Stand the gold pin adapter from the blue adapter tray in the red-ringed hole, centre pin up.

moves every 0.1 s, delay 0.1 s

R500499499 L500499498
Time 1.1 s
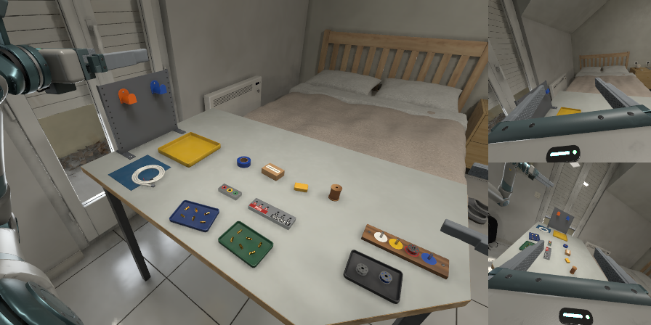C534 R586568325431507572567469567128e625628223 L428524390531507595595496469128e369595323

R500497499 L500497498
R500492498e500493501 L500492498e500493500
R500485498e499486500 L500484498e500486500
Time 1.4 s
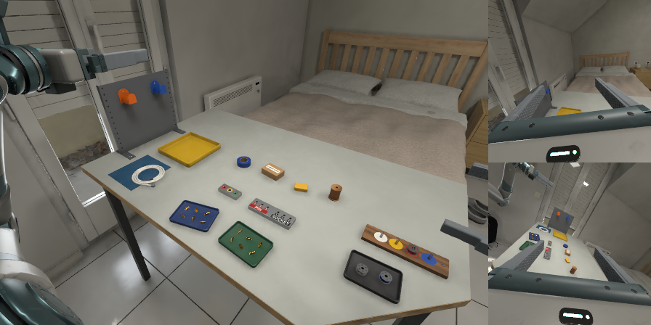C534 R586567325431507572567469567128e625628223 L428524390531507595595495469128e369594323

R500477498e499478500 L501476498e500478500
R500471498e501472501 L500470498e499471501
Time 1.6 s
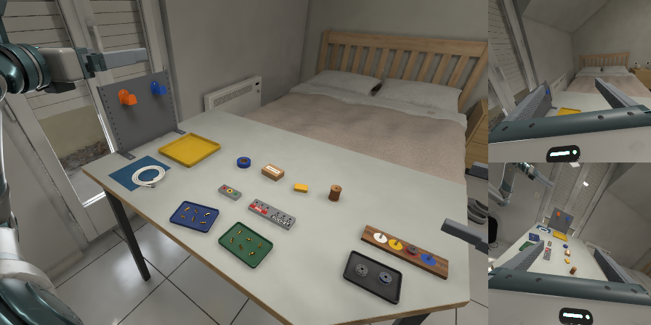C534 R586567325431507572567469567128e625627223 L428524390531507595595495469128e369593323

R500466499e503469503 L500465499e498465501
R501467499e502469502 L500467499e498467501
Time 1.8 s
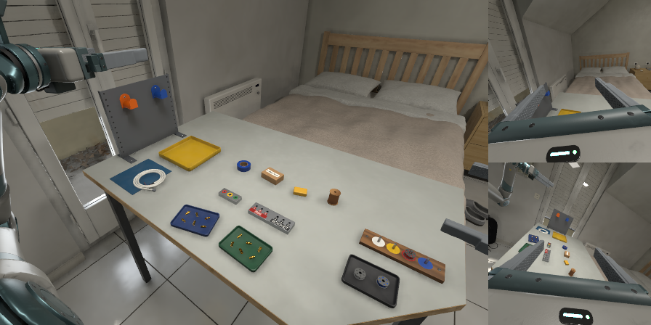C534 R586567325431507572567469567128e626627223 L428524390531507595595495469128e368592324

R501468499e501470502 L501467498e499468501
R501470498e500472501 L501470498e500471500
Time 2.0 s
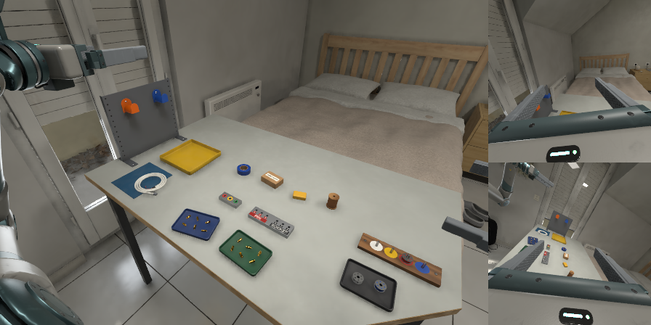C534 R586566325431507572567469567128e626626224 L428523390531507595595495469128e368592324

R500471498e500472501 L501470498e500472500
R500472498e499473500 L500471498e500473500
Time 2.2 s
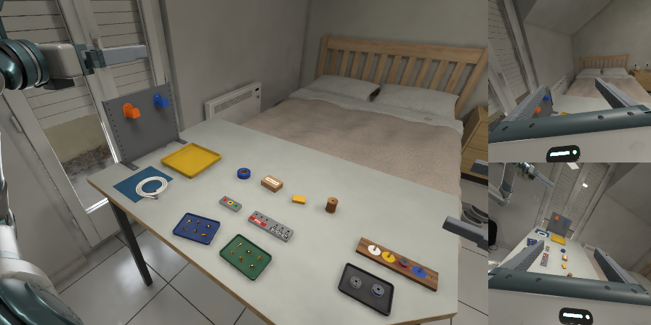C534 R586566325431507572567469567128e626626224 L428522390531507595595495469128e368591324

R500472498e500472500 L500471498e500472500
R500472498e499473500 L500472498e500473500
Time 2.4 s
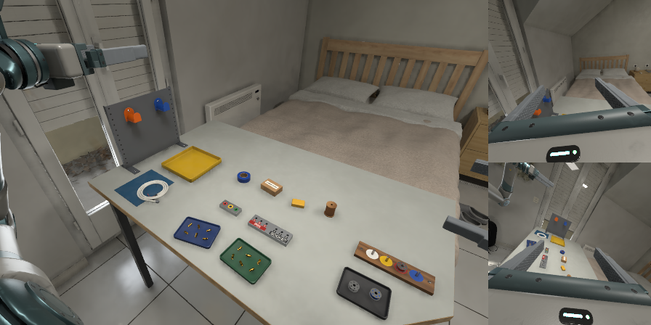C534 R586566325431507572567469567128e626626224 L428522390531507595595495469128e368591324

R500471498e500473501 L500471498e500473500
R500473499e499474500 L500473498e500474499
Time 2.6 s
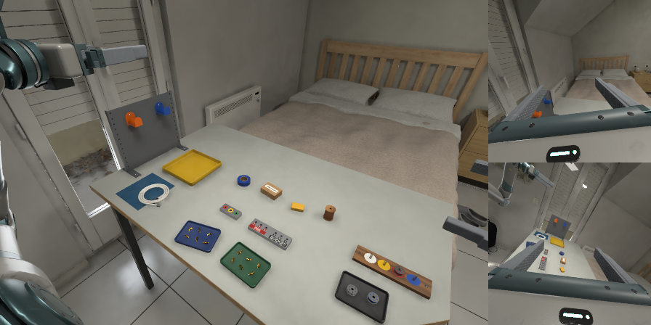C534 R586566325431507572567469567128e626626224 L428523390531507595595495469128e368591324

R501473499e499474500 L500473498e500474499
R501476499e498475499 L500475498e501477499
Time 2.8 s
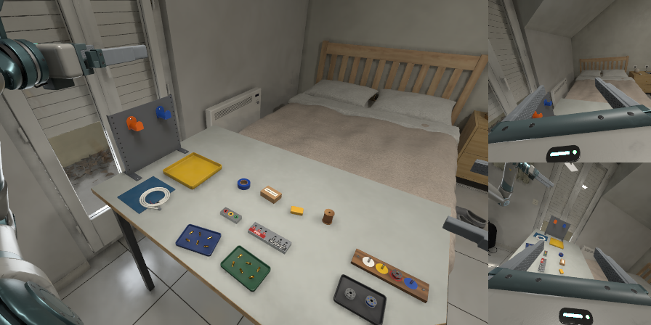C534 R586566325431507572567469567128e626626224 L428523390531507595595495469128e368592324

R500481498e497480498 L501480498e503483499
R500489498e497488498 Le502490499
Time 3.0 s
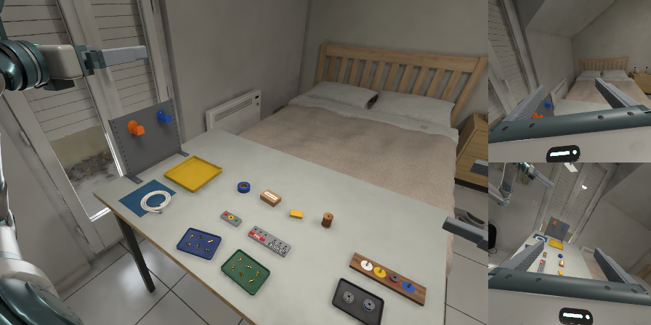C534 R586566325431507572567469567128e626627223 L428523390531507595595495469128e368593323

hold
L500498499
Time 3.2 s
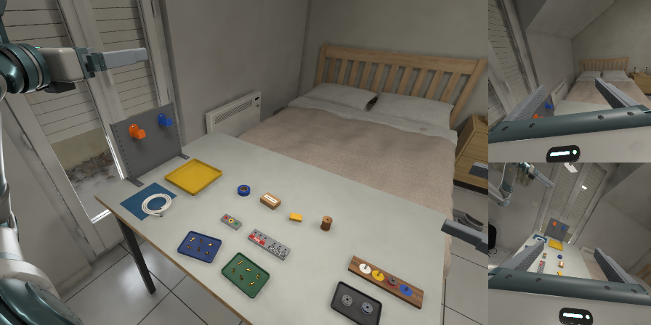C534 R586568325431507572567469567128e625628223 L428524390531507595595496469128e369595323

hold
hold
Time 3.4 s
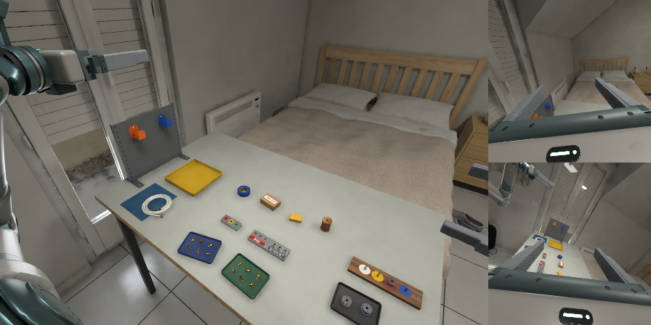C534 R586568325431507572567469567128e625628223 L428525390531507595595495469128e369595323

hold
L511499504501502500500
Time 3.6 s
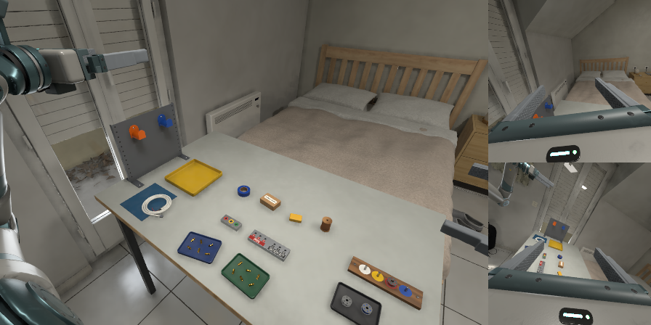C534 R586568325431507572567469567128e625628223 L428524390531507595595495469128e369595323

L524500511501505500500
L541503521502508499500
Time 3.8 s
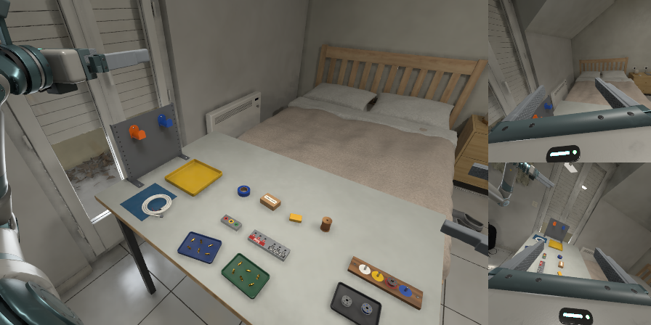C534 R586568325431507572567469567128e625628223 L431525392533507594594496467128e369594324

L553505527502511499500
L560507531502512499500
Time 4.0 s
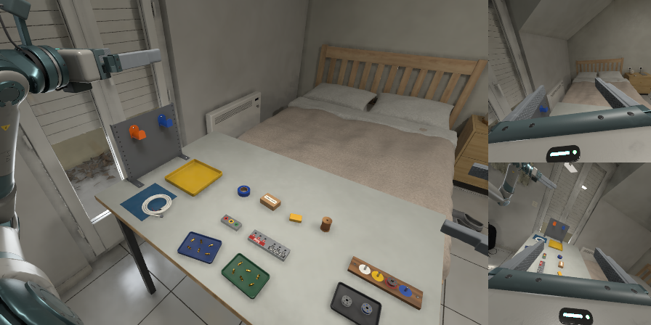C534 R586568325431507572567469567128e625628223 L439525396538506592592495462128e369593325

L562508532503513499500e502485510
L563510531503514499500e501485510
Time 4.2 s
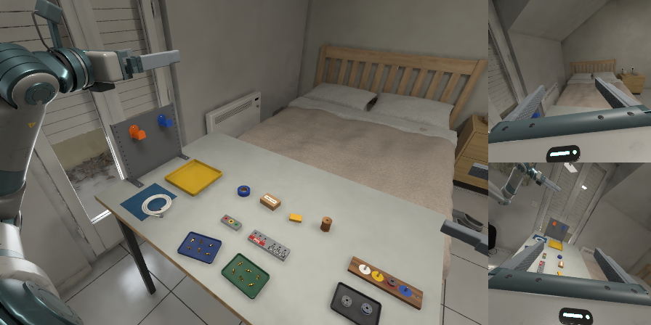C534 R586568325431507572567469567128e625628223 L449527402544505589590495456128e369590326

L563513530503515499500
L563515529503516499500
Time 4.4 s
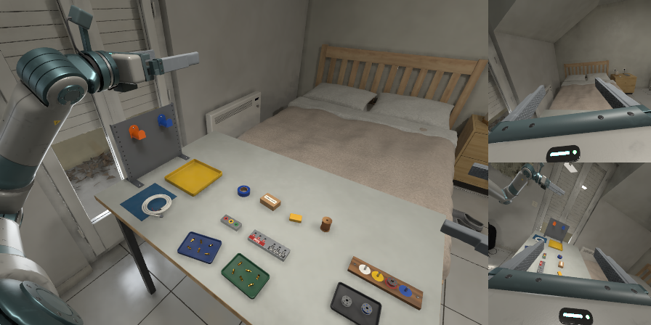C534 R586568325431507572567469567128e625628223 L459529407552503586586496449128e369588328

L563518528503516499500
L562521527504517499500
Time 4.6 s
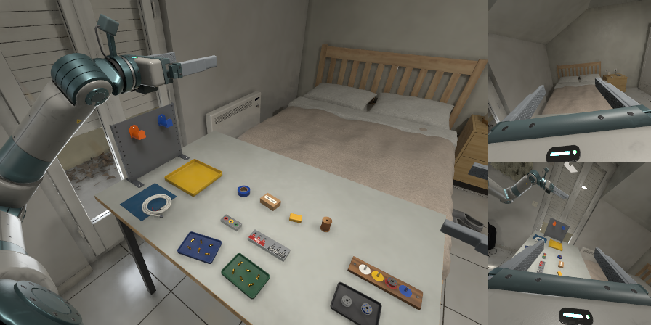C534 R586568325431507572567469567128e625628223 L469532413559502581581496441128e371586331

L561524526504518500500
L559529523504519500500
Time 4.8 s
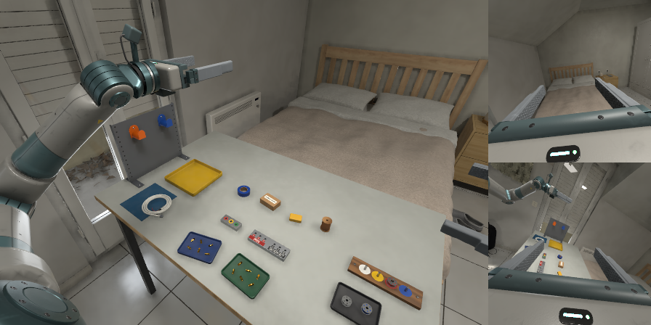C534 R586568325431507572567469567128e625628223 L480536417567501575575497434128e375586334

L557534520504519500500
L554542514504519500500
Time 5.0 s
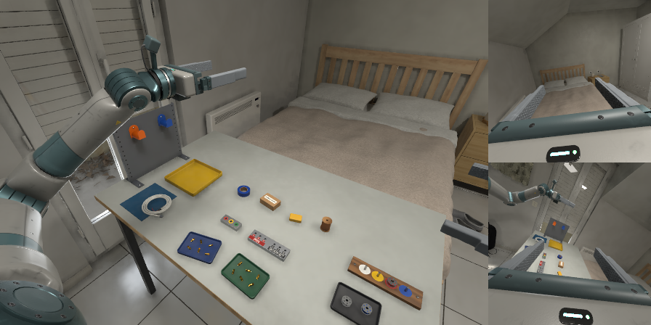C534 R586568325431508572567469567128e625628223 L489541421574499567567499426128e379588337

L548548509504519501500
L539554502503518502500
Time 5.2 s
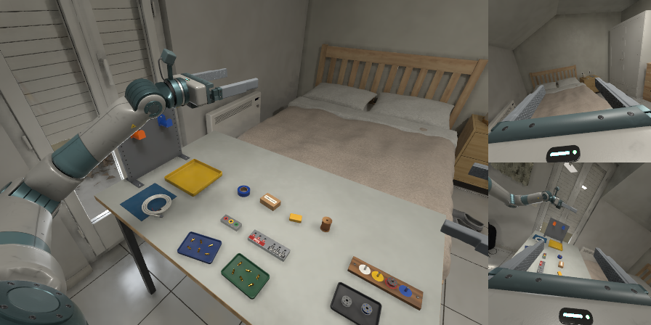C534 R586568325431507572567469567128e625628223 L498549423581498558558501419128e382589339

L528557497503516502500
L517560490502514502500e508527494
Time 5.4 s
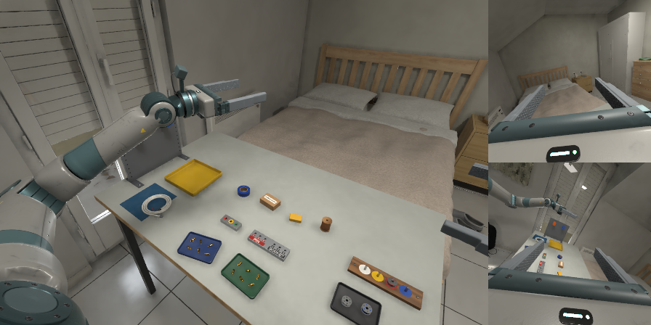C534 R586568325431507572567469567128e625628222 L503559423587499550550503413128e382590340

L508563483502512502500e510542487
L500564477501509503500e505546479
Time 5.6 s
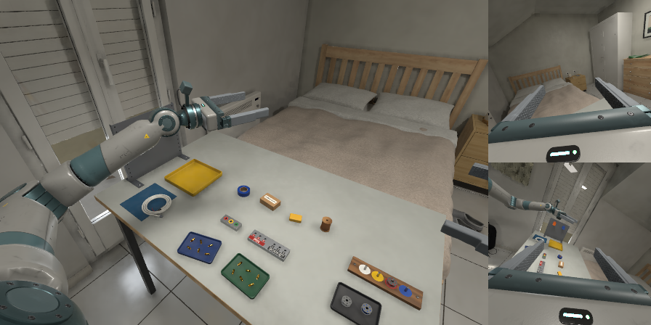C534 R586568325431507572567469567128e625628223 L505569421590499544544504410128e383595338

L493564472501507504500e497541473
L486561469500504504500
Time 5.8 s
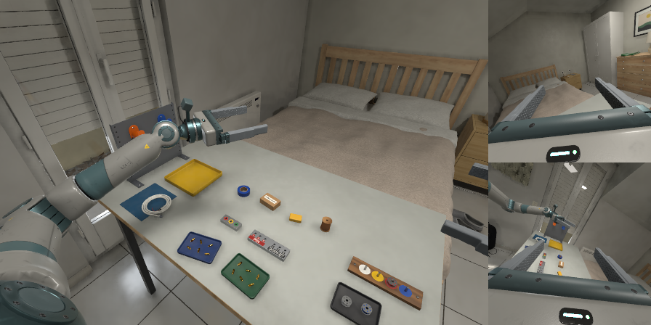C534 R586568325431507572567469567128e625628222 L504580417592501540540505408128e383603334

L482560467500502504500
L477558467499500505500
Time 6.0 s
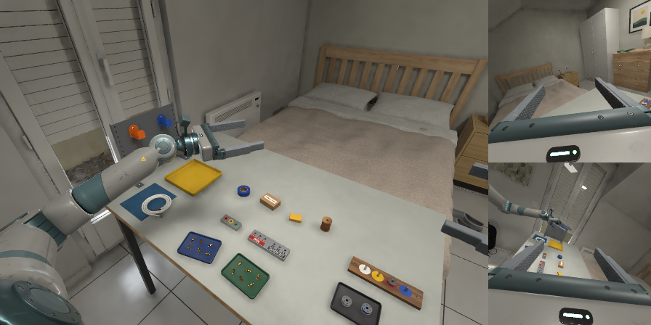C534 R586567325431507572567469567128e625628223 L501590412592503538538506408128e380607328

L475557465498498505500
L473555465497496505500
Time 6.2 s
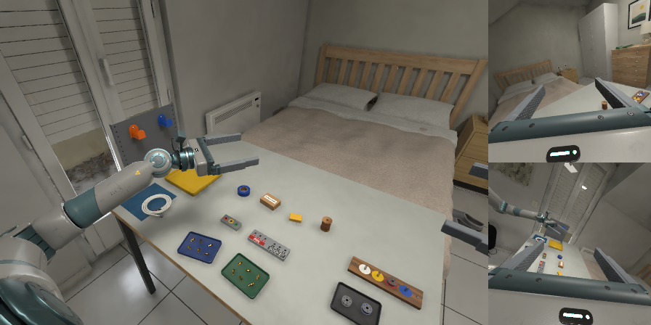C534 R586567325431507572567469567128e625628223 L497600407592506539539507408128e376609321

L471553464496494505500
L470552464496492505500
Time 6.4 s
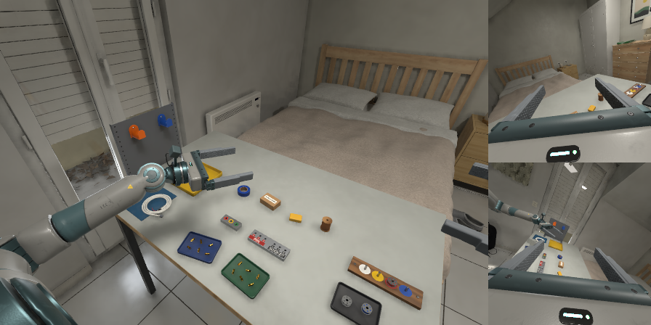C534 R586567325431507572567469567128e625628223 L493609401590509542541506409128e371610314

L469551464495490506500
L472544466495489505500e463431497
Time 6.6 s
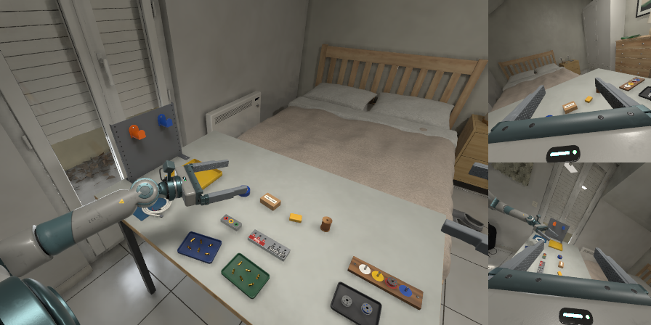C534 R586567325431507572567469567128e625628223 L487618396588513547546505412128e365605308

L476535471496490504500e472419515
L479530475496490504500e486430522
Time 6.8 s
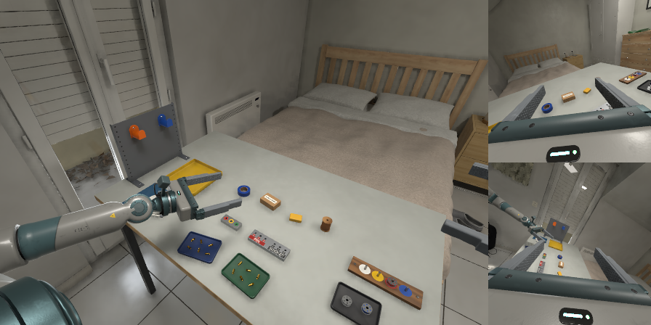C534 R586567325431507572567469567128e625628223 L483625391584517552552504414128e359592310

L479530477495489504500e494448519
L476534475493486505500e498462515
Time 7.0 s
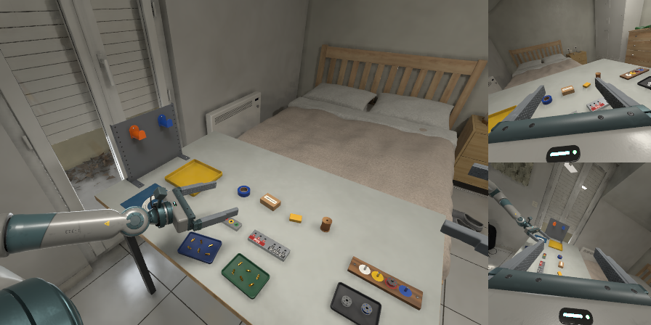C534 R586568325431507572567469567128e625628223 L480630387581519556556503418128e357582313

L472538472492482506500
L470538472491480507500
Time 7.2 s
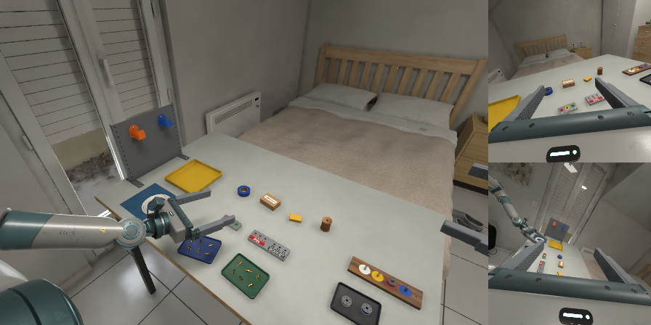C534 R586568325431507572567469567128e625628223 L476636383575524562564501423128e357577315

L472536474491478507460
L475532477490478507460
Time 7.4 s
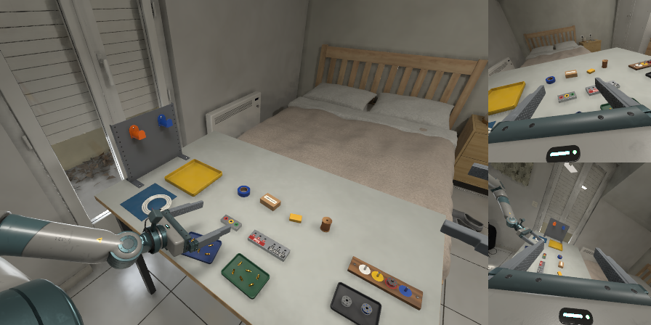C534 R586568325431507572567469567128e625628223 L471642379565530569573500431107e357577314

L479529479490478506460
L482525481490478506460
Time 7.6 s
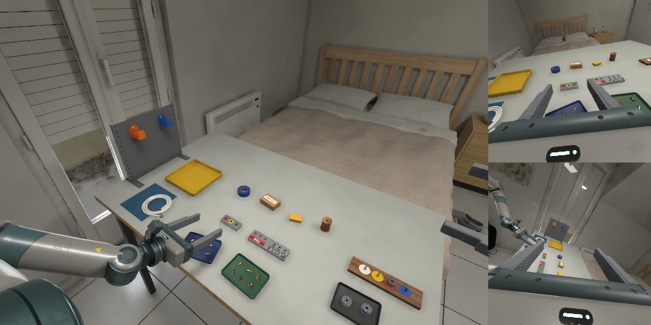C534 R586568325431507572567469567128e625628223 L467647375555536575581499441070e357582312

L484523483490478505460
L487520486490478505476
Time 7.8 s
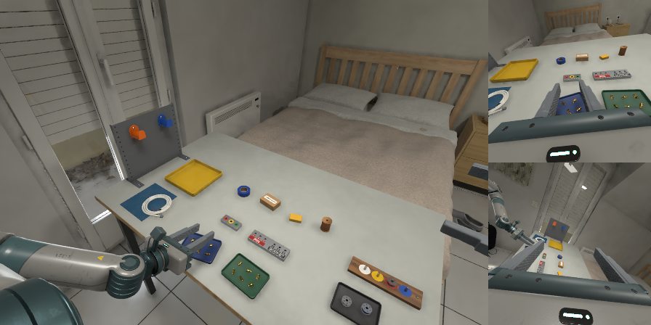C534 R586568325431507572567469567128e625628223 L464651373544542579588498452030e357589309

L488518488490478505500
L491515489491478504500
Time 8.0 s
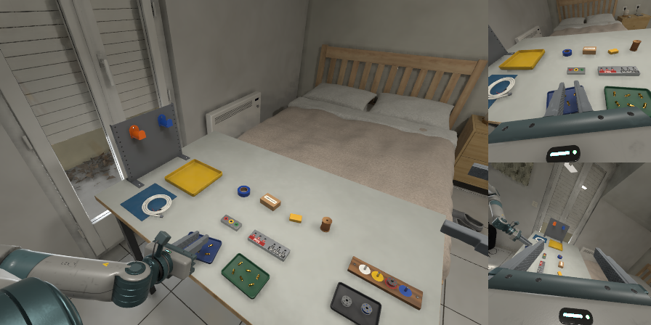C534 R586568325431507572567469567128e625628223 L462655371533548582593498464024e360598307

L492514490491479504500
L493512492493483503500
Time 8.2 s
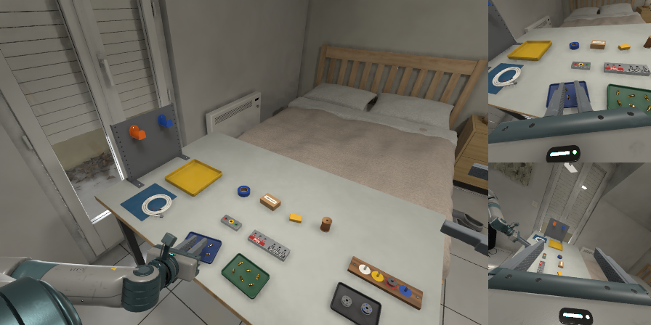C534 R586568325431507572567469567128e625628223 L461657369521553582597499476024e363607305

L494512493494487503500
L495512494
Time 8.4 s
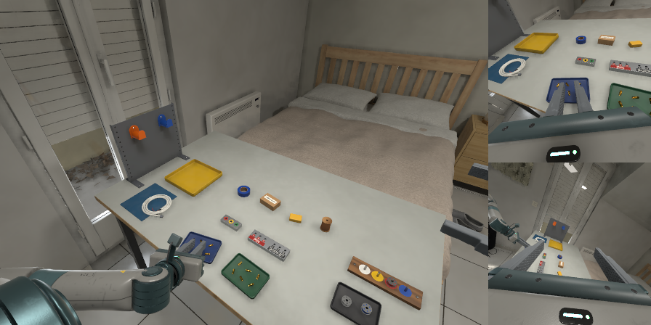C534 R586568325431507572567469567128e625628223 L460659368514556582599500484024e367613304

L497511496
L498507497
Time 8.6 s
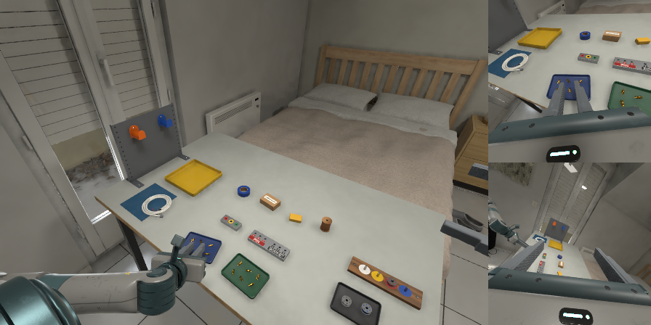C534 R586568325431507572567469567128e625628223 L459662367511557581599500487024e368615303

hold
hold
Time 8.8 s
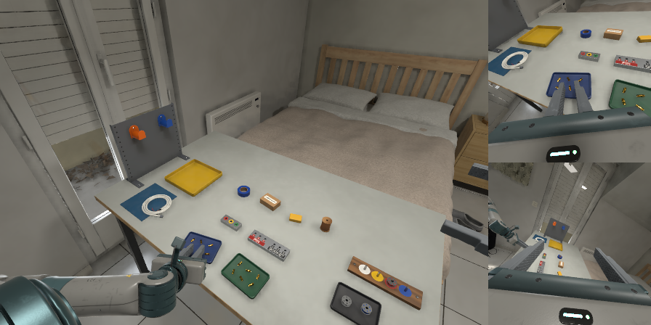C534 R586568325431507572567469567128e625628223 L459662367511557581599500487024e368616302

hold
hold
hold
hold
L500498499
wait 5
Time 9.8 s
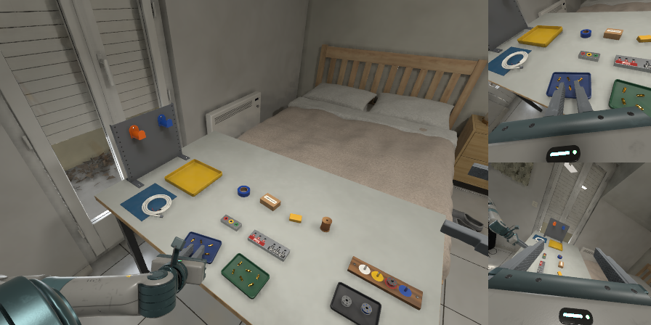C534 R586568325431507572567469567128e625628223 L459662367511557581599500487024e368615302

hold
L499503503500500500497
L499507506500501500496
L500510508
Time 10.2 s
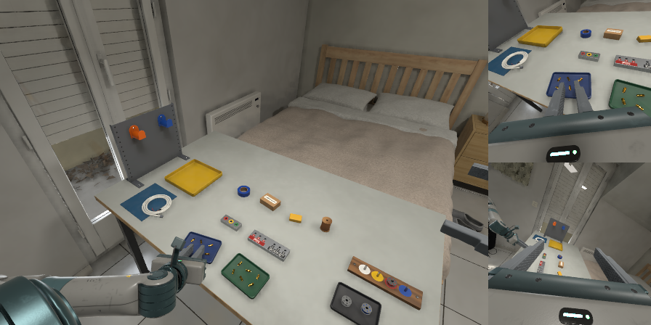C534 R586568325431507572567469567128e625628223 L459663368511557581599500487020e368615303

L500510506500501500497
L501508504500500500500
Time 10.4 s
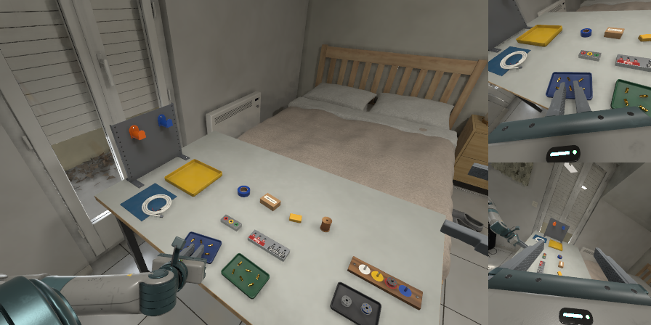C534 R586568325431507572567469567128e625628223 L459665369511557581599500486016e368615303

L500506501500500500497
hold
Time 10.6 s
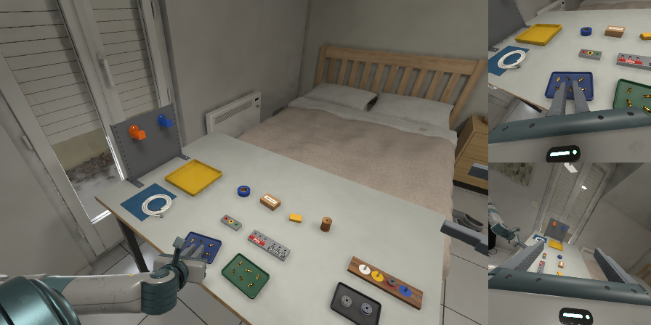C534 R586568325431507572567469567128e625628223 L459666370511557581599500486013e368616303

hold
hold
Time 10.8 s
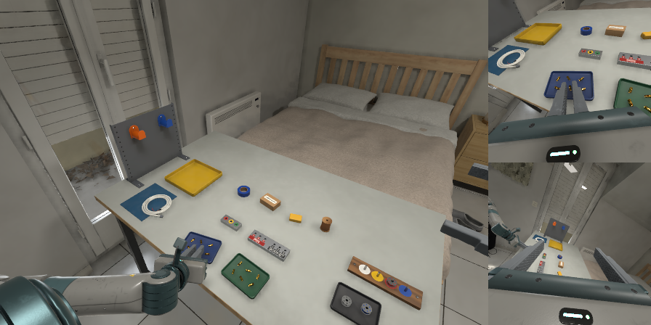C534 R586568325431507572567469567128e625628223 L459667370511557581599500486014e368616302

L500499499500500500497
L500499499500500500496
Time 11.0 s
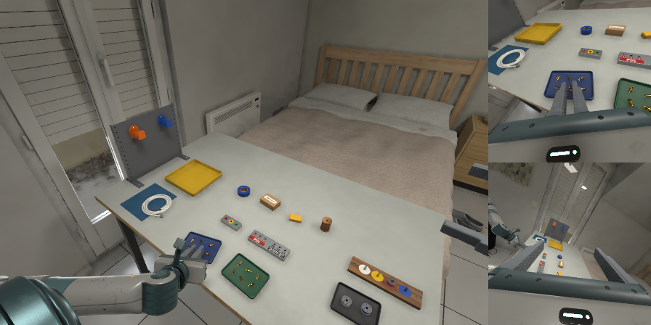C534 R586568325431507572567469567128e625628223 L459667370511557581599500486010e368616302

hold
L500499499500500500497
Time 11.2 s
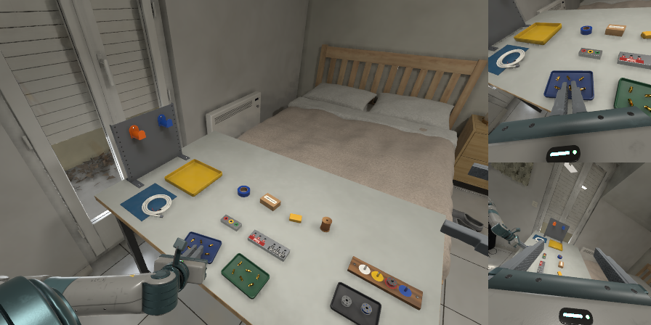C534 R586568325431507572567469567128e625628223 L459667370511558581599500486009e368616302

hold
hold
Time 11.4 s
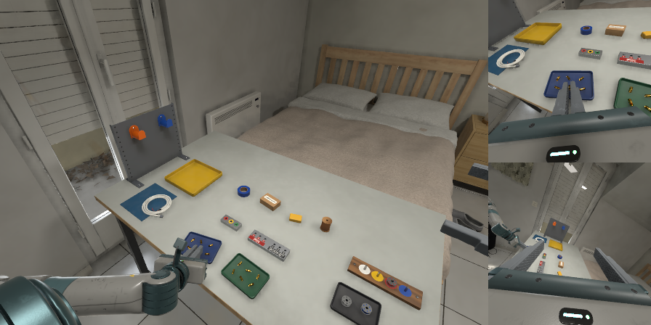C534 R586568325431507572567469567128e625628223 L459667370511558581599500486006e368616302

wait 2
L500492499500500500509
L501485500498501501500
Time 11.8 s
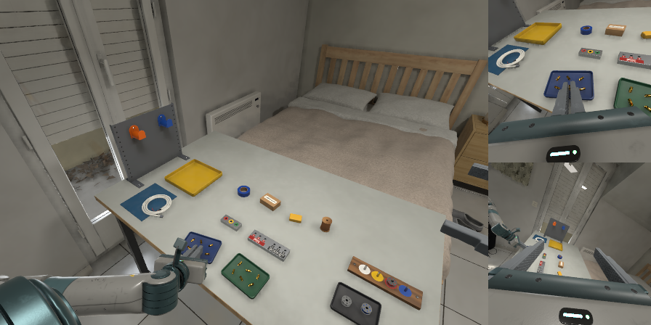C534 R586568325431507572567469567128e625628223 L459667370511558581599500486006e368616303

L502481502493504503500
L504481504487507505500
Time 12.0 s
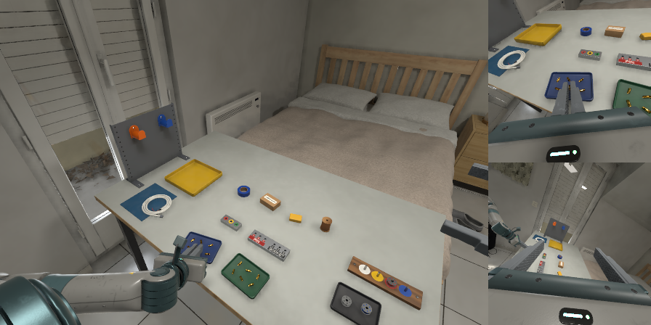C534 R586568325431507572567469567128e625628223 L459664370512560580599501485006e368614305

L506483507482509507500
L509485509480510508500
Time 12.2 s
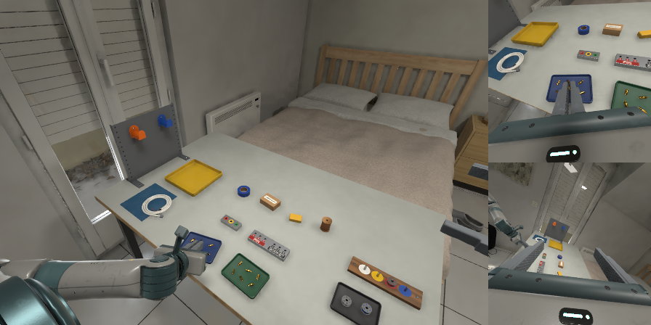C534 R586568325431507572567469567128e625628223 L460661372513567573598503480006e368608311

L512487512479510508500
L514489515479510508500
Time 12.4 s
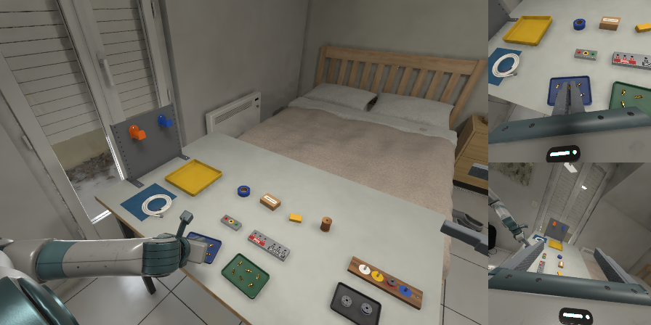C534 R586568325431507572567469567128e625628223 L462659373513576564596505474006e369603318

L517491518479511508500
L520494521480511508500
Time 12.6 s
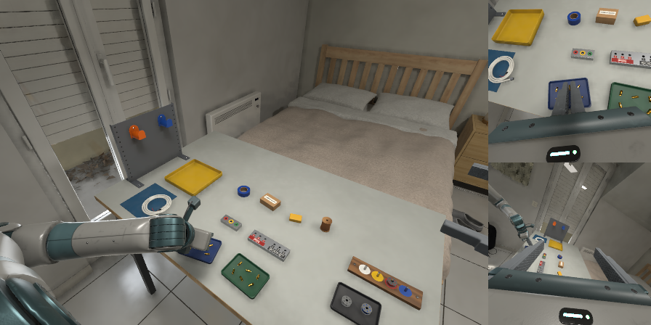C534 R586568325431507572567469567128e625628223 L464658377513583554595506468006e372601324

L523497523480511508500e540512534
L525499525480510508500e547516535
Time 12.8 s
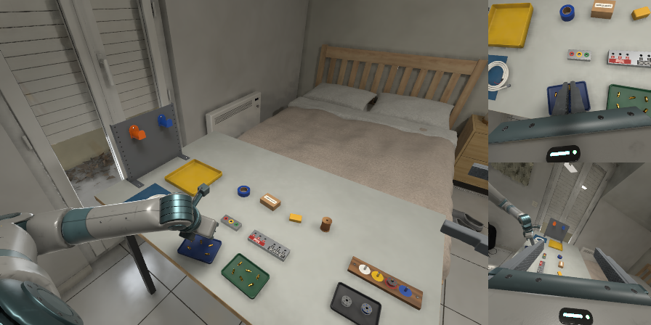C534 R586568325431507572567469567128e625628223 L468657381511589543592507461006e378602329

L526501526480510507500e552516535
L526503526480510507500e556514535
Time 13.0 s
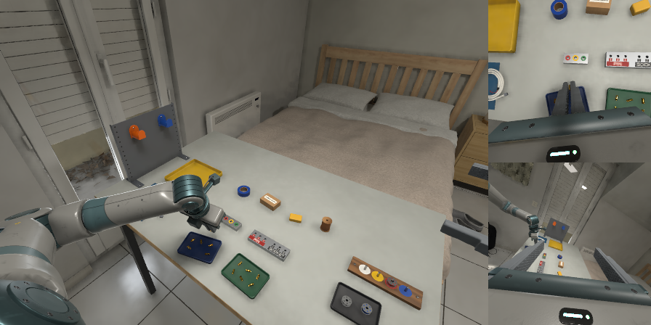C534 R586568325431507572567469567128e625628223 L472657385509594532589506456006e386605335

L524507524480511508500
L521509521481511508500
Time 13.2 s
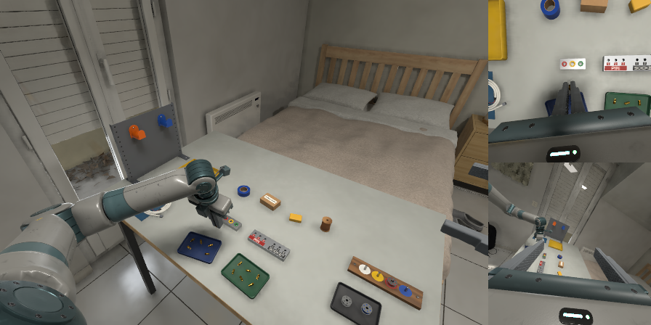C534 R586567325431507572567469567128e625628223 L476658390507598520586504450006e395607340

L516509515483509507500e546498527
L511508510487507505500e534492522
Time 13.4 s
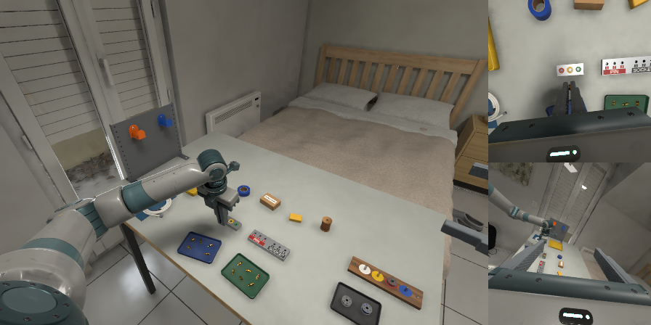C534 R586567325431507572567469567128e625628223 L479660393503600508583502444006e404607345

L506507505491505504500e522492515
L503506502
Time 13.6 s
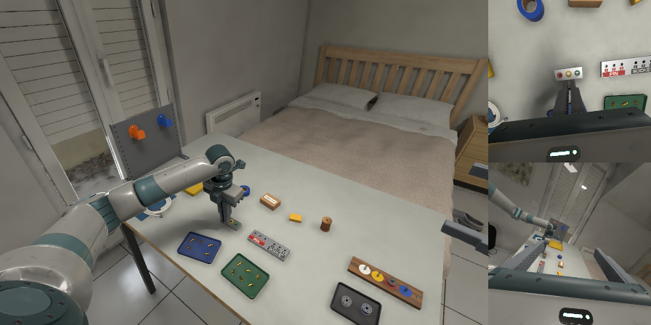C534 R586567324431507572567469567128e625628222 L480662394501600502581500441006e407605348

L501504500
hold
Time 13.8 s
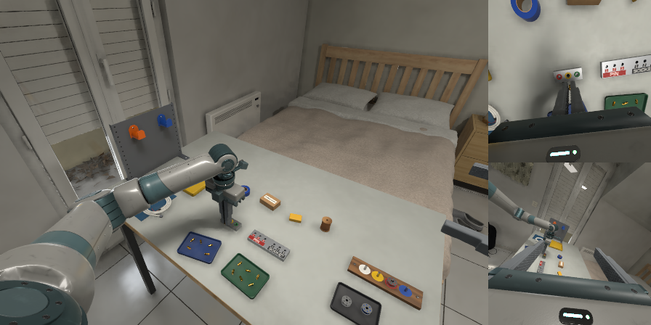C534 R586567324431507572567469567128e625628222 L481663394500600500580500440006e409605349

hold
hold
hold
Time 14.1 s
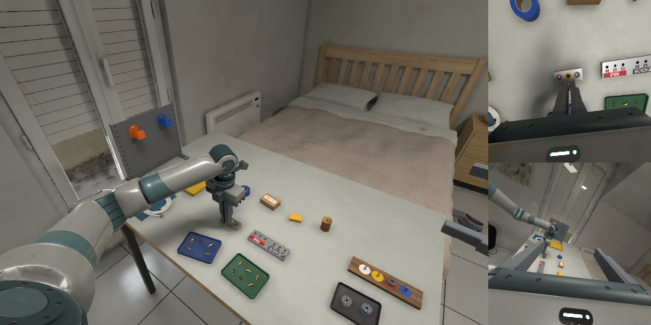C534 R586567324431507572567469567128e625628223 L481663394500600500580500440006e409605349

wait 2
L500503500
L501507501
L502509502
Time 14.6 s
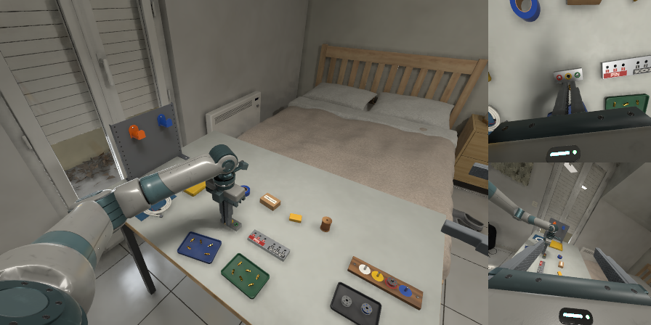C534 R586567324431507572567469567128e625628223 L481664395500600500580500440006e409606349

L502507502
L502503502501500499500
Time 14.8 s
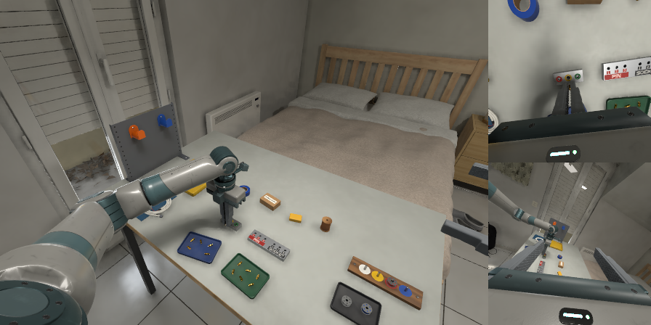C534 R586567325431507572567469567128e625628223 L481666395500600500580500440006e410606349

L502499502503500498500
L502496502506500496500
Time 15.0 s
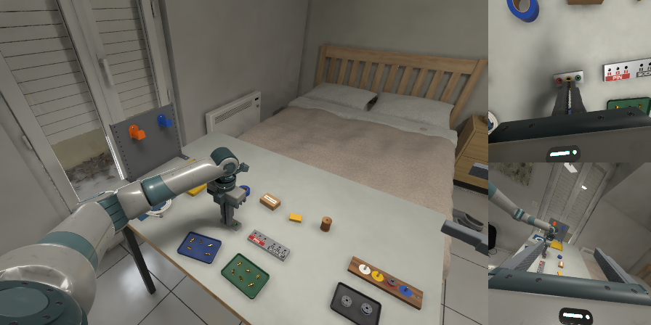C534 R586567324431507572567469567128e625628223 L481666395501600501580500440006e410606348

L502495502507500494500
L501496502507500494500
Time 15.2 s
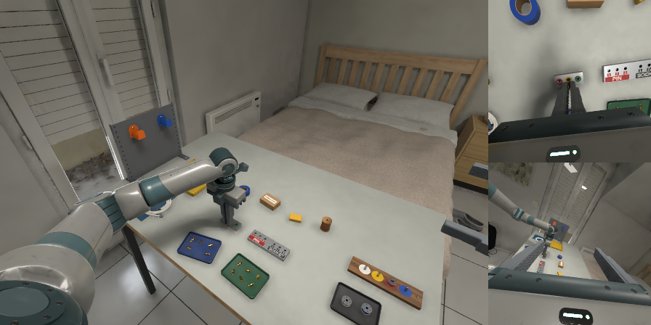C534 R586567324431507572567469567128e625628223 L482665396503600505580500440006e407606348

L502497502507500495500
L502497501505500496500
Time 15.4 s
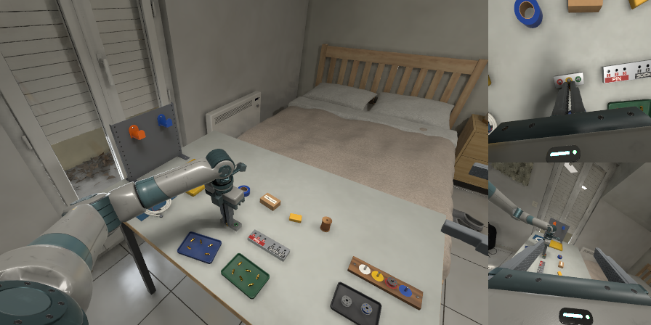C534 R586567324431507572567469567128e625628223 L482665397507599509580500440006e405606346

L501499500
hold
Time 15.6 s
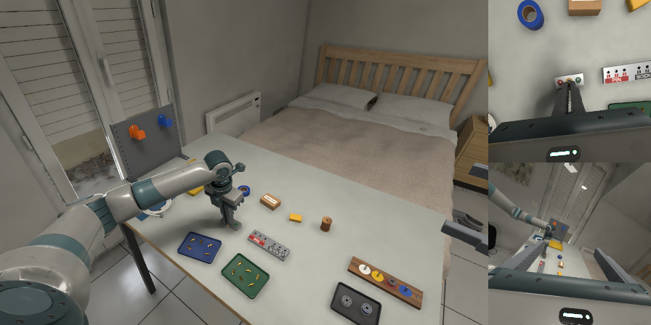C534 R586567325431507572567469567128e625628223 L482665397509599511580500440006e404606346

L500499500500500500500
hold
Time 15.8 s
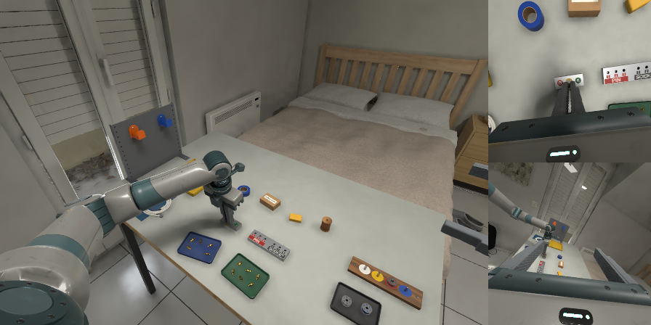C534 R586567325431507572567469567128e625628223 L482665397509599511580500440006e404606346

hold
hold
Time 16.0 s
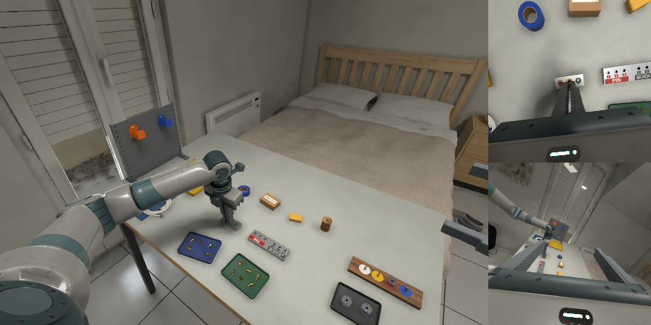C534 R586567325431507572567469567128e625628223 L482665397509599511580500440006e404606346

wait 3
L500495498
L499491498
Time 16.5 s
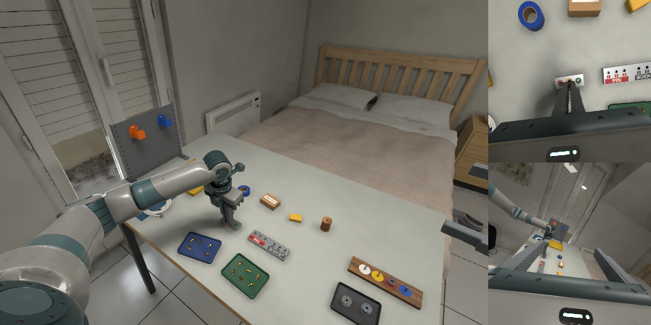C534 R586567325431507572567469567128e625628223 L482665397509599511580500440006e404606346

L498488502501500499500
L497488506502500498500
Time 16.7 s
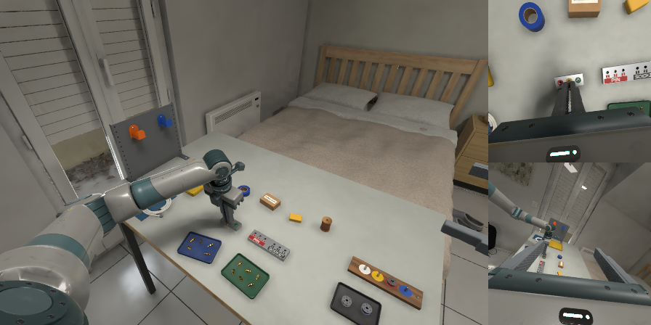C534 R586567325431507572567469567128e625628223 L482663397509599511580500440006e403605346

L496491514503500498500
L495496519504500497500
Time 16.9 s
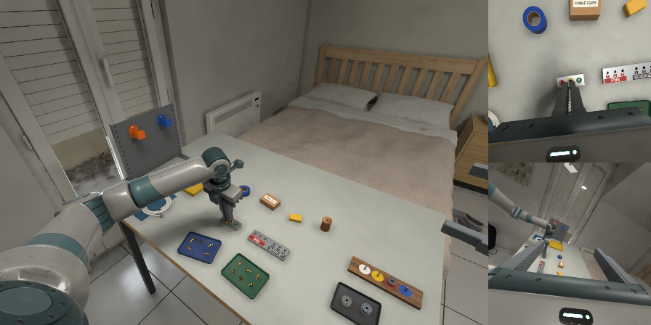C534 R586567325431507572567469567128e625628223 L482661399510599513580500440006e403605346

L495500518504500497500
R500499499 L497502513504500497500
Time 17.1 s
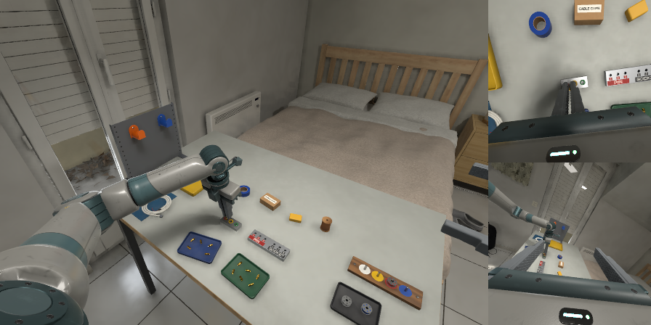C534 R586567325431507572567469567128e625628223 L481661402512598515580499440006e402604346

L498503506
L499503502
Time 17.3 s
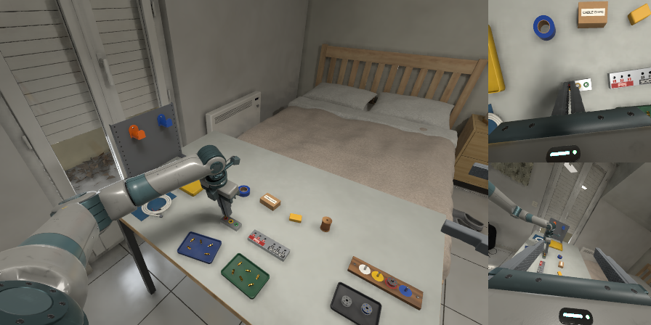C534 R586567325431507572567469567128e625628223 L480662404513598517580499440006e401604345

hold
L500501499501500500500
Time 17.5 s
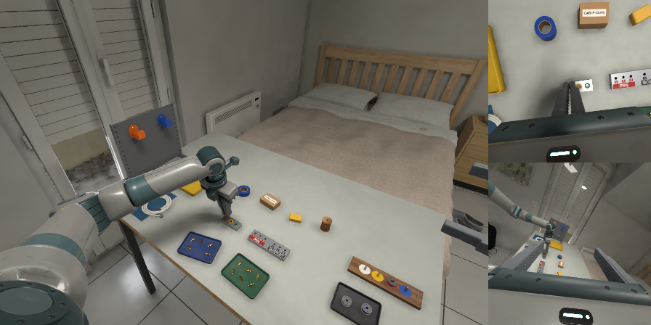C534 R586567325431507572567469567128e625628223 L480663404513598517580500440006e401604345

hold
hold
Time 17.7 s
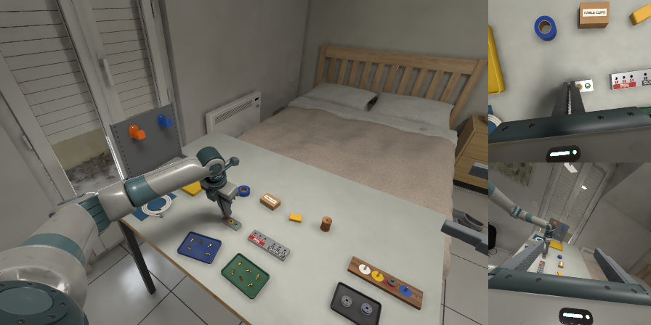C534 R586567325431507572567469567128e625628223 L480663404513598518580500440006e401604345

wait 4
L500499499
L500500499
hold
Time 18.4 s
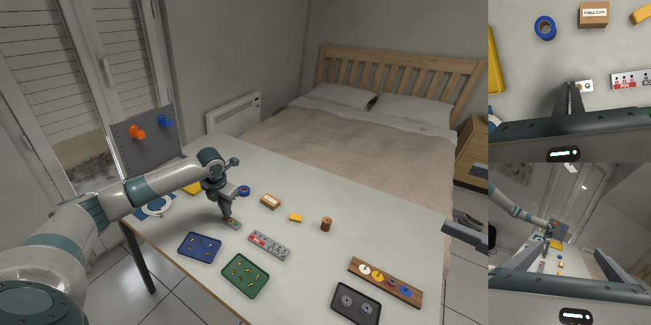C534 R586567325431507572567469567128e625628223 L480663404513598518580500440006e401605345

L500501499
L500502499
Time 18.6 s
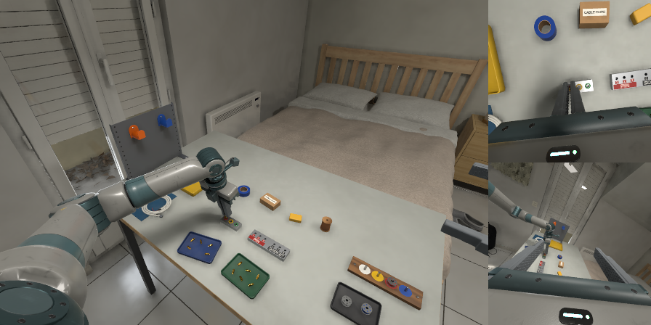C534 R586567325431507572567469567128e625628223 L480663404513598518580500440006e401605345

L500502499
hold
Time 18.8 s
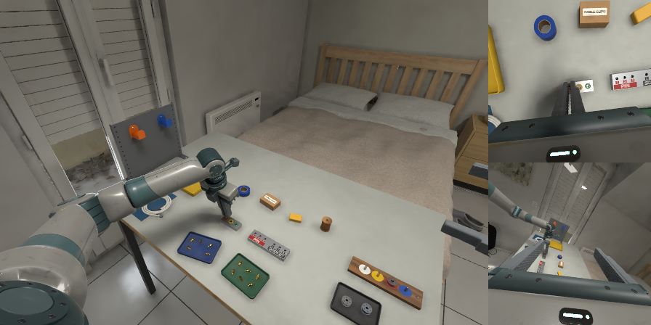C534 R586567325431507572567469567128e625628223 L480664404513598518580500440006e401605345

hold
hold
L500501499
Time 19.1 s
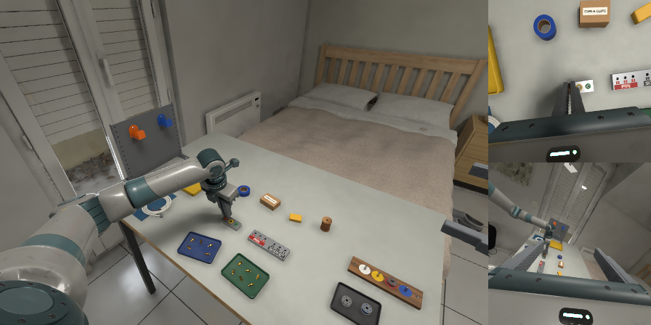C534 R586567325431507572567469567128e625628223 L480664404513598518580500440006e401605345

L500502499
L500503498
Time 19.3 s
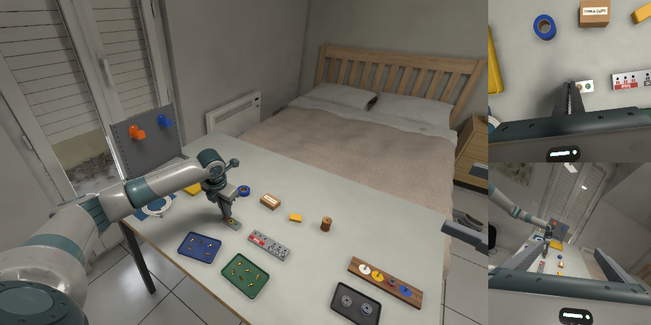C534 R586567325431507572567469567128e625628223 L480665404513598518580500440006e401605345

L500502498
L500501499
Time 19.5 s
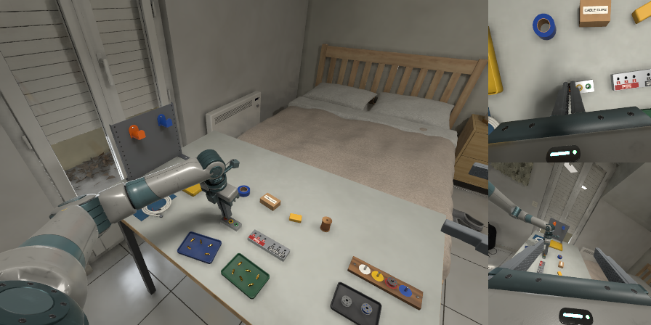C534 R586567325431507572567469567128e625628223 L480665404513598518580500440006e401605345

L500500499
hold
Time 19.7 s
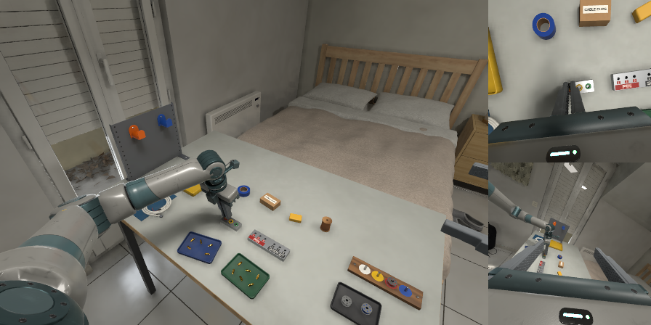C534 R586567325431507572567469567128e625628223 L480665404513598518580500440006e401605345

hold
L500500499500500500512
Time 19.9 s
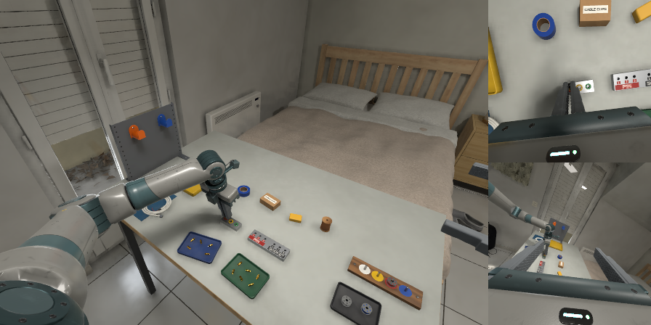C534 R586567325431507572567469567128e625628223 L480665404513598518580500440006e401605345

hold
hold
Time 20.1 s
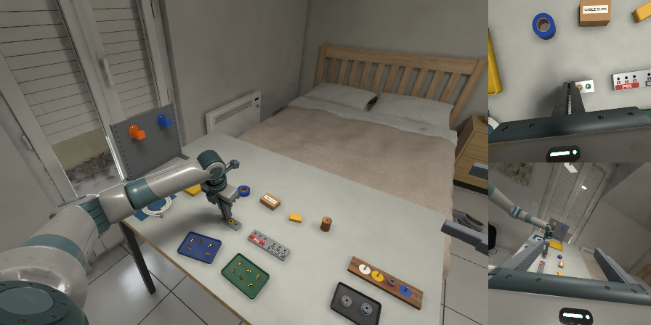C534 R586567325431507572567469567128e625628223 L480666404513598518580500440018e401606345

hold
L499494499
L499488499
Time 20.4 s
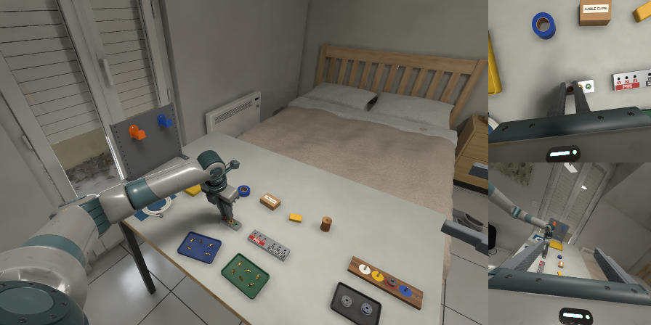C534 R586567325431507572567469567128e625628223 L480666404513598517580500440018e401605345

L498478497502500498540
L497468495506500495540
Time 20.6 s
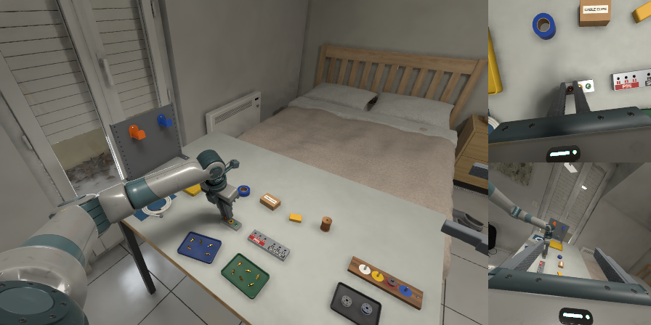C534 R586567325431507572567469567128e625628223 L480664404513598518580500440032e400604345

L494462491511500492540
L491460488514500490540
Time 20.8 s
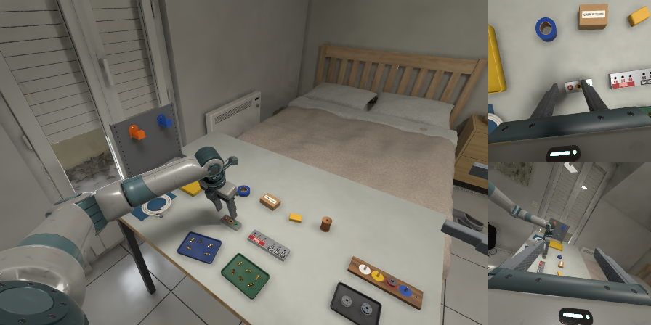C534 R586567325431507572567469567128e625628222 L480659403516596521580500440058e395602343

L489461485516500489540
L487464482516500488537
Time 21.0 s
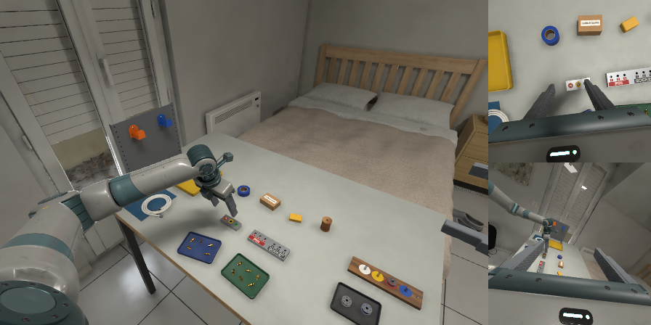C534 R586567324431507572567469567128e625628223 L478652402521593529580500440100e388598340

L487468481515500488500
L488474482512500490500e461474476
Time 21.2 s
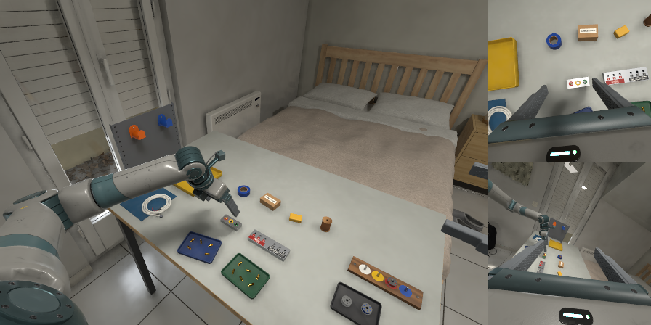C534 R586567325431507572567469567128e625628223 L476646399527588538581501441128e379593335

L492482486508501493500
L496490491
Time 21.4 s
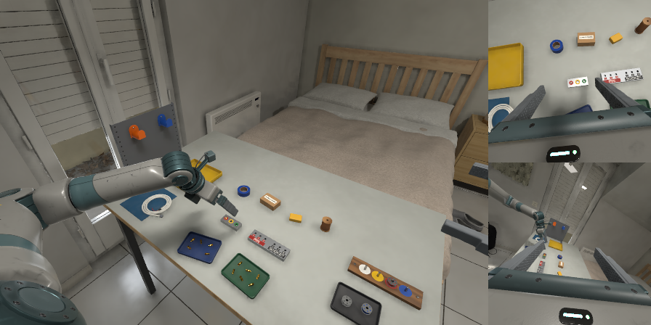C534 R586567325431507572567469567128e625628223 L474642396532584544581500441128e374589332

hold
hold
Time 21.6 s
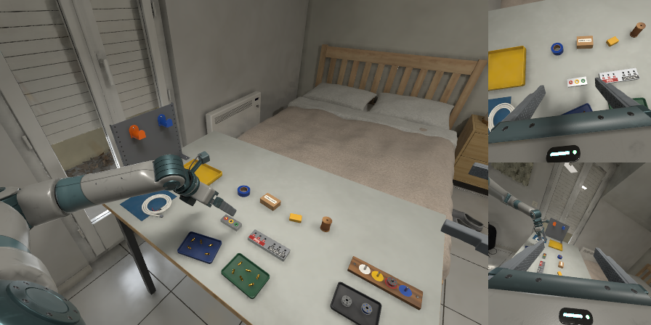C534 R586567325431507572567469567128e625628223 L474641395534582546580500440128e372588331

L500499499
hold
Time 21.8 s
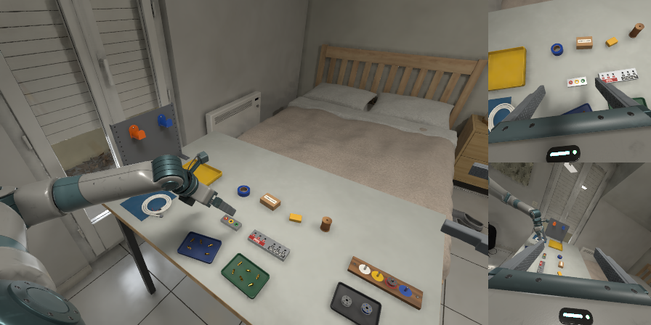C534 R586567325431507572567469567128e625628223 L473641395534582546580500440128e372587331

hold
hold
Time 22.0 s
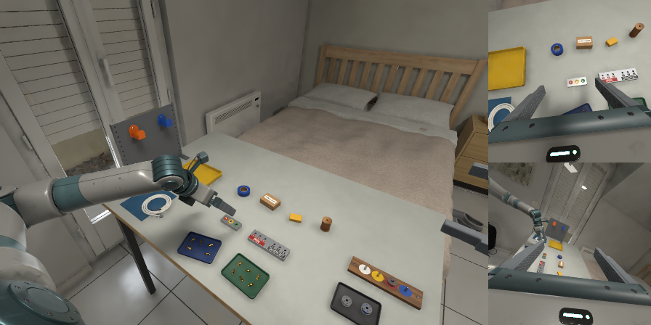C534 R586567325431507572567469567128e625628223 L473641395534582546580500440128e372587331

hold
hold
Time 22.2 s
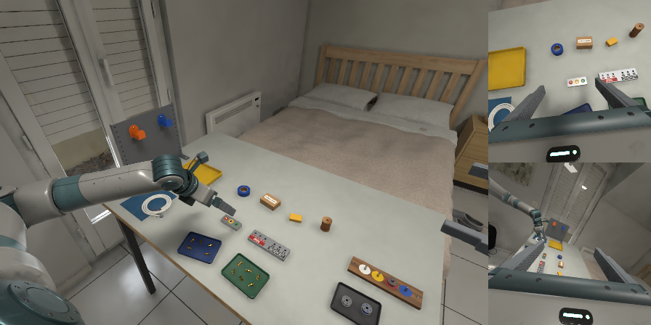C534 R586567325431507572567469567128e625628223 L473641395534582546580500440128e372587331

hold
hold
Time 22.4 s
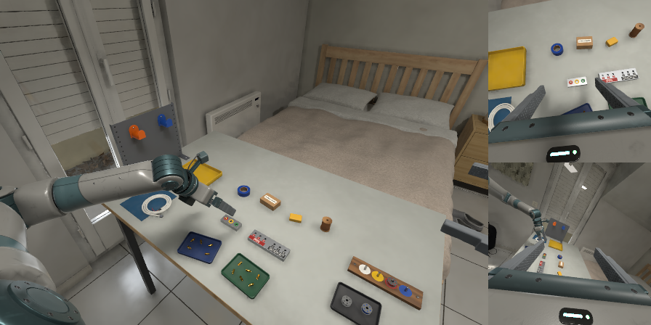C534 R586567325431507572567469567128e625628223 L473641395534582546580500440128e372587331

hold
hold
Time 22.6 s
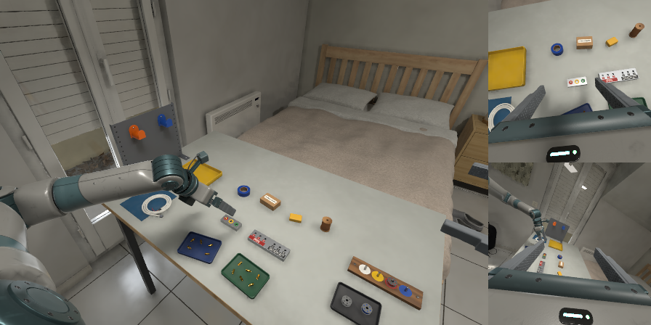C534 R586567325431507572567469567128e625628223 L473641395534582546580500440128e372587331

done
